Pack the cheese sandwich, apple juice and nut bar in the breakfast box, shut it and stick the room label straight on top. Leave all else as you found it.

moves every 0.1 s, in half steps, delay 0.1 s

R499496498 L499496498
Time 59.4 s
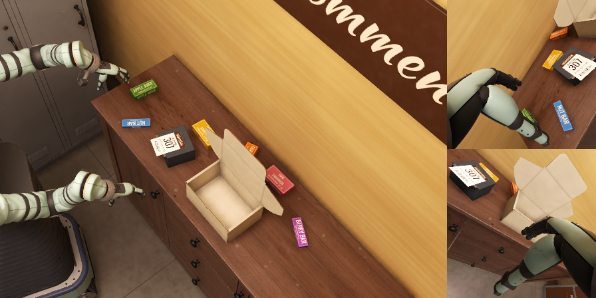C559 R434881432500600500593500536081t513490603i518589604m503590605e372895434 L416859530500600500407500464081t513510603i518411604m503410605e348859560

B502498500
B507493500
B513486501
R505502495 L505500495 B520479502
B527472502
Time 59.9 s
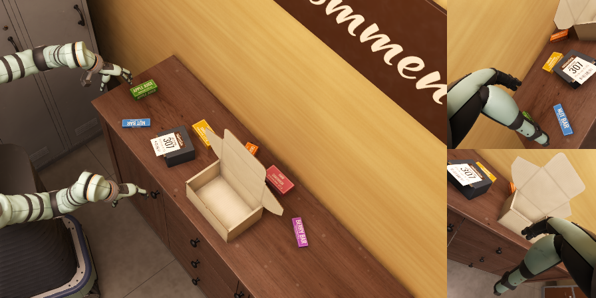C559 R438880430500600500593500536081t513490603i518589604m503590605e376895432 L420859528500600500407500464081t513510603i518411604m503410605e353859557

B532466502
B536462502
B540458503
B543455503
B545453503
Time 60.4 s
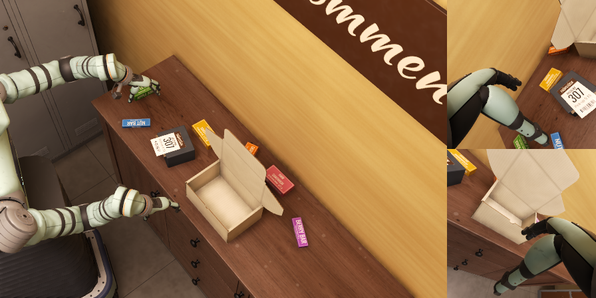C559 R462881420500600500593500537081t513490603i518589604m503590605e400895421 L443859518500600500407500463081t513510603i518411604m503410605e376859546

B546452503
B545452503
B544453503
B542455503
B539459503
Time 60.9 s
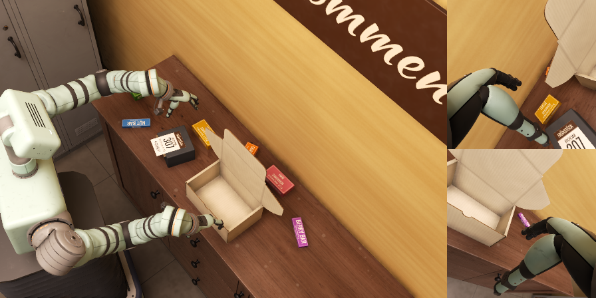C559 R499881405500600500592500538081t513490603i518589604m503590605e434895407 L479859502500600500408500462081t513510603i518411604m503410605e408859532

B535463502
B531468502
B525474502
B518481501
B512487501
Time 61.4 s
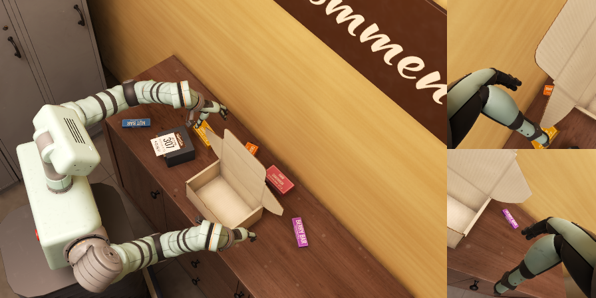C559 R523881396499600500592500539081t513490603i518589604m503590605e458895397 L502859493499600500408500461081t513510603i518411604m503410605e431859522

hold
hold
hold
hold
hold
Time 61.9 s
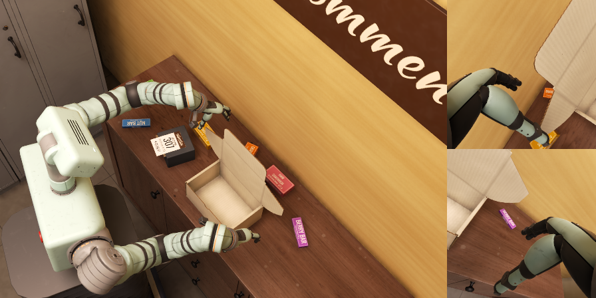C559 R524880395500600500592500539081t513490603i518589604m503590605e462894395 L503859493500600500408500461081t513510603i518411604m503410605e435859520

hold
hold
hold
hold
L492508508t500497501i500503501m500504500
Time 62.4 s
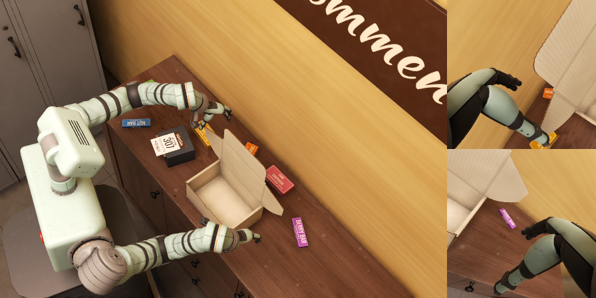C559 R525881395500600500592500539081t513490603i518589604m503590605e463895395 L504859492500600500408500461081t513510603i518411604m503410605e435859520

L491522520t500491503i500506502m500503501
L488540534500498502500t500498501i500502501m500502500
L482556547500496502500t500492502i500506502m500503500
L479568559500494500500t500502500i500499500m500501500e448564504
L478578565498492500500e442564500
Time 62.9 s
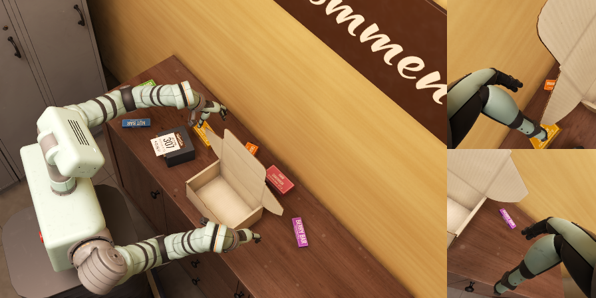C559 R525881395500600500592500539081t513490603i518589604m503590605e463895395 L501870502499600499409499459076t513504605i518417606m503414605e428867521

L482584564500488498500i500497499
L487586561503486497500
L493590556502488499500
L494592550502490499500
L495584544502490499500
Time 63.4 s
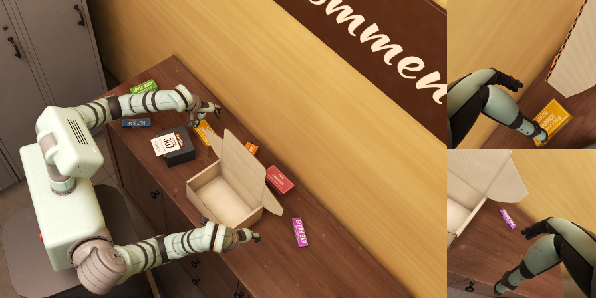C559 R524881395500600500592500539081t513490603i518589604m503590605e463895395 L497895519500600499414500450079t513507604i518416606m503414606e412882522

L497572538500492500500
L498552526500494500500
L498532516
L499514506502498500500
L498502500
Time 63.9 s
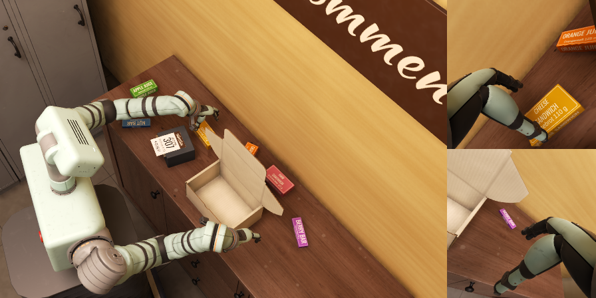C559 R524881395500600500592500539081t513490603i518589604m503590605e463895395 L497912528500600500417500445079t513507604i518416606m503414606e405887521

hold
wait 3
L499492496
L497492495
hold
hold
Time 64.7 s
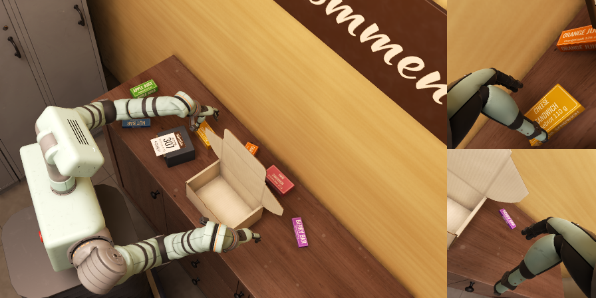C559 R524881395500600500592500539081t513490603i518589604m503590605e463895395 L497911527500600500417500444079t513507604i518416606m503414606e405887521

L500508498
L500524498t500497500i500499499m500502499
L500538500t500495500i500501499m500504499
L500548500i500501499m500504500
L500550498i500499499m500503500
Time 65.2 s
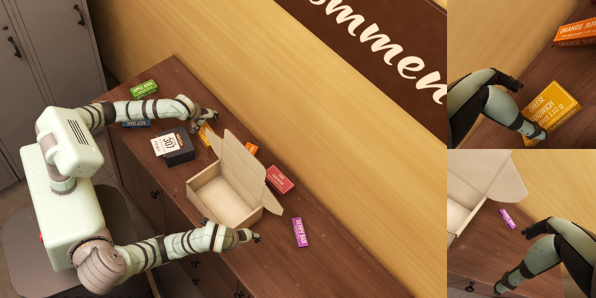C559 R524881395500600500592500539081t513490603i518589604m503590605e463895395 L497917527500600500417500444074t513504605i518418606m503416605e405888520

L499544498t500497500i500500498m500505500
L499532498t500495500i500504498m500505500
L499522498t500495500i500495498m500505500
L499510498t500495500i500491499m500505500
Lt500495500i500500501m500503500
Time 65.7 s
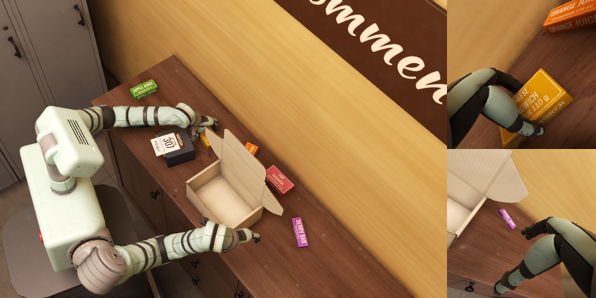C559 R524881395500600500592500539081t513490603i518589604m503590605e463895395 L497928527500600500417500444064t513499604i517423606m504422605e403891517

Lt500492500i500509501m500503500
hold
Lt500491500i500507500m500502500
Lm500503500
Lt500491500i500505500m500506500
Li500506500
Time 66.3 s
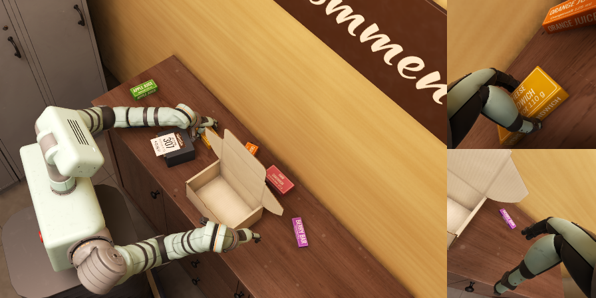C559 R524881395500600500592500539081t513490603i518589604m503590605e463895395 L497929527500600500417500444055t513492605i517425606m504425605e403891517

Lt500491499m500506499
Lm500506499
L499494498t500490499
L499482498500502500500
L498462500498508500500
L495438497498520500500
L485418494500530500500
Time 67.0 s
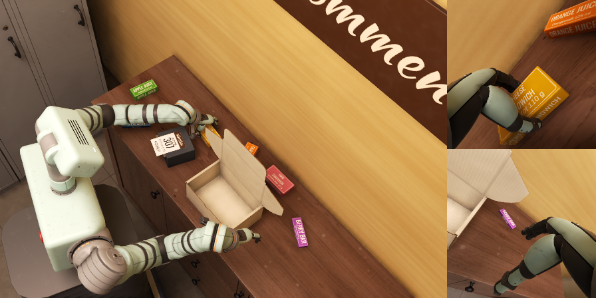C559 R524881395500600500592500539081t513490603i518589604m503590605e463895395 L497924527500600499414500448053t513492604i518427606m503427605e403890519

L467402490498536500500
L449396481496540499500
L440400467496542499500
L438412450496544499500
L447436423498548500500
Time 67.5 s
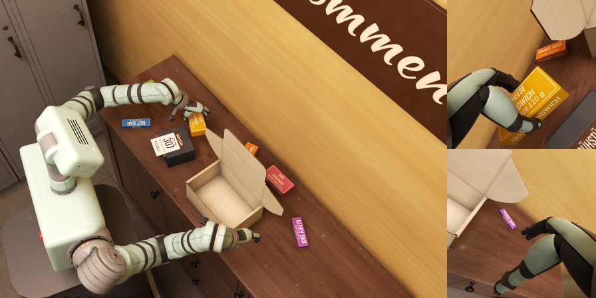C559 R524881395500600500592500539081t513490603i518589604m503590605e463895395 L485898522501600498402500482053t513492604i518427606m503427605e395880530

L459462399500548498500
L473484384500546498500
L487498377502544499500
L509504379502542499500e556524474
L528506383502540499500e575526463
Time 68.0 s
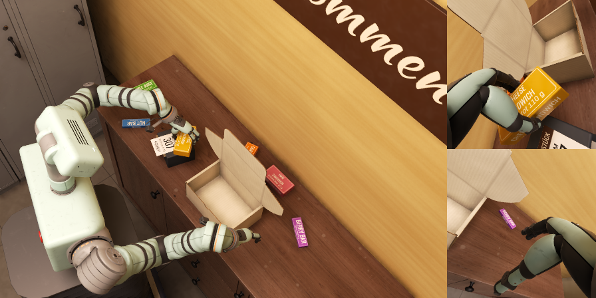C559 R524881395500600500592500539081t513490603i518589604m503590605e463895394 L478892496502600499402502522053t513492604i518427606m503427605e394877531

L546504388502538499500e589518456
L560500395500536500500e597510449
L573500403500534500500e601502442
L581498411500532500500e598494435
L587496414498530500500e596486429
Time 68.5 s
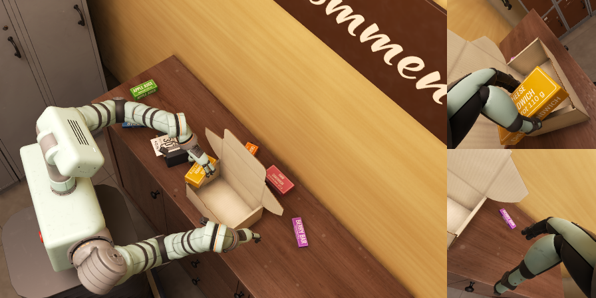C559 R524881395500600500592500539081t513490603i518589604m503590605e463895395 L494894465502600501418501557053t513492604i518427606m503427605e418881519

L588496418498528500500e591478423
L582498425500526500500e581472423
L574498434500522500500e567468426
L555496450500516500500e550474440
L535496467500510498500e532482461
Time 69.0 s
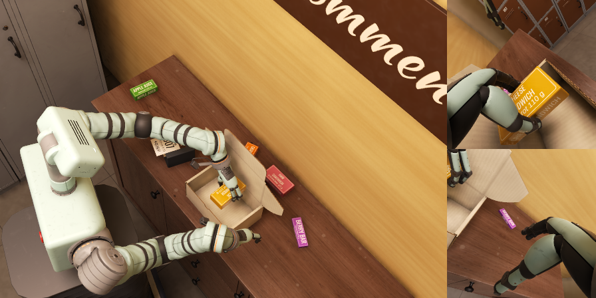C559 R525881395500600500592500539081t513490603i518589604m503590605e462895394 L517895445499600500434500575053t513492604i518427606m503427605e442874499

L514496483500506498500
hold
L498496500
hold
L498500500
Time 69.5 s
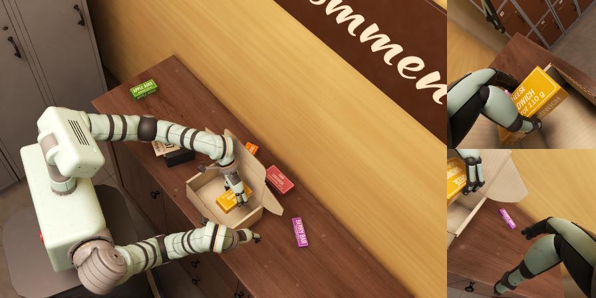C559 R524881395500600500592500539081t513490603i518589604m503590605e463895395 L521894442500600500437500578053t513492604i518427606m503427605e446872494

L496512499498500500500
L496526501498502500500
L496540501
L498550501500502500500e490516498
L498554500e491508502
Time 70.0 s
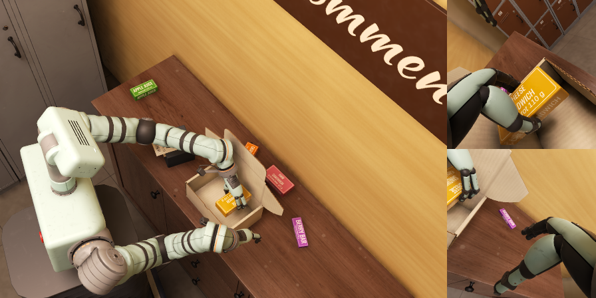C559 R525881395500600500592500539081t513490603i518589604m503590605e463895395 L520902442500600499438501579053t513492604i518427606m503427605e444875493

L498556500e490512498
L496556499
L496554499
L498552500
L498550500
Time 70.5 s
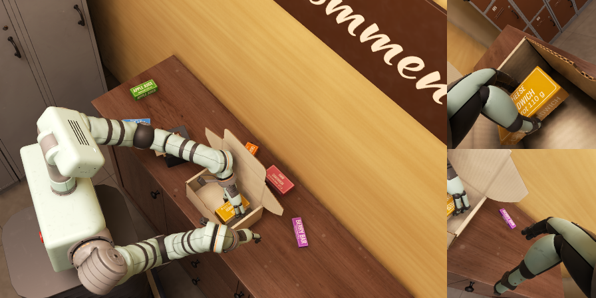C559 R525881395500600500592500539081t513490603i518589604m503590605e463895395 L520919442500600499438500579053t513492604i518427606m503427605e441879492

L498538500
L496526501t500493500i500504500m500504500
L496512499t500498500i500501500m500501500
Lt500501500i500499500m500499500
L498496500t500501500i500498500m500499500
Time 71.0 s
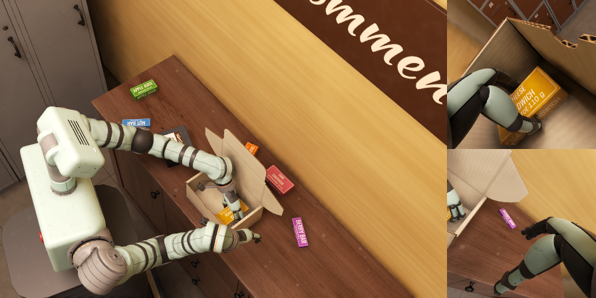C559 R525881395500600500592500539081t513490603i518589604m503590605e463895395 L520928442500600499438500579054t513493605i518426606m503427605e440883489

Lt500502500i500498500m500498500
Lt500502500i500497500m500497500
Lt500507500i500494500m500494500
Lt500508500i500493500m500494500
hold
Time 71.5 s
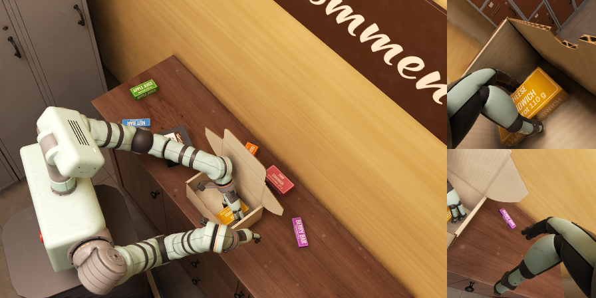C559 R525881395500600500592500539081t513490603i518589604m503590605e463895395 L520928442500600499438500579064t513497605i518421606m503422605e440883489

Li500499499
Li500502499
hold
hold
hold
hold
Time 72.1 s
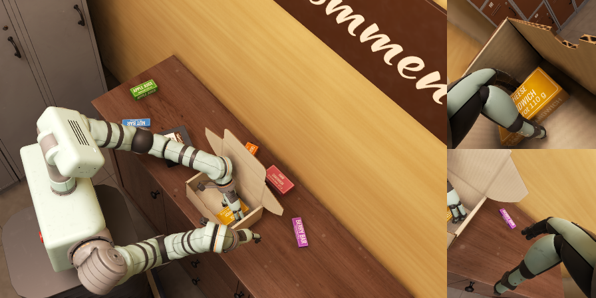C559 R525881395500600500592500539081t513490603i518589604m503590605e463895395 L520928442500600499438500579071t513503604i518419605m503419605e440883489

hold
L498498501
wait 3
L496478501500500498500
L496458501503502497500
L498432500503502495500
L498408501503502495500
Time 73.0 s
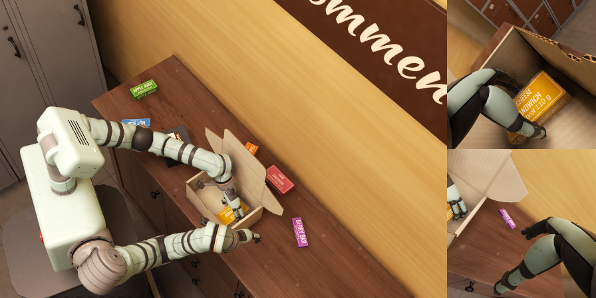C559 R525881395500600500592500539081t513490603i518589604m503590605e463895395 L520922443502600501439501579071t513503604i518419605m503419605e440882491

L489394512503502495500
L477394525506502493500t500499500i500501500
L460418554506502493500m500501500
L443448581505502495500
L434476595
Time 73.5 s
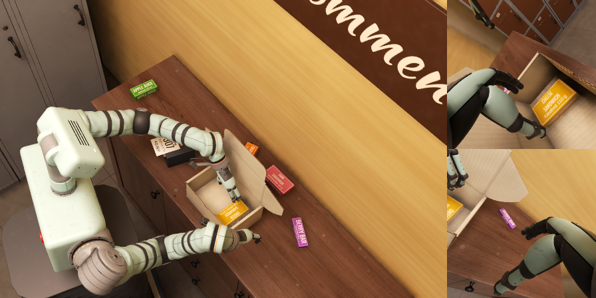C559 R525881395500600500592500539081t513490603i518589604m503590605e463895395 L514897452509599505440501580070t513502604i518420605m503419605e440874503

L430494600502502500500e427510573
L430506600502500500500e421514563
L433516599502500500500
L433520597502500500500
L433520597502500500500
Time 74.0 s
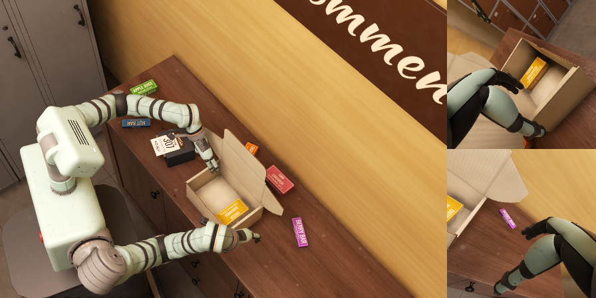C559 R524881395500600500592500539081t513490603i518589604m503590605e463895395 L495898479511599507441500581069t513502604i518420605m503419605e419877522

L433520599504500501500e409500537
L433518599504500499500e408498529
L433516599503500497500e409494525
L433516599503500497500e411492519
L432514601503502495500e417490513
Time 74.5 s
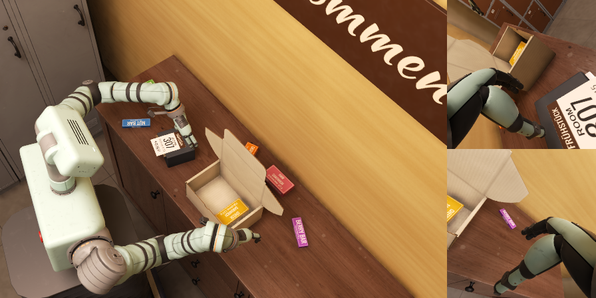C559 R524881395500600500592500539081t513490603i518589604m503590605e463895395 L477903507513599510441500581069t513502604i518420605m503419605e393876533

L434510601504502493500e422488508
L436506602506502491500e429488503
L436504602507502489500e436490499
L434506601506502491500e446492495
L434508601506504493500e456494495
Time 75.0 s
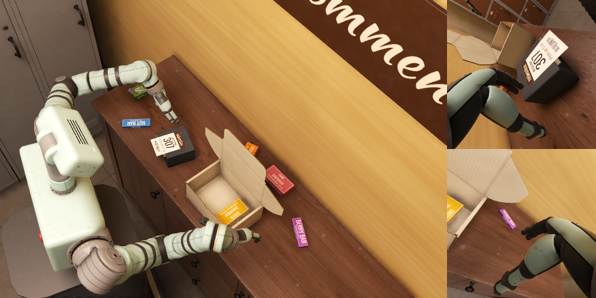C559 R524881395500600500592500539081t513490603i518589604m503590605e463895395 L460905535522597513443502582069t513502604i518420605m503419605e371873534

L434512601506504493500
L434516601505502495500
L435516599505500497500
L435518597505500497500
L439518590504502499500
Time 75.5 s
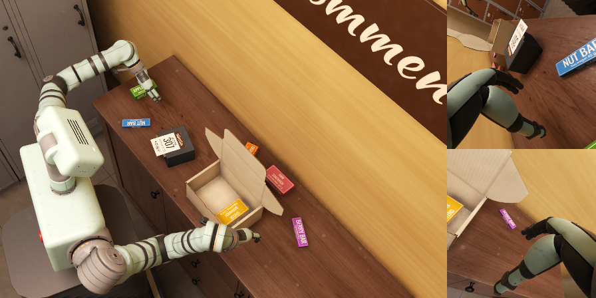C559 R524881395500600500592500539081t513490603i518589604m503590605e463895395 L442909563528595516445502584069t513502604i518420605m503419605e362871533

L446516579504502499500
L459512560
L470508538
L483502519
hold
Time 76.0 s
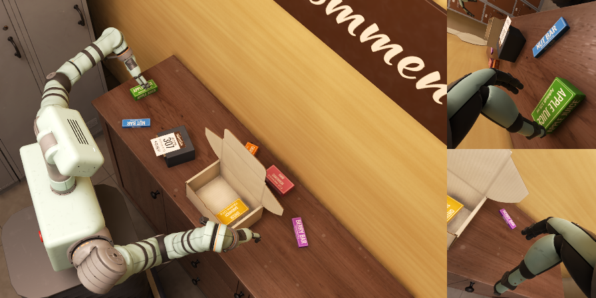C559 R524881395500600500592500539081t513490603i518589604m503590605e463895395 L431913580529594517447502585069t513502604i518420605m503419605e365869535

L498496500502500500500
hold
L499500498t500497500i500504500m500503500
L501516496502502500500t500495500i500505500m500505500
L503532497502504500500t500497500i500501500m500501500
L504548499500504500500t500495500i500504500m500502500
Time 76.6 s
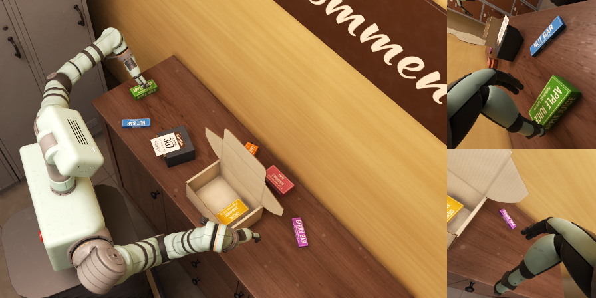C559 R524881395500600500592500539081t513490603i518589604m503590605e463895395 L431915581529594518447500585065t513499605i518423605m503422605e366869535

L502558499502504500500t500498500m500502500
L501548496502502500500t500495500i500506500m500505500
L499530496t500495500i500506500m500505500
L499514498m500505500
Lt500496500m500505500
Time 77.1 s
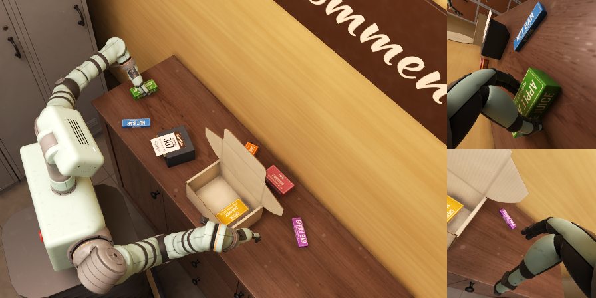C559 R524881395500600500592500539081t513490603i518589604m503590605e463895395 L432929581530594517450500586054t513494605i518429605m503426605e372875534

Lt500499500m500501500
Lt500494500i500505500m500502500
Lt500489499i500508499m500503499
hold
Lt500489499i500508500m500504500
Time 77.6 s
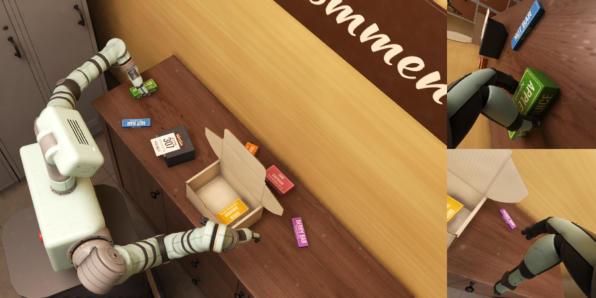C559 R524881395500600500592500539081t513490603i518589604m503590605e463895395 L432929581529594518449500586045t513489605i518433605m503431605e373875534

Li500509499
Lm500503500
Lt501489499
hold
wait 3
L499494494
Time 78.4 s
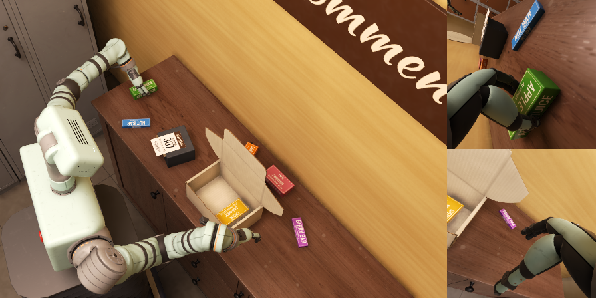C559 R524881395500600500592500539081t513490603i518589604m503590605e463895395 L431929581529594518449500586042t512488605i518434605m504433605e373875534

hold
hold
hold
L500480498
L501462496
L503446486500498500500
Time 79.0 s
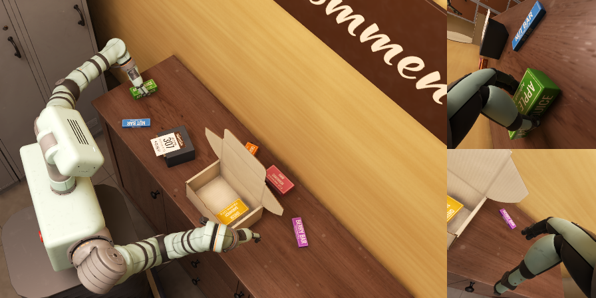C559 R524881395500600500592500539081t513490603i518589604m503590605e463895395 L432928580529594518449500586042t513488605i518434605m504433605e372875534

L511434472
L526438443500498500500t502489498
L543450416
L551460401499498498500
L552466397499498498500
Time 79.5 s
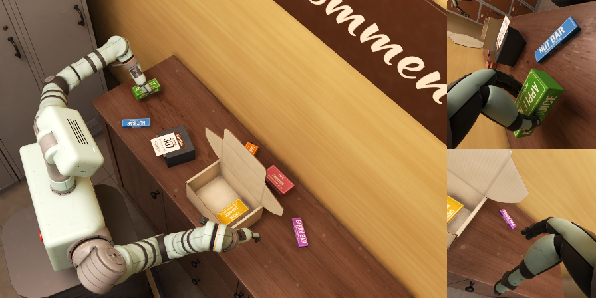C559 R524881395500600500592500539081t513490603i518589604m503590605e463895395 L438914569528594519448499585042t514488604i518434605m504433605e362872533

L552472397499498498500
L552474395
L552474395498498500500e517514496
L552474395
L552476395499498498500
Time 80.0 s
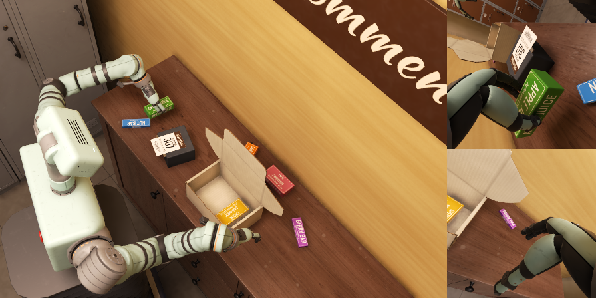C559 R524881395500600500592500539081t513490603i518589604m503590605e463895395 L451907544528594519446499584042t514488604i518434605m504433605e361874532

L552476395
L552476395499498498500e553518501
L552476395e564522497
L555478394499498498500e576520494
L556480396500498498500e583520489
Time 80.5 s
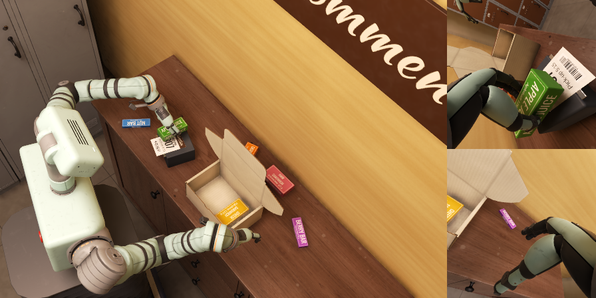C559 R524881395500600500592500539081t513490603i518589604m503590605e463895395 L467901513528594520444500583042t514488604i518434605m504433605e374877532

L560482397500496498500e595522482
L564484398e601520473
L567484401498496500500e606518464
L569486404500496500500t499489499i499508499e605514456
L571488404500496500500e603508447
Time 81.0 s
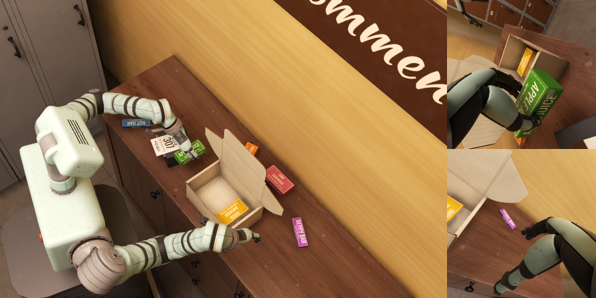C559 R524881395500600500592500539081t513490603i518589604m503590605e463895394 L484898485528594521441500581042t514488604i518434605m504433605e400882526

L570488406500496500500e599504442
L564488413500496500500
L556490421
L543490443500498498500
L528492462
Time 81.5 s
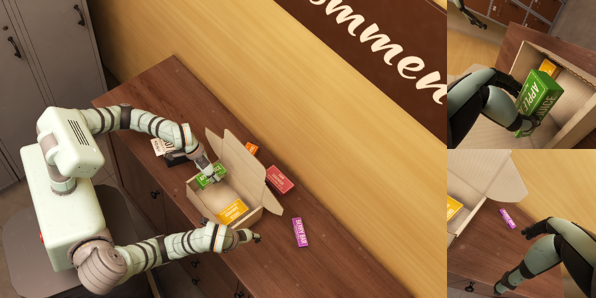C559 R525881395500600500592500539081t513490603i518589604m503590605e463895395 L503896462526594522438499578042t513488604i517434605m503433605e426882512

L511494480
L501496494
hold
hold
hold
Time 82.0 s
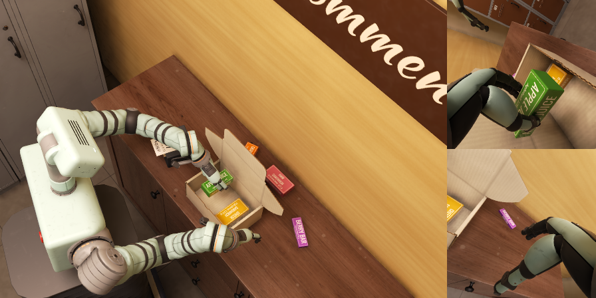C559 R524881395500600500592500539081t513490603i518589604m503590605e463895395 L507895457527594522437499578042t513488604i517434605m503433605e430882508

hold
hold
L498498501
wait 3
L496510499498498500500
L494524501498496500500
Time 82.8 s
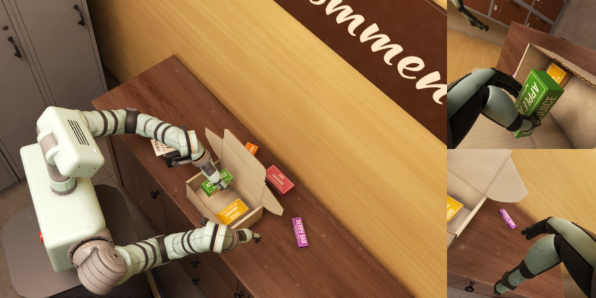C559 R525881395500600500592500539081t513490603i518589604m503590605e463895395 L507896457527594522437499578042t513488604i517434605m503433605e430882508

L496538501
L496550501500498500500
L496554501e477530486
L496554499
L499552498
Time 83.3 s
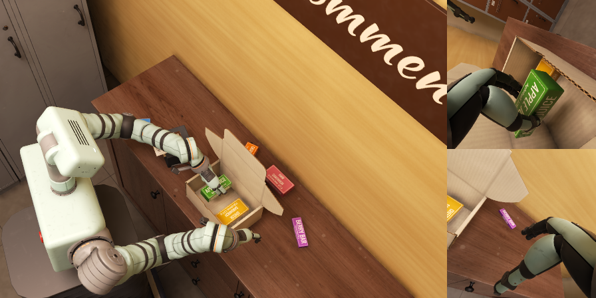C559 R524881395500600500592500539081t513490603i518589604m503590605e463895395 L506908457526594522436500577042t513488604i517434605m503433605e424888506

L499552498
L498550500
L496546499
L496536499t502489499m500503499
L498526500t501492499i500506499m500502499
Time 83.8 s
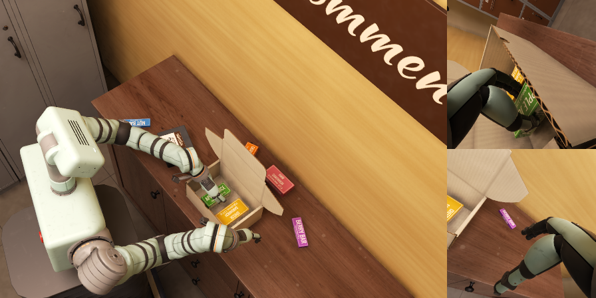C559 R525881395500600500592500539081t513490603i518589604m503590605e463895395 L506923457526594522436500577042t513488604i517434605m503433605e420893503

L499510498t500497500i500502500m500501500
L499502498t499500500i500499500m500499500
L498500500t500501500i500498500m500498500
Lt500501500i500498500m500497500
Lt500502500i500497500m500497500
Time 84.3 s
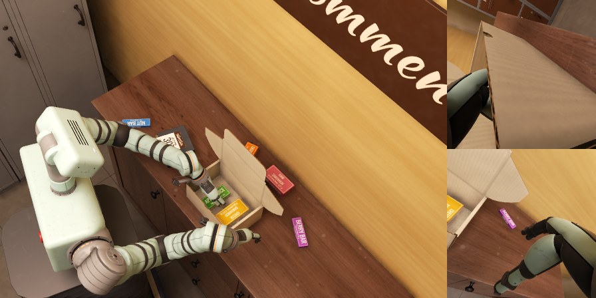C559 R524881395500600500592500539081t513490603i518589604m503590605e463895395 L506927457526594522436500577046t513490604i517432605m503432605e418895502

Lt500506500i500494500m500494500
Lt500508500i500493500m500494500
Lt500506500
Lt500503500
hold
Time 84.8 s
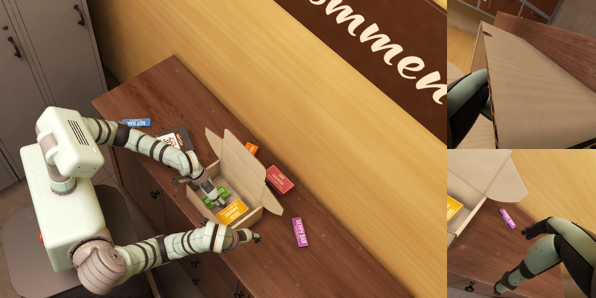C559 R524881395500600500592500539081t513490603i518589604m503590605e463895395 L506927457526594522436500577060t512498605i517425605m503425605e418895502

hold
L498480500
L498460500500502502500t500499500
L498436500499506504500
L498414500497508503500
L494398507497510505500
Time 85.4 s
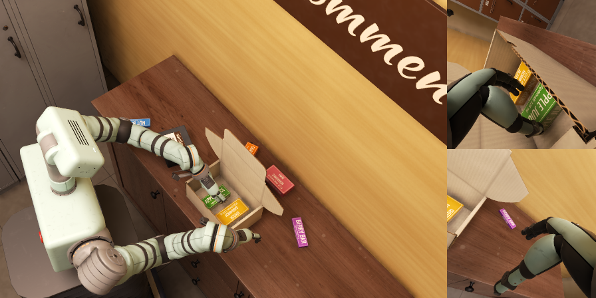C559 R524881395500600500592500539081t513490603i518589604m503590605e463895395 L506917457525595520438500578060t512497605i517425605m503425605e421891505

L486394517498512508500t500498500i500502500m500502500
L465410541498512508500t500496500i500504500e503456548
L446434563496512507500t500498500i500502500
L432464578496512507500
L425488587498510508500
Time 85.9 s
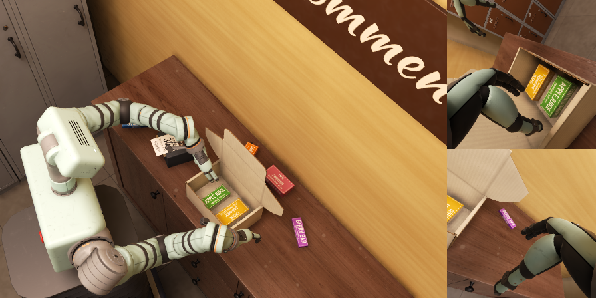C559 R525881395500600500592500539081t513490603i518589604m503590605e463895395 L497894468522596515447499585055t513495605i517427605m503426605e423880517

L423504588498508508500i500499500e411492552
L423512586497508505500e405496543
L424516584499508506500e404492538
L424518584498508508500e408486531
L422518584498510510500e409482525
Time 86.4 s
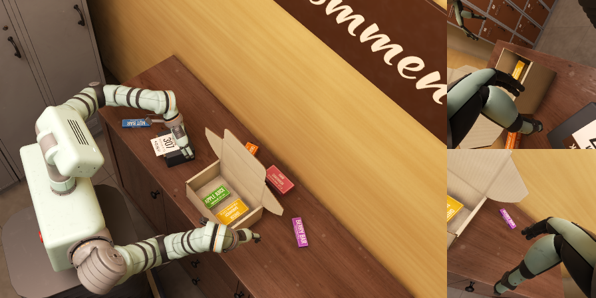C559 R524881395500600500592500539081t513490603i518589604m503590605e463895395 L476897492518598511455498589056t512495605i517427605m503426605e398876531

L422518584496512509500e415478518
L420522581495516511500e424476515
L419524579494520515500e437474512
L419528577494522515500
L419530577495522511500
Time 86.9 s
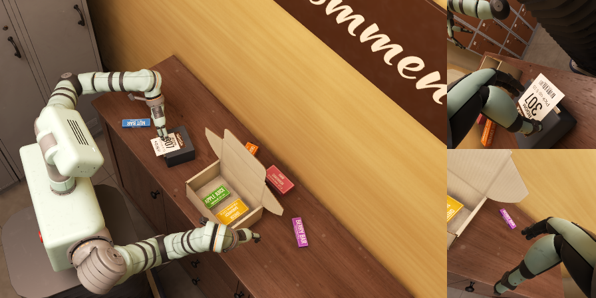C559 R524881395500600500592500539081t513490603i518589604m503590605e463895395 L454903514509599504469499595056t512495605i517426605m503426605e375871536

L420530575498520510500
L420530575500520510500
L425528570500518508500
L435526562501516506500
L452520546501512506500
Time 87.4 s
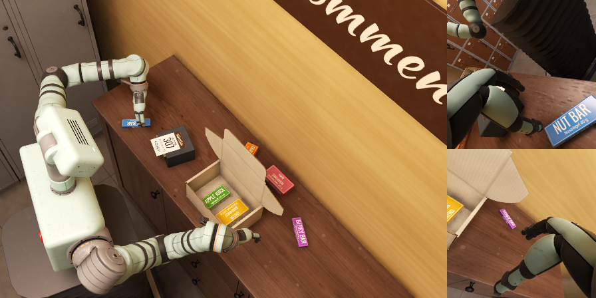C559 R524881395500600500592500539081t513490603i518589604m503590605e463895395 L433911534503600500488501599056t512495605i517426605m503426605e364864537

L466512529501508504500
L482504514501504502500
L493500502e502506499
Le503508497
hold
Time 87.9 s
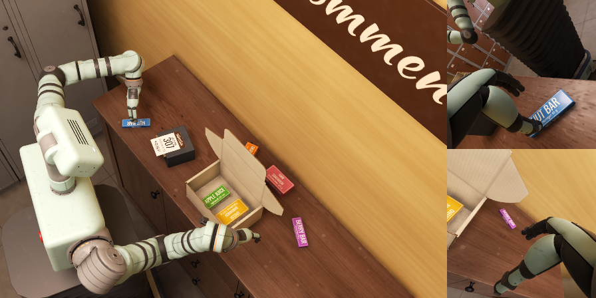C559 R524881395500600500592500539081t513490603i518589604m503590605e463895395 L427914540500600499493501600056t512495605i517426605m503426605e362863537

hold
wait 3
L499496496
hold
hold
hold
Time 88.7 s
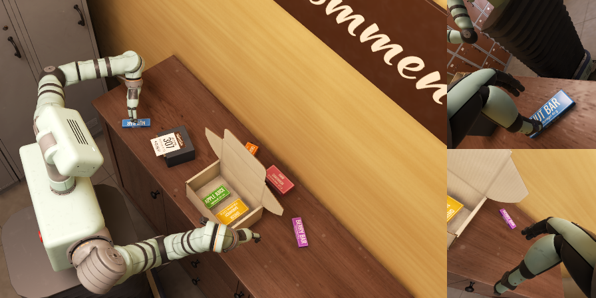C559 R524881395500600500592500539081t513490603i518589604m503590605e463895394 L427914540500600500493500600056t512495605i517426605m503426605e362863537

L500508498
L500522498t500498500i500504500m500503500
L500536500i500502500m500501500
L500546500t500494500i500505500m500502500
L500546498t500496500i500503500m500503500
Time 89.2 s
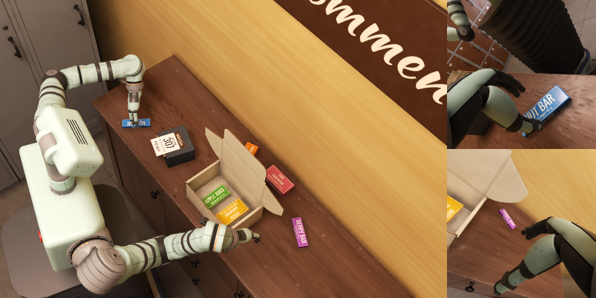C559 R524881395500600500592500539081t513490603i518589604m503590605e463895394 L427919540500600500493500600053t513494605i517429605m503428605e363866536

L499542498i500503500m500502500
L499532498i500502500
L499520498t500496500i500505500m500505500
L499508498
Lt500496500i500505500
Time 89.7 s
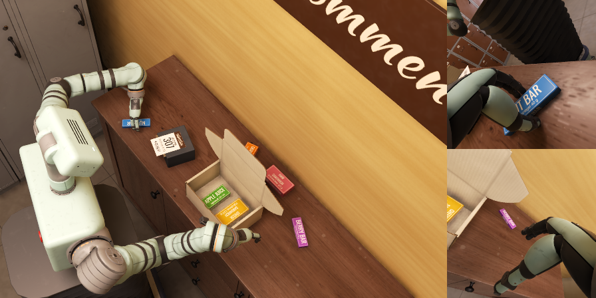C559 R524881395500600500592500539081t513490603i518589604m503590605e463895394 L427930540500600499493501600045t513490605i517433605m503431605e365873533

Lt500496500m500504500
Lt500496500i500504500m500504500
Lt500496500i500504500m500504500
Lt500496500i500504500m500504500
Lt500495500i500504500m500504500
Lt500500499i500499500m500504500
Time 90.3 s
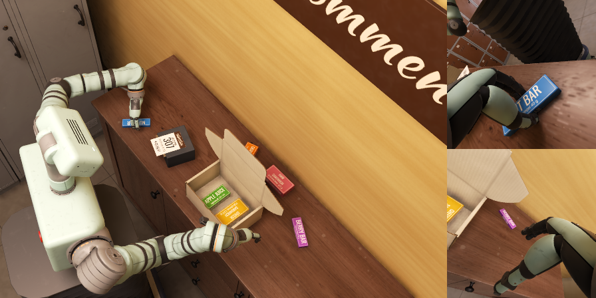C559 R524881395500600500592500539081t513490603i518589604m503590605e463895394 L427931540500600500493500600032t513484605i517440605m503439605e365873533

Lt500498500i500501500m500499500
Lt500494499i500503499m500500499
Lt501489498i500506498m500501499
Lt501488498i500507499m500503500
Li500507499m500503500
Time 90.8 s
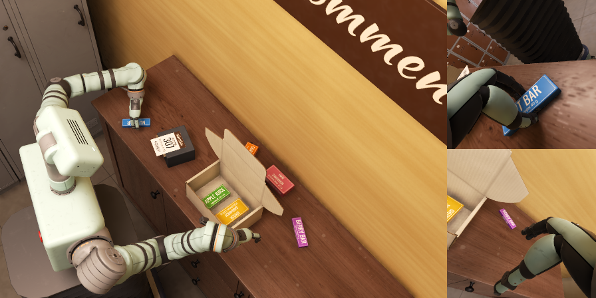C559 R524881395500600500592500539081t513490603i518589604m503590605e463895394 L427931540500600500493500600030t513483604i517440605m503439605e365873533

Lm500504499
hold
hold
L499482498
L501462496
L507442489500496500500
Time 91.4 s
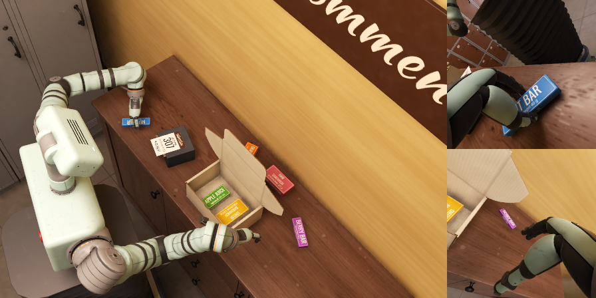C559 R524881395500600500592500539081t513490603i518589604m503590605e463895394 L427928540500600500493500600030t513482604i518440605m503440605e365873533

L518426478500490500500
L538424454500486498500e503478511
L558430432500484498500e518492509
L569440420499484498500
L574448415499484496500
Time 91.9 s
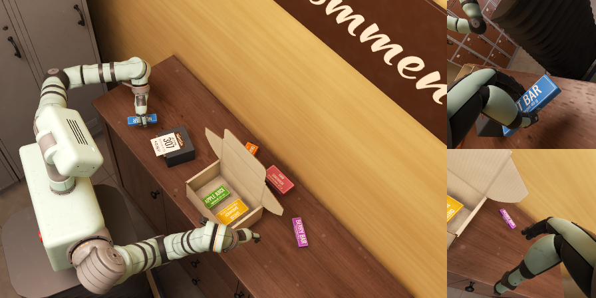C559 R524881395500600500592500539081t513490603i518589604m503590605e463895394 L438910529501600501482499598030t513482604i518441605m503440605e365866536

L575456411499484496500
L574462409499484498500
L574470407499486498500e574526493
L577476405497486497500e581532487
L577482405497486497500e587530482
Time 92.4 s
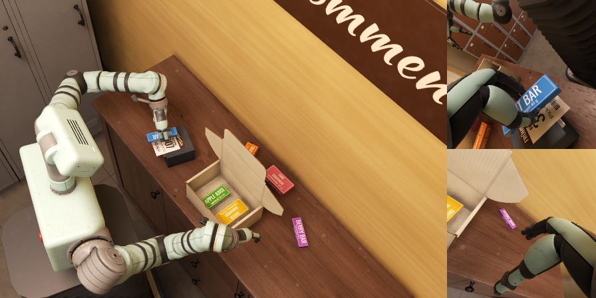C559 R524881395500600500592500539081t513490603i518589604m503590605e463895394 L456901507502600501469499595030t513483604i518441605m503440605e380868537

L577488403499486498500e591528475
L579490404499486498500e594524467
L580490406498486500500e598520460
L584490409498486500500e600516452
L586492410498486500500e598510446
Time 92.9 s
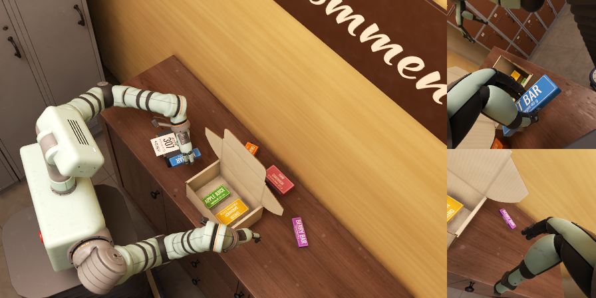C559 R524881395500600500592500539081t513490603i518589604m503590605e463895395 L481898480502600500455501589030t513482604i518441605m503440605e405875530

L588494410500486500500e595504439
L587494414500486498500e591498432
L588494417500486498500e586492426
L590494419500486500500e583486421
L585494422500488500500e575482420
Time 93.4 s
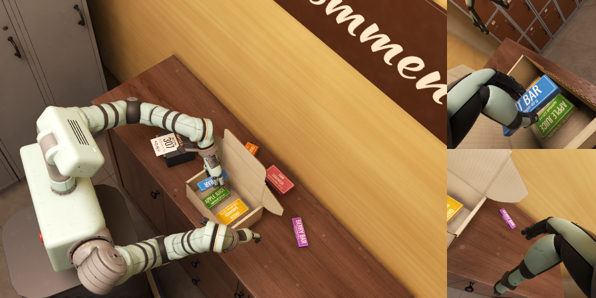C559 R524881395500600500592500539081t513490603i518589604m503590605e463895394 L505897457500600500444500583030t513482604i518441605m503440605e431874513

L575494430502488499500
L554496447502490499500
L533496465500494498500
L516496483
hold
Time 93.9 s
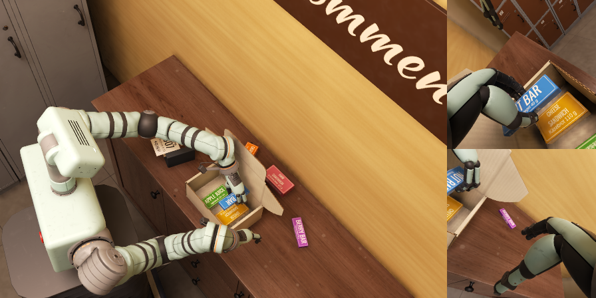C559 R525881395500600500592500539081t513490603i518589604m503590605e462895394 L521897443499600500437500578030t513482604i518441605m503440605e446869496

hold
hold
hold
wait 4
L496510501500496500500
L493526502500494500500
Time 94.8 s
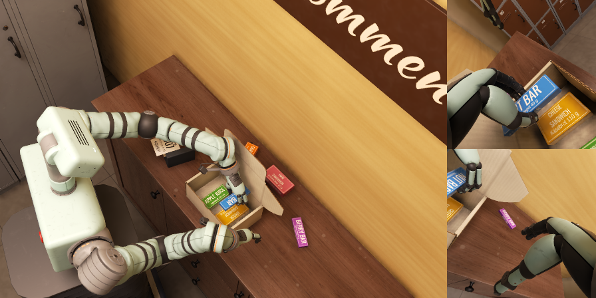C559 R525881395500600500592500539081t513490603i518589604m503590605e462895394 L522897442500600500437500578030t513483604i518441605m503440605e447869496

L491542502500496500500
L494550501500496500500
L496554499
L496554499
L498552500
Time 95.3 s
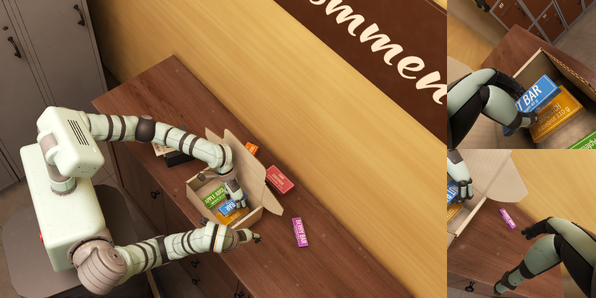C559 R525881395500600500592500539081t513490603i518589604m503590605e463895394 L521909443499600500434500575030t513483604i518441605m503440605e443875495

L498548500
L498538500
L496526499t500492499i500506499m500502500
L496512501t500497500i500502500m500501500
Lt500501500i500499500m500499500
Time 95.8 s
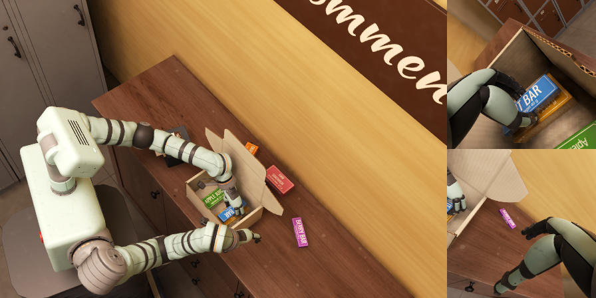C559 R525881395500600500592500539081t513490603i518589604m503590605e463895394 L521921443499600500434500575030t513483604i518441605m503440605e441880492

Lt500501500i500498500m500499500
Lt500502500i500498500m500498500
Lt500502500i500497500m500497500
Lt500505500i500493500m500494500
Lt500506500i500491500m500494500
Li500493500m500495500
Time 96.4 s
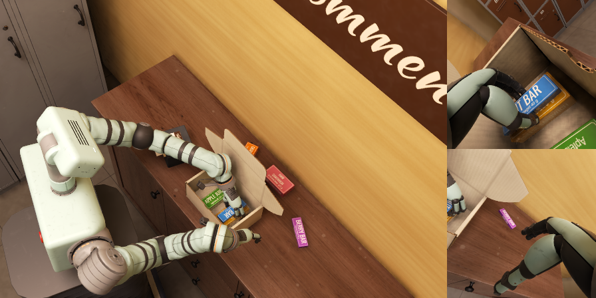C559 R525881395500600500592500539081t513490603i518589604m503590605e463895394 L520923443500600500434500575037t513486605i518436606m503436605e441880492

Li500497500
hold
Li500501500
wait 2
L498482500
L498464500
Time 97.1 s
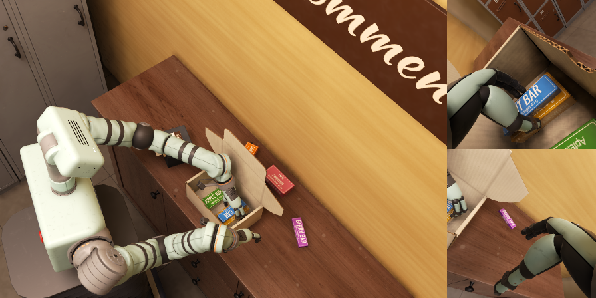C559 R525881395500600500592500539081t513490603i518589604m503590605e463895394 L520922443500600500434500575048t513491605i518431606m503431605e441880492

L498440500
L498420500
L494404499
L486396499
L462406495500500498500
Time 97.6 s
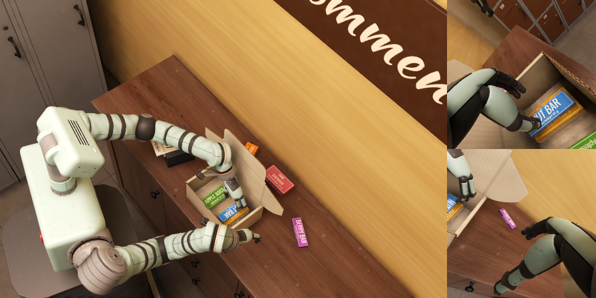C559 R525881395500600500592500539081t513490603i518589604m503590605e463895394 L520902443500600500434500575048t513491605i518431606m503431605e444874496

L436424493
L422454491502500499500e479502536
L419480493
L439490497500500502500
L462490503497502505500
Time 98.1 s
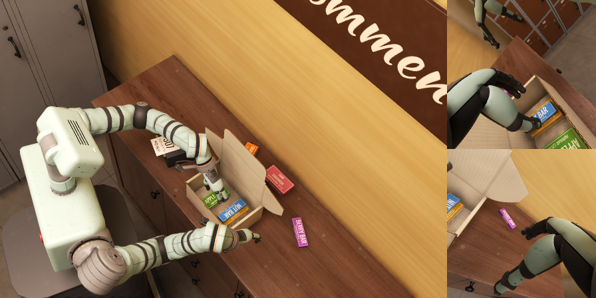C559 R524881395500600500592500539081t513490603i518589604m503590605e463895395 L502888441502600502434500575048t513491605i518431606m503431605e440871506

L483492504
hold
L499498498500500502500
L497498497
hold
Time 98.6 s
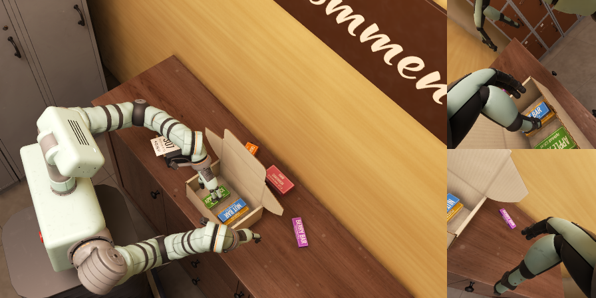C559 R525881395500600500592500539081t513490603i518589604m503590605e463895395 L499887441500600500434500575048t513491605i518431606m503431605e438870509

B500499501
B502492508
B505479521
L503498495 B509465535
B513454545
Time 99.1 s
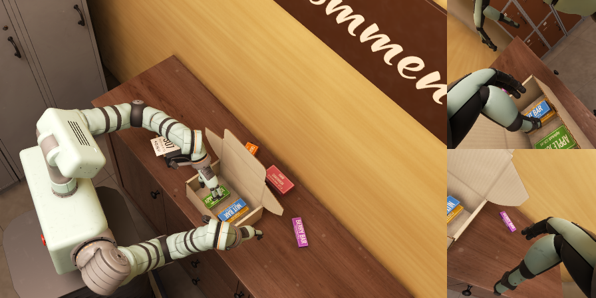C559 R528880397500600499590500543081t513490603i518589604m503590605e466895393 L500887442500600499431500572048t513491605i518431606m503431605e438870506

B515448551
B515446553
B514450550
B512458543
B508469531
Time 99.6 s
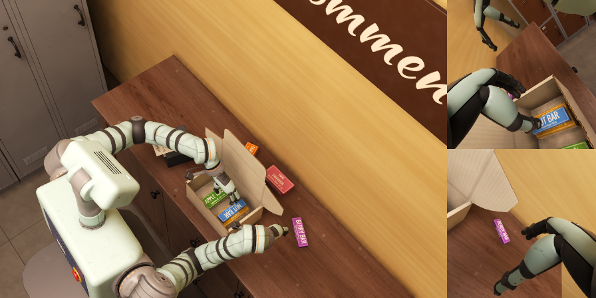C559 R549881399499600500580500560081t513490603i518589604m503590605e486895385 L514887438499600500418499558048t513491605i518431606m503431605e438870491

B504483517
hold
hold
hold
hold
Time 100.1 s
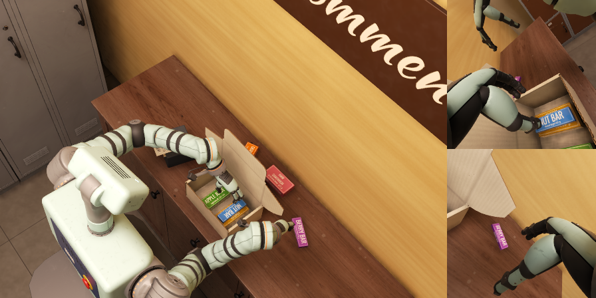C559 R552881402500600500577500563081t513490603i518589604m503590605e493895384 L514887440500600500416500554048t513491605i518431606m503431605e438870487

hold
hold
hold
hold
hold
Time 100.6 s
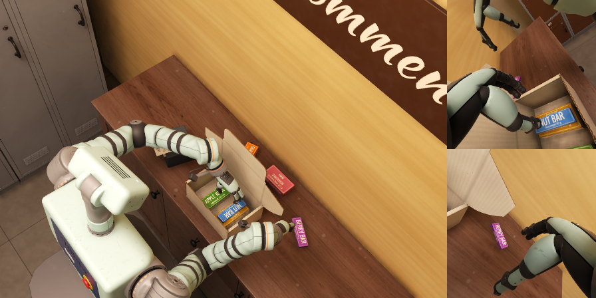C559 R553881401500600500578500563081t513490603i518589604m503590605e493895384 L515887439499600500416500554048t513491605i518431606m503431605e438870487

R497498503501494496500t500505501i500495501m500494500 L493490513502506499500t500498500i500501500m500501500
R497500505500486490500t500511501i500489501m500489500e516522461 L487482528503514495500t500494500i500504500m500502500
R496502509500476484500i500488501m500488500e531534425 L478474546506526491500t500499500i500501500m500501500
R492504515501468480500t500513500i500488500m500488500e544536393 L472464565509536490500t500495500i500504500m500502500
R489506518500460475500t500512500i500489500m500488500e551528376 L467454578509542488500t500501500i500499500m501500500
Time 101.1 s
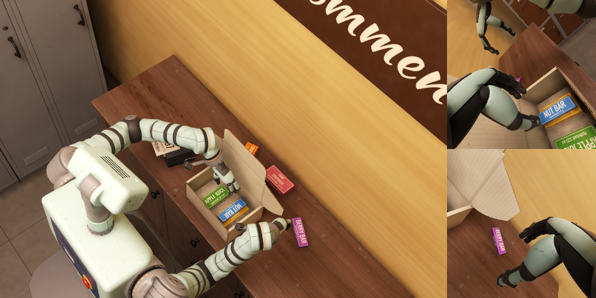C559 R552881403507600500570495571069t513498605i518579606m503580605e496899376 L513884446504600503422501563043t513488605i518433606m503432605e434869490

R489508520500456473500t500504500i500498500m500499500e548516378 L464452590509548488500m501500500
R489508520502454474500t501516499i500490499m500494499e535506399 L465450594507550489500m500499500
R489508518502452476500t500504500i500497500m500496500 L467448595507550489500
R490506514501450478500t500510499i500494499 L472448598507550489500
R493504513501450480500t500497500i500501500 L476450597507550489500
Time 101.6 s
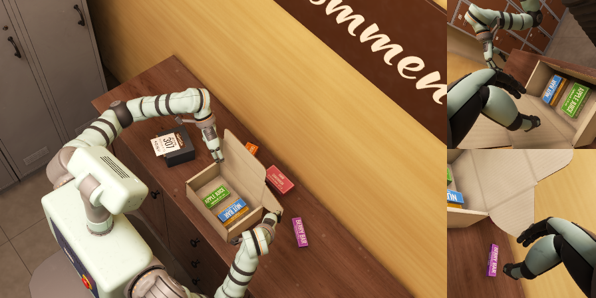C559 R550884410532594509528482594041t513514604i518567605m503569605e506903348 L503870473519598505462503593044t513488605i518432606m504432605e425860499

R494502509500448484500 L483460586507546489500
R495500503499448487500e517492480 L487478569506538491500
R496496499498448491500t500498500 L492502539503526495500
R497492497497448495500 L497520514503514497500
R496488499494448499500e548466489 L500516502502506499500
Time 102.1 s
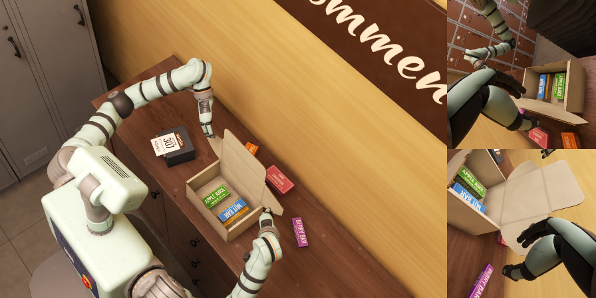C559 R549885412535590525477482596043t513511604i518567605m503568605e510901340 L500865491528596500497501600044t512488605i518432606m503432605e425851502

R497480505492448500500e555458501 L499504498502502500500
R499470514490448500500e565446512
R500462525490448500500e569434523
R500452535488448499500e569422537
R500442543488448499500e567410553
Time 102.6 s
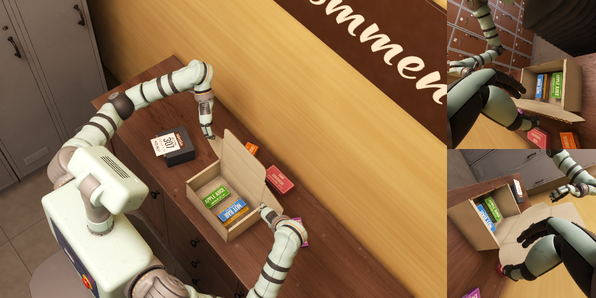C559 R549879415523592531437490577044t513511604i518567605m503568605e527888340 L500867491528596501498500600044t512488605i518432606m503432605e425852502

R500436549487450501500e561402564
R502438552486450499500e547400571
R500454543488454497500
R498474533493460496500
R498500516499470498500
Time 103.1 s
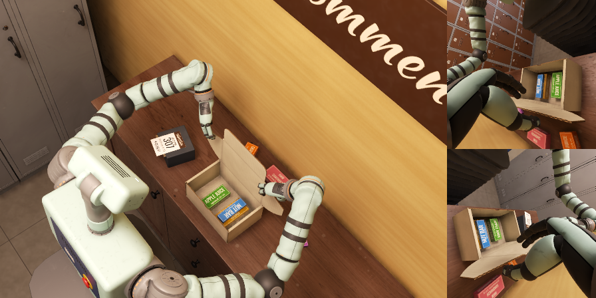C559 R549864429508596526406499535044t513511604i518567605m503568605e541862357 L500867491528596501498500600044t512488605i518432606m503432605e425852502

R500516502500480498500
R499512498500490498500
hold
hold
hold
hold
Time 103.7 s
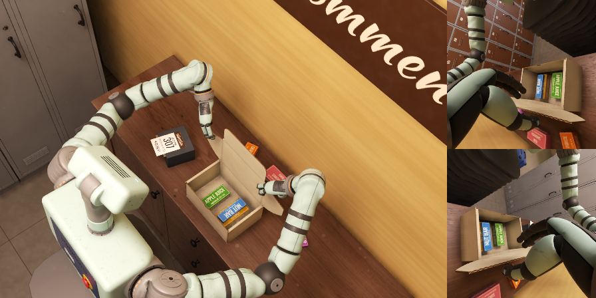C559 R549867431506596527403500522044t513511604i518567605m503568605e541859361 L500867491528596501498500600044t512488605i518432606m503432605e425852502

hold
R497496495
hold
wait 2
R502512500500498498500 L502514500500502500500
R507532504502496499500 L505532503500504498500e512526486
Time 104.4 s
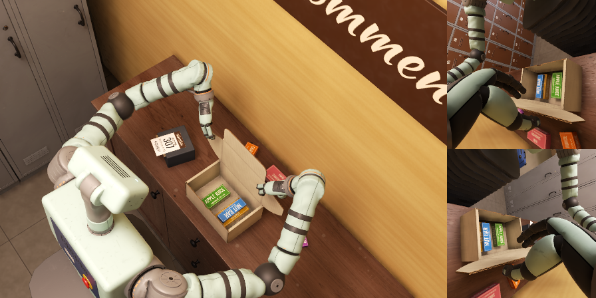C559 R549867431506596527403500523044t513511604i518567605m503568605e541859360 L500867491528596501498500600044t512488605i518432606m503432605e425852502

R511548505 L509548506
R513554505504500499500 L511554507500498498500
R505544505505514497500 L508544502501484496500
R495528503502532499500 L503526495501466496500
R490512500500544500500 L497510489500456500500
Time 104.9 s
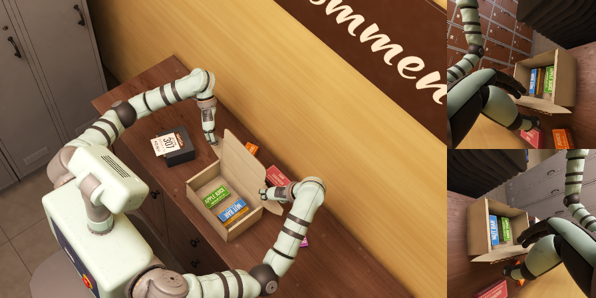C559 R552879432508595529403500525044t513511604i518567605m503568605e537868362 L503880493530595502495500600044t512488605i518432606m503432605e426861499

R486502497496546501500 L493500488499454506500
R484498496493546504500 L491498486496454509500
R483498496490546508500 L492498484493456511500m500501500
R483498496489544510500e495516488 L492498484493456511500t501500500e485510501
R483498496491544510500 L494498484493456511500
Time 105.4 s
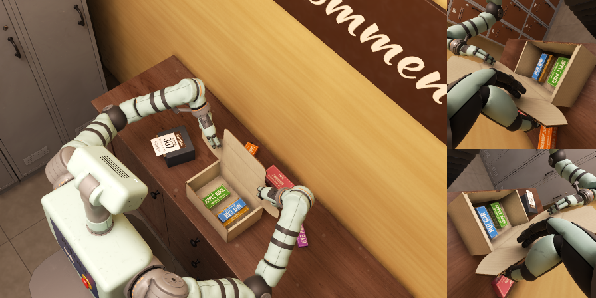C559 R549881432516597518423501564045t512510604i518567605m504568605e534876356 L501881490521597511453500588045t512489605i518432606m504432605e418866499

R482498498493546511500 L496496485491454510500
R484496500493546513500m499500500 L496496483489454512500
R484496500492544515500t502501501 L496498481487456509500
R481498502494542515500t502499501i500503500m499503500e495508497 L498498481486458509500t502501500i500498500m499498501
R481496504500542518500e490514498 L498496481482458506500t503501500
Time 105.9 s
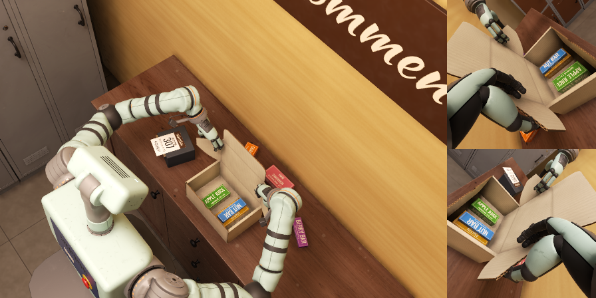C559 R545881431511599506453500588045t511510604i518567605m504568605e534878352 L500881486507599509423500564046t511490605i518432606m504432605e414867500

R481496504503542521500t503499500i500503500m499504500e491516494 L498494481479458501500t503502500i500497500m499496500
R483494502509540521500t503500500m500504500e484524490 L498494481477462494500i500497500m499496500
R485492503518536519500t503498500i500502500m500505500 L500492484477466486500t503503500m499495499
R485490503529530517500i500502500 L499490485479470476500i500498500m500496500e470548478
R485490503536524515500t503496500i500503500m500505500 L497490487479474468500t503504500i500497500m500495499e464564469
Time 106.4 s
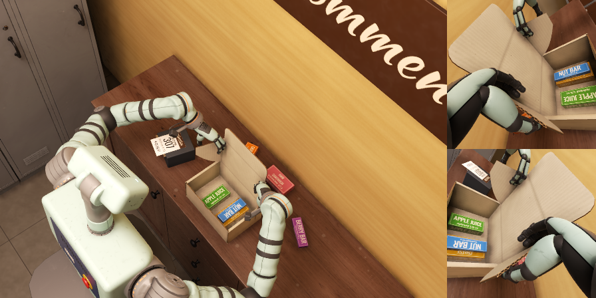C559 R539881433493599510495489599051t512508605i518571605m503572605e530884349 L500881480509599490404511526052t512493604i518429606m503428606e409870500

R488490499539522509500t503496500i500503500m500504500 L497488489480478462500t503504500m500495500
R490490500541520508500t503495499i500503500m500505499 L498490489485480461500t503505499i500497499m500495499
R490488500542518506500m500502500 L497490489487480462500i500498500
R490490498542520504500t503495500i500503500m500502500 L496490491487480460500t503504500i500496500m500496500
R493492496540522504500i500503500 L496490493487478462500i500497500m500499500
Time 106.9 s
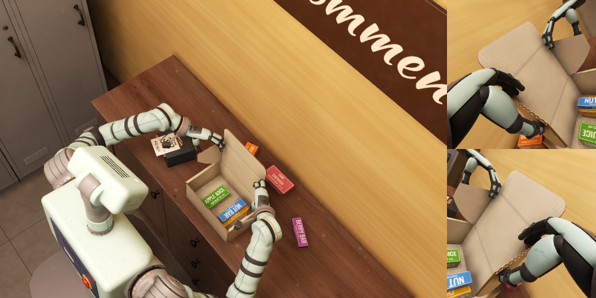C559 R536878434489587548517454587062t513502604i518575605m504578605e513900346 L501878477545587479411546501063t513499604i518425605m503422605e398888489

R495492497538524505500t502497500i500503500e422536491 L497492497486474464500t502503501i500497500e486568414
R499494496533530508500t502498500i500503500m500501500e439526481 L498494501485470470500i500498500m500499500e498564405
R505496497524536510500t501498500i500503500m500502500e444520486 L500496502485464478500t501501500i500497500
R507498498516542512500e445516507 L501498504484458490500
R509498496508546516500e445514524 L500500508482454498500t500499500e542534403
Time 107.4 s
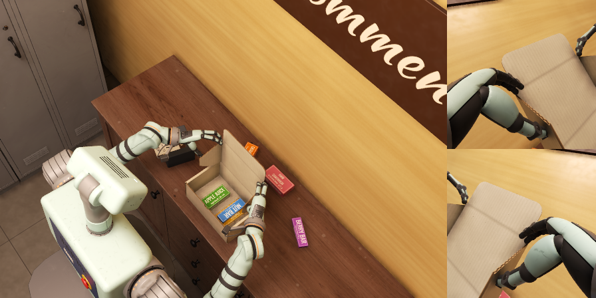C559 R536876434501566575541431560071t514496604i518579605m503579605e493909343 L501875477574566485433569472071t514504604i518421605m503420605e396906465

R511500497503544523500t501501501e457508533 L501502513477456503500e539518431
R514502501501534531500e479500534 L505502514471466507500t500498501e534504469
R515504506497516536500t500502501e524492518 L509504513465484510500e525490523
R516506510496498540500t501503500e569484496 L513506514460502513500t500497501e513480563
R516508512494488542500t501503500e587476482 L516508512461512515500e514474567
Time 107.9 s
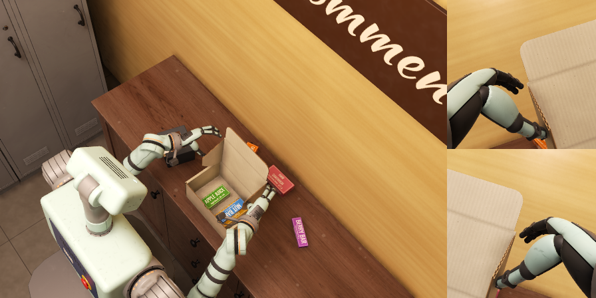C559 R540876434509566574573445540072t513496605i518580605m503580605e487910349 L502876481575566493446554436072t513504604i518419605m503420605e404909453

R514508512492482541500t501503500e582470485 L517508508463518516500e517474556
R507506512492472533500 L514506501470528513500t501498500e513472555
R501504515495464521500 L513504497479536509500e509470556
R497500512497466514500 L512500495488534505500
R496498509498474508500 L508498494493526502500t502499500
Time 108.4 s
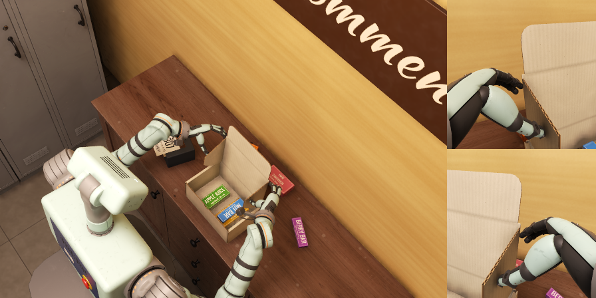C559 R542879438471568567576474560070t513498605i518580605m503580605e507903346 L506879482559568457426526438070t512502605i518419605m503420605e407902470

R495496505500486502500t501501500 L503496495498514501500
hold
R497496497502500500500
hold
R498498500500500500500 L499498498500502500500t503499500
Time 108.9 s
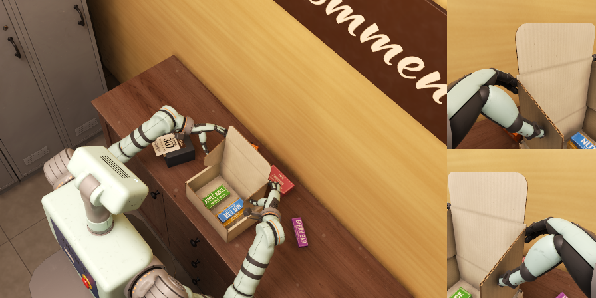C559 R542879439460568562569477569069t512499604i518580605m503580605e512900345 L507879481552568448418523447070t512502604i518419605m503420605e408899474

R493498502500492498500 L499498494500510498500
R489498503503482495500 L499498485505520495500
R479500501507474487500 L494500476511526488500
R470502495513474481500t502501500 L485504470517526480500
R465508483518482476500 L476510465523516473500i500501500
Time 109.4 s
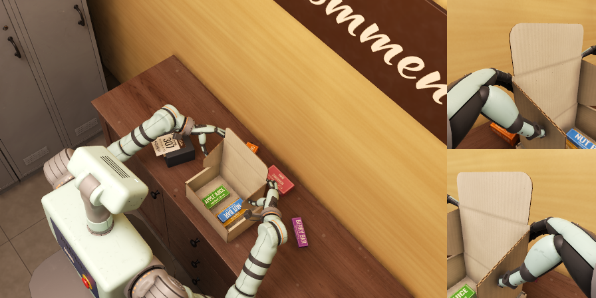C559 R539880439456568559558472576070t512498604i518581605m503580605e513900345 L507880479548568445413528460070t513502604i518419605m503420605e407899475

R463512476524492471500e434538484 L468516463526506467500e465544432
R463516473528498468500 L465520465529502464500e461546416
R465520473528500468500 L464524469530500462500t500498501e457538415
R467524475528500468500e431524461 L468528472530500462500e451528424
R468528478529500466500e442516451 L471532474529500464500t499498501e444516443
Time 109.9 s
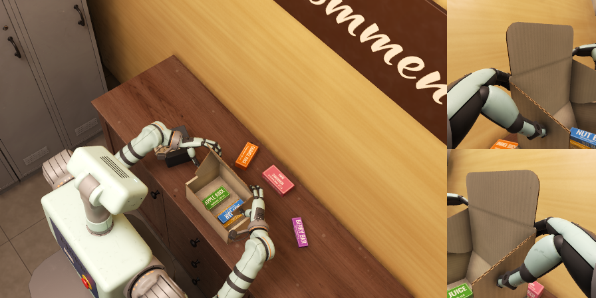C559 R530884434470564570539441571071t513497604i518581605m503580605e496909339 L499885470565563457425562478070t514502604i517419605m503420605e397909458

R474530479529500466500t502503501e450510453 L473536477529500464500e450510451
R476530480526502469500e451508463 L472538481530504470500t499499500i501502501e454504468
R483526486523502475500e463504475 L474530489532520495500t499499500e459484543
R490516491517500481500e482500481 L474520498534536523500e470462608
R508498494509500490500e507496489 L475522502536544538500
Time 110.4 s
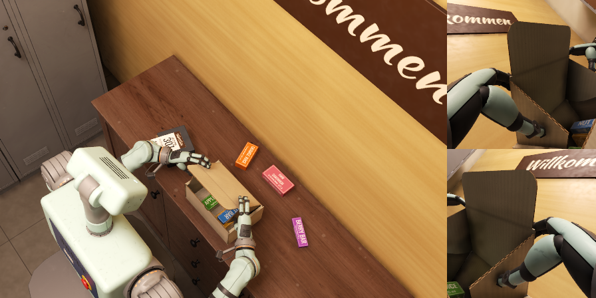C559 R524892429488550586519416552070t513498604i518580605m503581605e482911328 L492893466577556469442581504070t512501605i518419605m503420605e383910452

R528478494t501500501i500503500m500503500 L481518504537546542500t500501500
R549452493495494503500t501497500i500505500m500505500 L502482517537546544500i500506501
R563432497490488506500t501497500 L527444533535542542500t500504499i500503501m500496500
R557416512482476514500t499497499 L557436545529536532500t500508499i500496500m500492500
R541404526474464522500 L581446549520530519500i500493499
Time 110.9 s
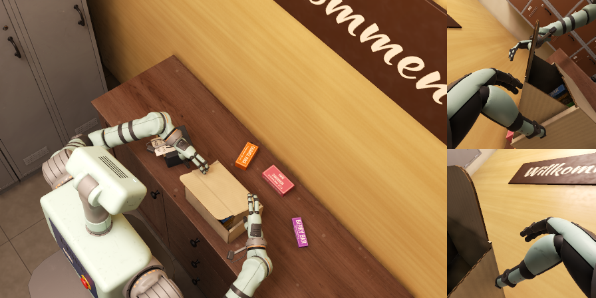C559 R534884428485550585514416552077t514496605i518585605m503584605e497907325 L490893470535589470430546555070t512502605i518420606m503419605e392888489

R514402536469462525500 L597476542511524505500i500494499
R487402544467464527500t499499500 L604506529504520493500
R460406554465468526500 L599526497497518479500
R440414560464470528500 L590536462493518469500
R424430560464470530500 L574538440490516467500
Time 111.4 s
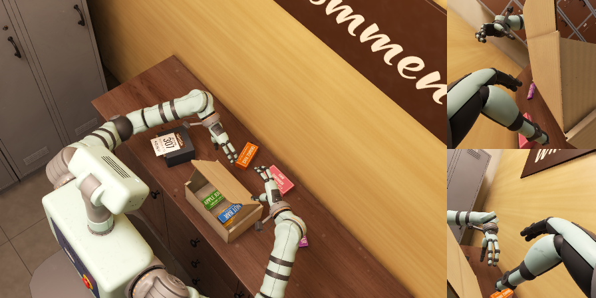C559 R536861437449563559510436576080t513493604i518586605m503585605e534879336 L513889480524593472442537573081t512510603i518413605m503412605e425874492

R412446557466468531500 L560536432487514468500
R410470548468468529500 L542528444490510475500
R415494537473472526500 L525516463494506484500
R433508523481480520500 L511506480498502491500
R454514509486486513500
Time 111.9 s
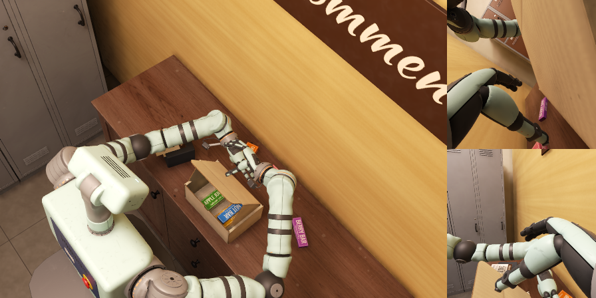C559 R512847451419556515497469595080t513493604i518586605m503585605e541862357 L532899465542580458466557575081t512510603i518412605m503412605e439879479

R477510503
L499498498500500500500
R497498497500500500500
R499498498
R497500497500498500500 L496496499
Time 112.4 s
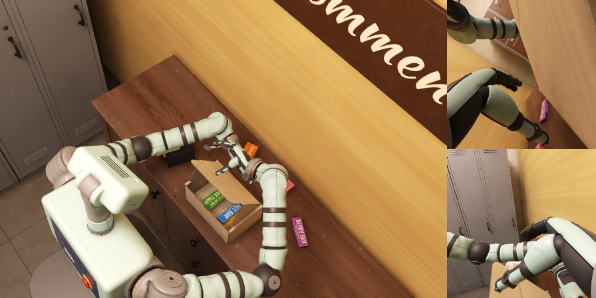C559 R506850452415552507492475596080t513493604i518586605m503585605e540863361 L532899464543580458466557575081t512510603i518412605m503412605e439880478

R486510490500496500500 L491500496500498500500
R473522483500494500500 L486504490500496500500
R464530481500492500500 L485508486
R461532484500492500500 L483510486500498500500
R465532490500492500500 L486508488
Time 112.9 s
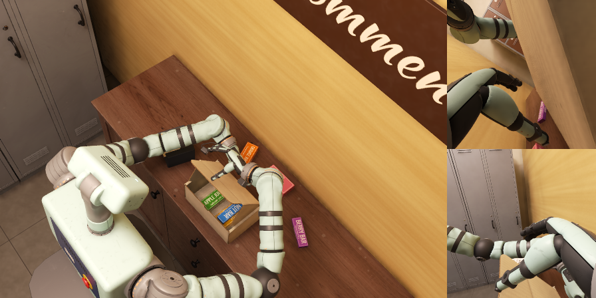C559 R502853450414552503489475596080t513493604i518586605m503585605e538867359 L530900463544580459465557574081t512510603i518412605m503412605e436883478

R470530495500492500500 L489504493
R470534489500494498500 L493502496500504500500
R466538479500494498500e482534489 L497500497502506500500
R465540475503492495500 L497498495504506501500
R467540474509490490500 L497496497504508501500
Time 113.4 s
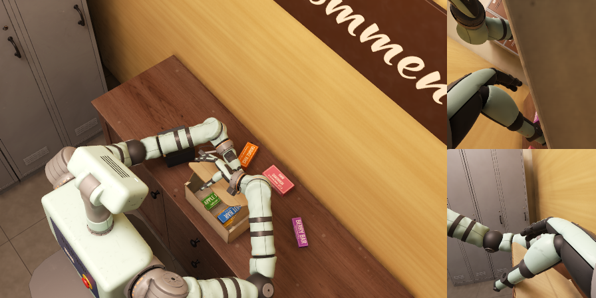C559 R492865446415552497482475595080t515492604i518586605m503585605e535874357 L528903461543580459466557575081t512510603i518412605m503412605e434885477

R470540478515488479500t496501500 L496498499504508501500
R475540484524486471500 L497498497504508501500
R484542490528486468500t494502500 L497498497504508501500
R491546494532488469500 Lt501500500
R497550497535490474500t491502500 L499498498502502500500
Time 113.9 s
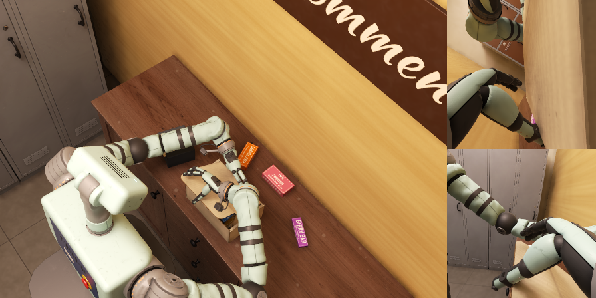C559 R485877440428569499465465587080t518492604i518586605m503585605e531881353 L527903461540582459472554580081t510511603i518412605m503412605e437882478

R504552501537490476500t488502500 Lt507498502
R511550505541490477500t487502500 L497498495501502502500t511495503
R516546510543490475500t485502500 L497498495501502502500t515492504
R516542512536498470500t483502499 Lt518490505
R516538512527510463500t486502499 L495498495502500500500t516491504
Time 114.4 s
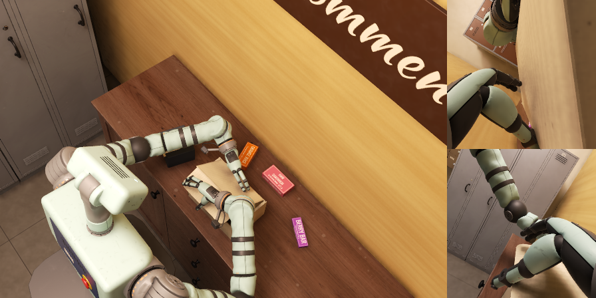C559 R487891441445581522449447568080t516493604i518586605m503585605e522892349 L527903461538583459474552582081t505514601i518412604m503412605e438880478

R510530509517526463500t489502499e464532479 L494500492504502501500t514492503
R507524504510540469500e455536473 L496500493504504501500t512493502
R506516501503544478500t497501499e457532475 L495500495503504503500i500501500
R504510501499542487500t502499500e460526486 L497500495501502502500t507495501
R502502500498526493500t508498501e474516496 L497498497502500500500
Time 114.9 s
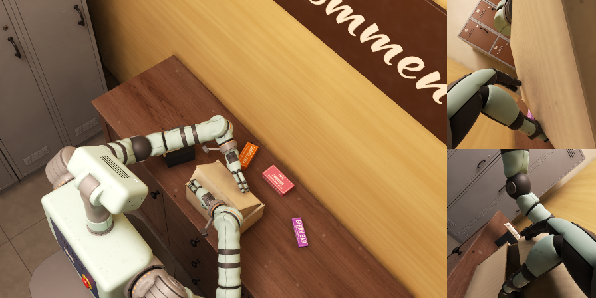C559 R490899444477588542451452573079t503495603i518586605m505587605e511901343 L527903460536585461476549584081t516508604i518411604m503412605e439880478

Rt509498501 L497498497t504498500
Rm497497501
Lt503499500
Lt503500500
Rm497496500 Lt502500500
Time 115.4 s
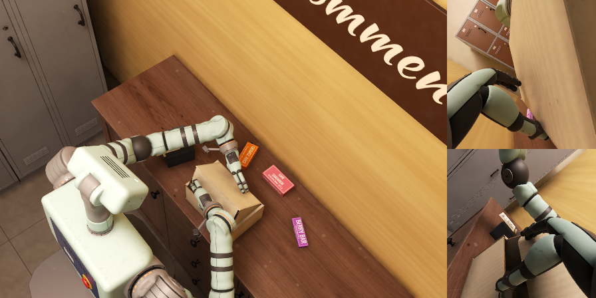C559 R491900444487589544461455580080t512493604i518586605m505587605e508903342 L527903460535585461477548585081t517507604i518411604m503412605e439879478

Rm497496500 Lt501501499
Lt501501499
Rm497497500 Li501501500
Lt500501499
Lt500500499i501502500
Lt500498500i501504501
Li501506501
Li501507502
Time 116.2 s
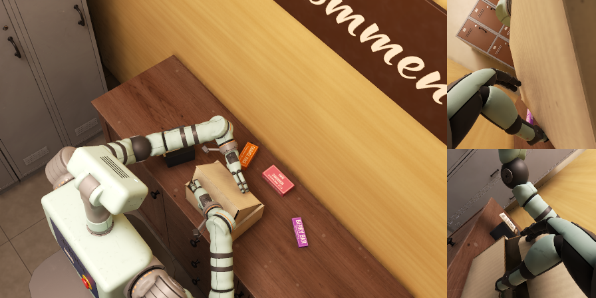C559 R491900444487589544461455580079t512493604i518586605m503585605e508903342 L527903460535585461477548585081t515508603i517412604m503412605e439880478

Rm498499500 Lt502498500i501508502
Lt501498500i501509502
Rm499499501 Lt500498500i501510502
Li501511502
Lt499499500i501510502
hold
Li502508502
Rm499500500 Lt499501501
Lt499503501
Lt499504501
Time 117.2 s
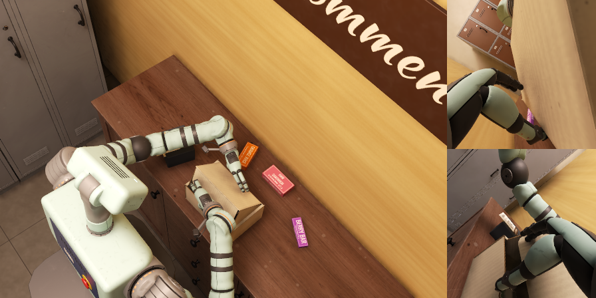C559 R491900444487589544461455580079t512493604i518586605m503585606e508903342 L527903460535585461476549584077t514506603i516420606m503412605e439880478

Rm499500499 Li503506501
R500504500501506494500 L497502497504502501500
R500514500503516486500 L497504497508504502500
R495526497505516481500 L495506495512508503500i503505501
R490538491505510479500m498500500 L494508492518512502500
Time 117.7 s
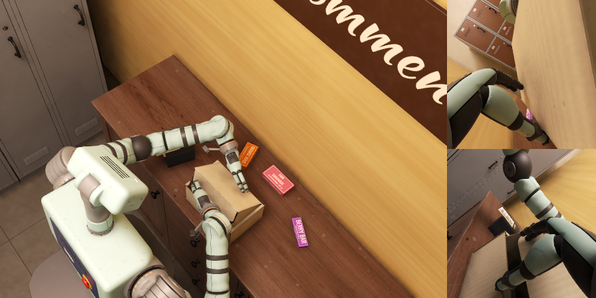C559 R491903444497589546463456582080t512493604i518586605m504585605e504905341 L527903460534586463477546586081t513510604i517420606m503412605e439879479

R485530484504504484500 L494510490526514504500
R477502476498498491500 L495512488532512504500i504505501
R480476472493496496500m498502500 L498506493528510503500
R488462474488492499500 L506494501518506502500i504504500
R495460480485490501500m501501500 L505476503507500504500i503503500
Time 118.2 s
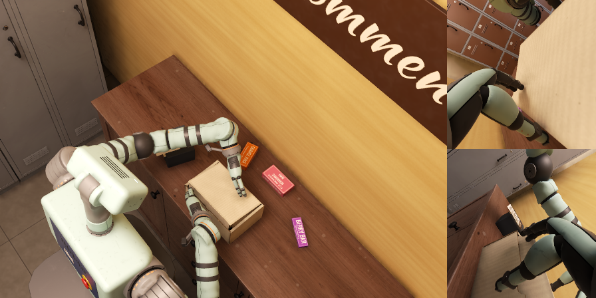C559 R487904439506589545459461582080t512493604i518586605m502585605e498907336 L526905459529593478485527595081t513509604i518421607m503412605e442876479

R499464487485492501500e543480525 L498456500501490506500
R502470492488492499500e536480523 L480456489497474512500t500497501i499494500m500502500
R500478492492494500500e531482516 L454476478491456518500i498491499
R499484494494496501500e524486510 L435492470488446524500t500498501
R499488496 L426500467485442527500i498496499e417542521
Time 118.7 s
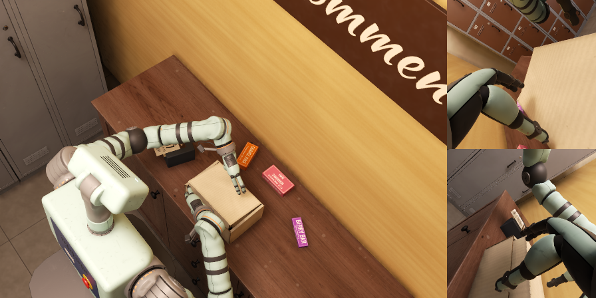C559 R488897435503594535453470583080t512493604i518586605m503586605e509902341 L520898456522596482458526587080t513507604i519417606m503413605e435876484

R500492498498498500500 L441504473487452521500
L469512484491476510500
L489522493497492505500
L497526497
L499522498t503500500
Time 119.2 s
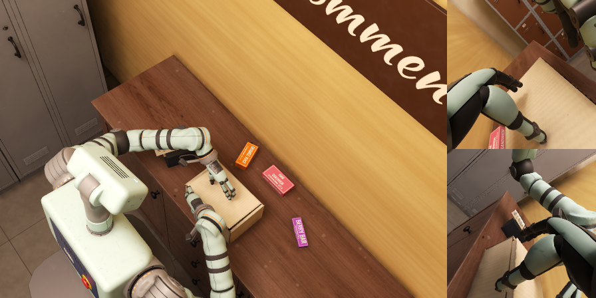C559 R488896435503594534452472583080t512493604i518586605m503586605e512901342 L510901452514597481432524569080t511507604i518415605m503414605e421884487

Lt504500500
hold
hold
Lt504500501
R501490494498500500500 L498492500499500498500
R507476489 L498476500497498497500t504500500
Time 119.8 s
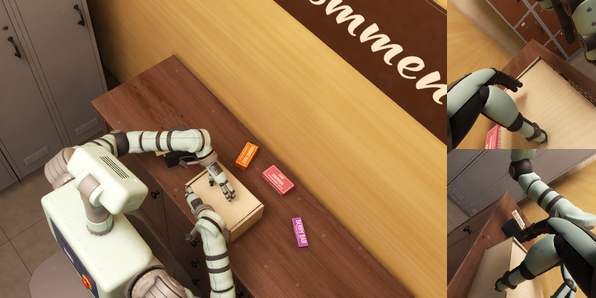C559 R488896435503594534452472583080t512493604i518586605m503586605e511901342 L510903451514597481432523569080t512507604i518415605m503414605e420885486

R527472482496496501500t500507500i500494500m500494500 L484460508493492494500t500493501i500503500m500506501
R559478471494490501500t500512500i500488500m500488500 L457454525488482489500t498489500i500509500m500512500
R582484467488486499500t500512500i500488500m500487500e555452468 L431466539485476486500t498489500i500510500m500512500
R596488468484484498500t500511500i500489500m500488500 L410488550483474486500t499492500i500510500m500511500
R606490479478484499500t500502500i500499500m500499500 L395504559481472483500i500510500m500512500e358536476
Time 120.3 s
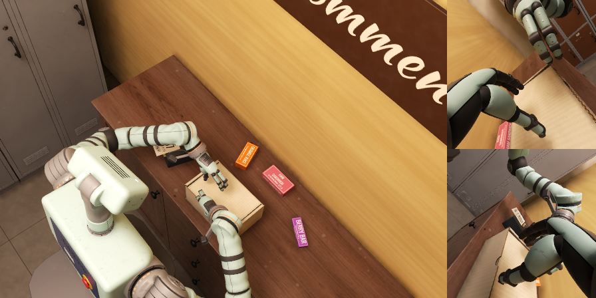C559 R501891429501596528447477581060t513503605i518575605m503576605e523892338 L501895456524594476426534558063t513499606i517423606m503423605e407886489

R609486492471486499500t501511500i500493500m500496500 L393510560480472483500t499498498i500510500m500512500e355534454
R602486512471488499500t500502500i500498500 L395512561480470483500t500494499i500510500m500512500e362524440
R586494535478490499500t500504500i500496500m500495500 L395512561480468483500t500491500i500511500m500511500e372518426
R564502542484494498500t500501500i500497500m500495500 L393514560480468483500t500489500i500506500m500505500e385514414
R541502535488496497500t501512498i500492499 L393514558480468483500t500489500i500507500m500504500e403510406
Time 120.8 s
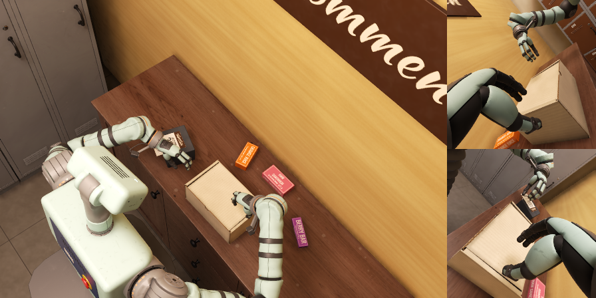C559 R529889429499600506436495577045t513511605i518568606m503569605e537873344 L473897473547583469421555527039t513490605i517437606m503440605e368894476

R522500520t500501500i500498500m500498500 L393514558480468481500t500493500i500503500m500501500e421508402
R507500506499500498500t500510498i500493499m500496499 L393514558480466481500t500498499i500507499m500503499e439506405
Rt499496500i500502500m500499500 L397512553480468483500t500499500i500502500m500501500e457506415
Ri500502500 L406512549481470483500t500498500i500502500
Rt500494501 L424510541485476486500t500494499i500503499m500501500
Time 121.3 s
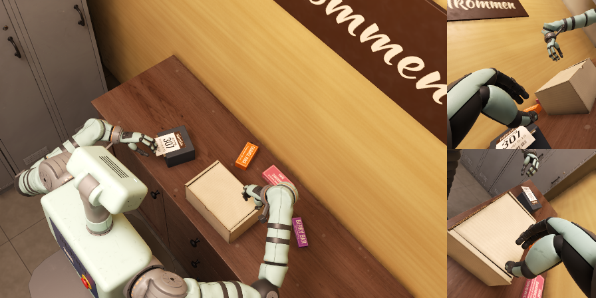C559 R535890434500600500434500575032t513519604i518562605m503564605e539869352 L445900489570566472430570492023t513481604i517446605m503444605e348895450

Rm500501500 L447506530488482491500t500497500i500499500m501500500
L469504517493490494500m501500500
L486500505499496498500m500499500
hold
L499498498m499500500
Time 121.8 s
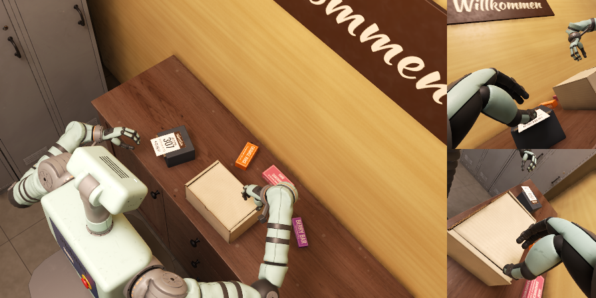C559 R535890435500600500434500576040t513513604i518565605m503565605e539870352 L433901496578558477438574476020t513477604i517445606m504445605e345896442

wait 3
L500498498
hold
hold
L510510500501500496500
L521524505502500490500
L535540510506500485500
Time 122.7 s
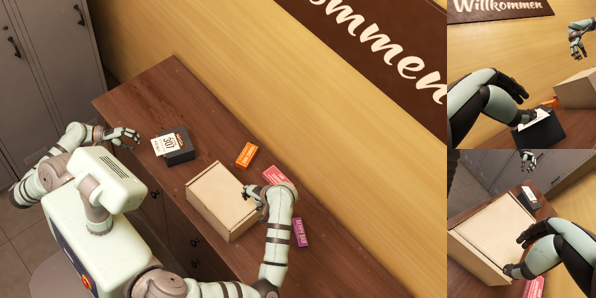C559 R535890435500600500434500576040t513513604i518565605m503566605e539870352 L433902496578558478438575476021t513478605i517444606m503444605e347897441

L546550515507500481500
L552540517506500483500
L550524516505500489500
L540512514
L529502509
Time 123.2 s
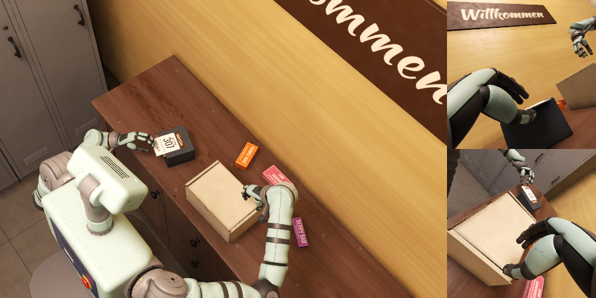C559 R535890435500600500434500576040t513513604i518565605m503566605e539870352 L446913501587546480451585480021t513478605i517444606m503444605e363906444

L514496503502498500500
hold
L500496498
Lt500497500i500504500m500503500
Lt500495500i500506500m500505500
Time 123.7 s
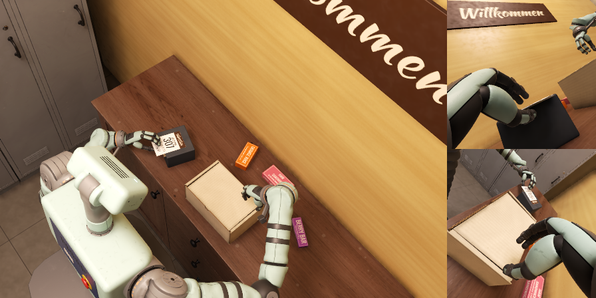C559 R535890434500600500434500576040t513513604i518565605m503566605e539870352 L450914503587546481451585480021t513478605i517444606m503444605e367907446

Lt500495500i500506500
Lt500495500i500507500m500505500
Lt500495500i500507500m500505500
Lt500495500i500507500m500505500
Lt500495500i500506499m500505500
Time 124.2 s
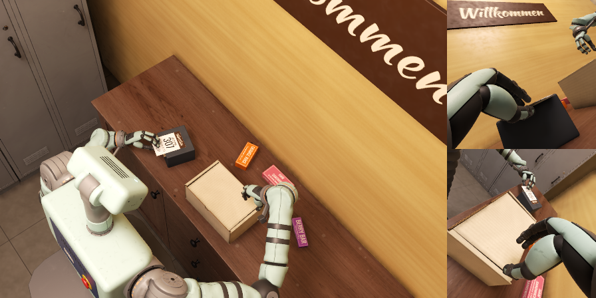C559 R535890435500600500434500576040t513513604i518565605m503566605e539870352 L450914503587546481451585480006t513471605i518453606m503452605e367907446

Lt500495500
Lt500498499i500503499m501502499
Lt500494497i500505498m501503498
Lt501490496i499507497m501505497
Li499508497
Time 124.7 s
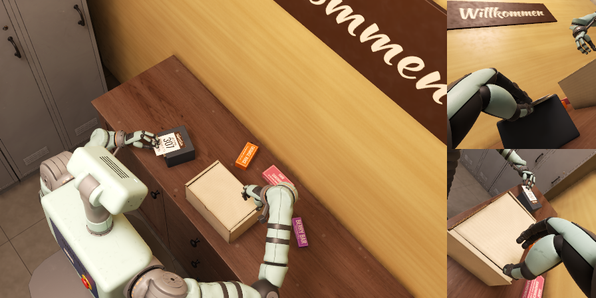C559 R535890435500600500434500576040t513513604i518565605m503566605e539870352 L450914503587546481451585480000t513468604i518458605m504453606e367907446

hold
hold
L489494495
L480486491
L470472489
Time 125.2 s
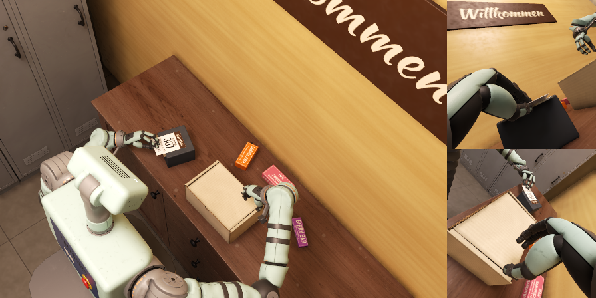C559 R536890435500600500434500576040t513513604i518565605m503566605e539870352 L450913502587546481451585480000t512467604i517458606m504454605e366907445

L464460487t503491497i499508497m500504498
L466454488t503492497m500503499
L468446488t503494498i500506498
L470434487499498498500m500502500
L474426481499494496500t503492497m500502499
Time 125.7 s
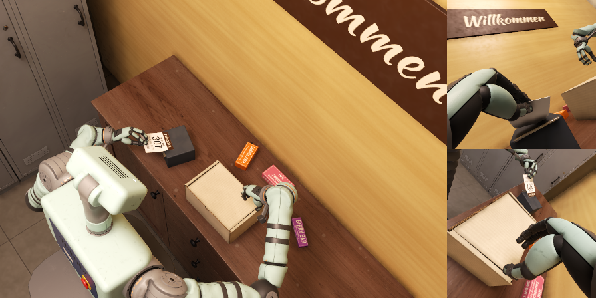C559 R535890435500600500434500576040t513513604i518565605m503566605e539870352 L441901499587546481451585480000t512467604i517459605m504455605e357903442

L504428460500486492500t503491497i499507497
L539438440499478487500
L568458432497476487500e536522427
L590474435497476487500e534516446
L599478442497476487500t503491497e521510480
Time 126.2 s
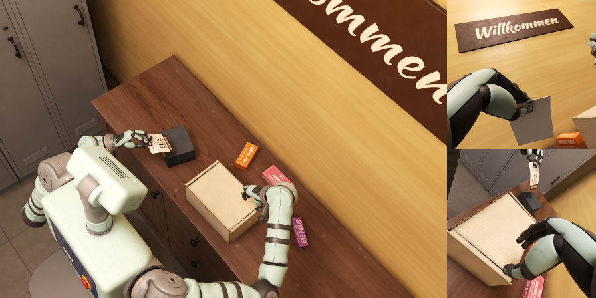C559 R535890434500600500434500576040t513513604i518565605m503566605e539870352 L450886486592538496463588471000t513466604i518459605m504455605e357904428

L600478446497480489500e524512504
L600480446498482491500e540518514
L600484444500484492500e561522503
L596492435500488490500e578524476
L594498426500492490500e568518490
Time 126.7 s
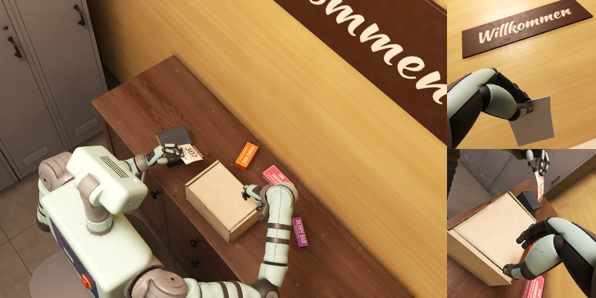C559 R535890435500600500434500576040t513513604i518565605m503566605e539870352 L478881472595529513478590463000t513466604i518459605m504455605e368909426

L591508421502496492500e546514548
L583516419503498495500e545510560
L573520427503500495500e556510532
L566516434503500495500e559508510
L550512446
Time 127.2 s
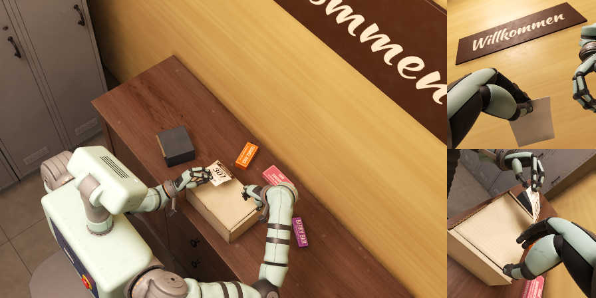C559 R535890435500600500434500576040t513513604i518565605m503566605e539870352 L502884452596521518487592464000t513466604i518459605m504455605e383912432

L531506464502502499500
L513502482t504492497i499506497
L501500496t504494498i500505498m500501499
hold
Li500506498
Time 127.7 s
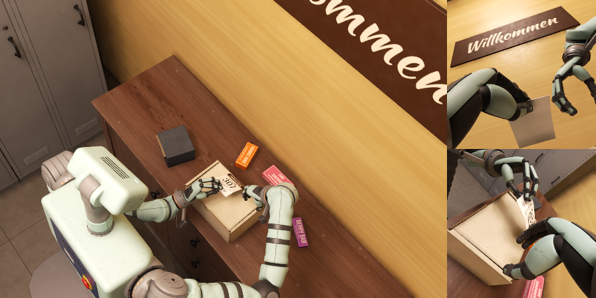C559 R536890434500600500434500576040t513513604i518565605m503566605e539870352 L508885445597519518488593465000t513466604i517458605m504455605e391913432

hold
hold
hold
L496498501
hold
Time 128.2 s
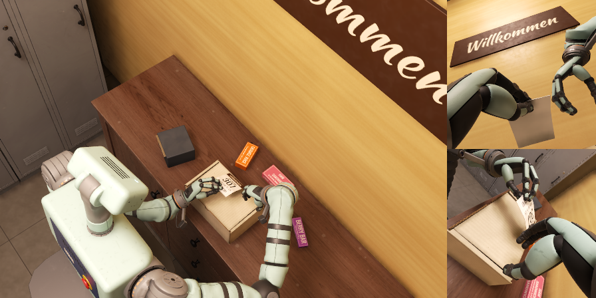C559 R536890434500600500434500576040t513513604i518565605m503566605e539870352 L508885445597519518488593465000t514466604i518458605m504455604e391913432

hold
hold
L498510501500502498500
R497498503 L498524501499504496500
R490502516 L496532499499506498500
R480510532 L494536499496506501500
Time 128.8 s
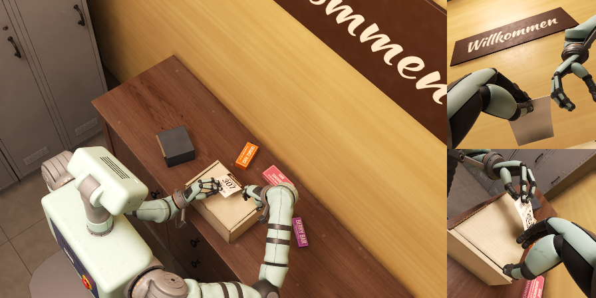C559 R535890435500600500434500576040t513513604i518565605m503566605e539870352 L508888446597518516489593465000t514466604i518458605m504455604e390913437

R466518556500498500500 L493536494492504506500
R453522573 L491534494489502512500
R445524573 L491526494488500514500
R446522563 L491516494489500510500
R463526540 L495508497494500507500
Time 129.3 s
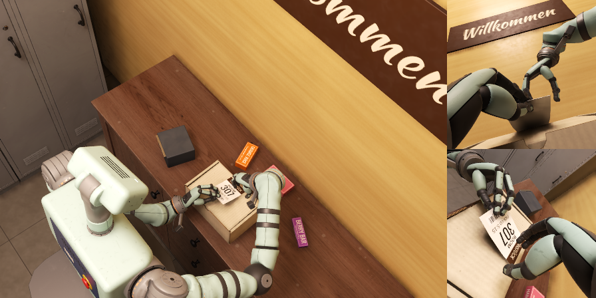C559 R527895448499600500434500575040t513513604i518565605m503566605e534872366 L506898445596525512482590459000t514466604i518458605m504455604e387913436

R481530520e477522519 Lt502496499i499505498m500501500
R492532508 Lt501499500i500502500
R498528501 Lt500501500i500499500m500499500
R499516498 Lt500501500m500498500
Lt500502500i500497501m500497500
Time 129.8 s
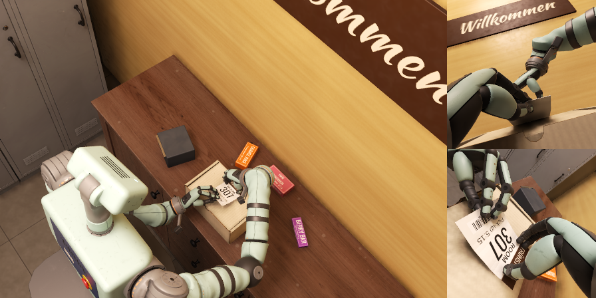C559 R521905457500600500434500575040t513513604i518565605m503565605e528877371 L506900444595529511478587456000t514468604i518458605m504455605e386913433

Lt501502500i500494501m500497500
Lt501505500i501489500m500494500
Rm500501501 Lt500508500i500486501m500494501
Lt500509500
Lt500508499i499494499
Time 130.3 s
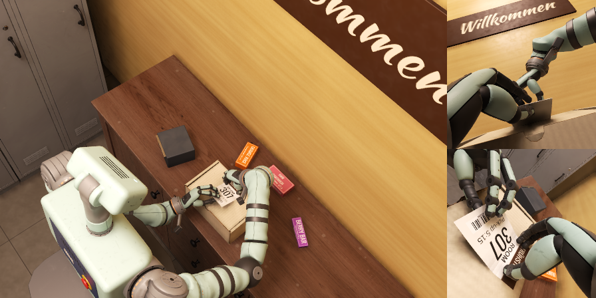C559 R520905457500600500434500575040t512512604i518565605m503565605e528877371 L506900444595529511479587456010t513473604i518451606m504449605e386913433

Rt500501500 Lt500506500
L499496496t501504500i500501499m500499500
L499496496
Rm500502502 Lt502501500
Rt501502500 Lt503500500
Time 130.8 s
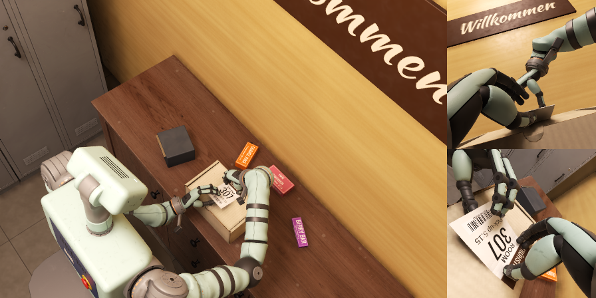C559 R520905457500600500434500575040t512512604i518565605m503565605e528877371 L506900444595529511479587456022t511481604i518446605m504446606e386913433

Lt503499500
Lt503498501
L493496496t502499501m500501500
R500504498 L482496489t501496499i500502499m500500499
Rm500503501 L469492490t499497500i500499500m500499500
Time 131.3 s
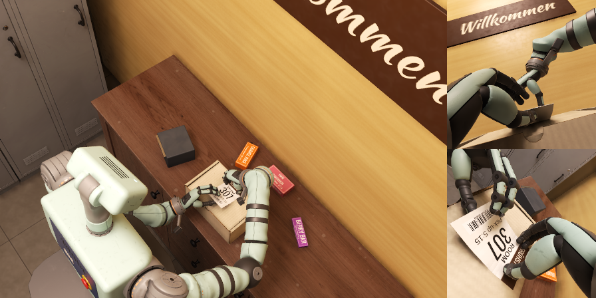C559 R520905457500600501434499575039t513514604i518565605m503565605e528877371 L505900444595529511478587456021t513480605i518446605m504446605e386913433

L457486498
R493504494 L449480516503504505500t500505500i500492500m500492500e448490502
R481504483t500499500 L441474539505510514500t500511500i500488500m500488500e441486488
R473504475m501503501 L443468548508514516500t500516500i500483500m500484500e442482527
R470504472 L453470540510514517500t500519500i500482500m500482500e449474617
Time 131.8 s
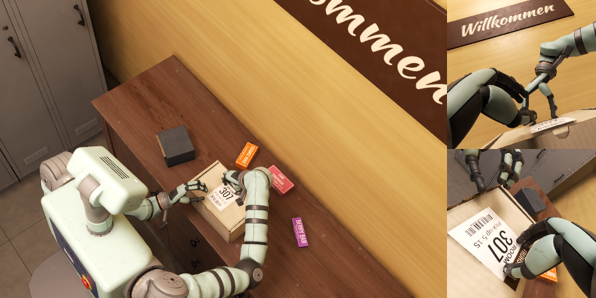C559 R519905455500600501434499575039t513514604i518565605m503566605e528878369 L493896447594534508472587459028t513481604i518440605m504440605e373910430

R471506474t500499500m501502501 L465476535510516519500t500516500i500484500m500484500e460456663
R471506476 L467482535509516521500t500511500e467436659
R464504469m501501501 L464480539511516523500e470408657
R457504459 L461478540513518524500e473388644
R460504459 L468482531509514521500
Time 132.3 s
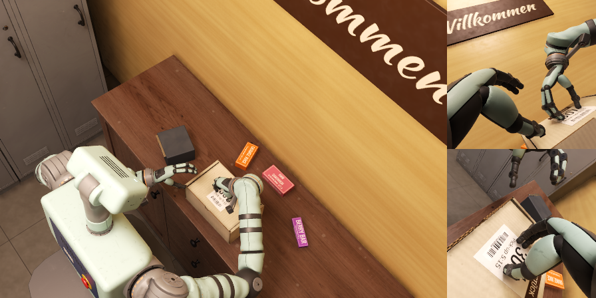C559 R511905448500600501434499575040t513513604i518565605m503566605e528881363 L481891457586551498450582473069t512501605i518420605m504420605e361895469

R469504468 L478488521507510514500
R480502479 L489492510
R492502490m500501501
L500498498500500502500
Rm500500501
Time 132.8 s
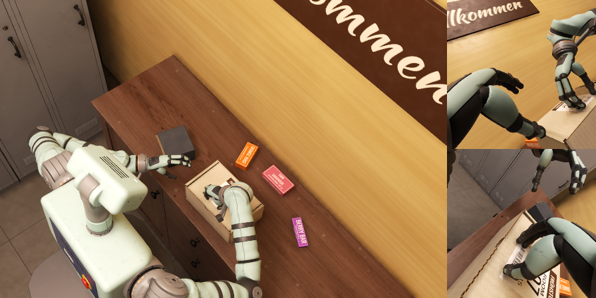C559 R504905442500600501434499575040t513513604i518565605m504567605e528884357 L476889463579561494440578482070t512502605i518419605m504419605e357878484

L499498498
R501500496
R501486496
R501468494t500498500i500502500m500502500
R513444482t500492500i500508500m500507499
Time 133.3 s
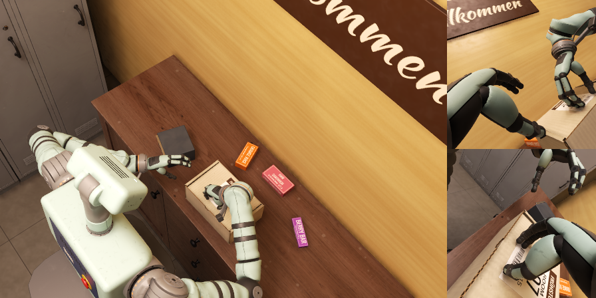C559 R504904442500600500434500575040t513513604i518565605m504567606e529883358 L476889463579561494439577482070t512502605i518419605m504419605e358878485

R525430463t500487500i500513500m500512499e532462479
R546440437t500487500i500513500m500512499e533466450
R563456419e529468425
R566464415m500504500e524470419
R563470421e516470426
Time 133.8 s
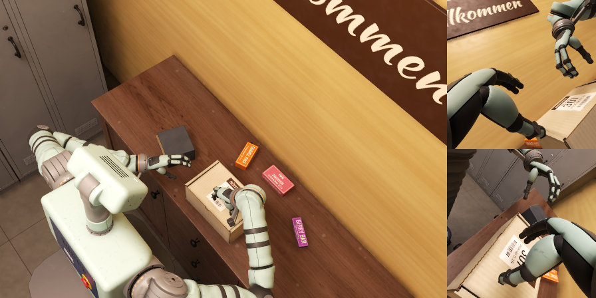C559 R512891432500600500434500575065t512501605i518578605m504578605e537874347 L476889463579561494439577482070t512502605i518419605m504419605e357878485

R548478440e509478445
R530484460
R515492479
hold
hold
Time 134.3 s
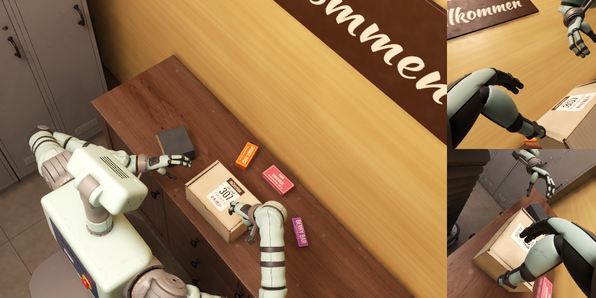C559 R525885416500600500434500575070t512498604i518580605m504581605e539869333 L476889463579561494439577482070t512502605i518419605m504419605e357878485

hold
hold
R499496498
hold
hold
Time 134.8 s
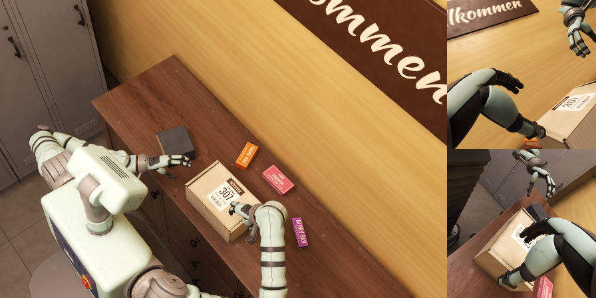C559 R525885416500600500434500575070t512498604i518580605m504581605e539869333 L476889463579561494439577482070t512502605i518419605m504419605e357878485

hold
hold
hold
hold
hold
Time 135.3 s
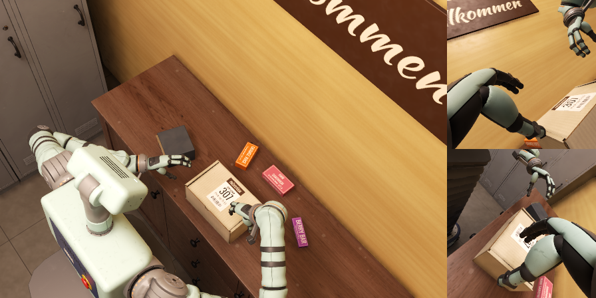C559 R525885416500600500434500575070t512498604i518580605m504581605e539868333 L476889463579561494439577482070t512502605i518419605m504419605e357878485

done
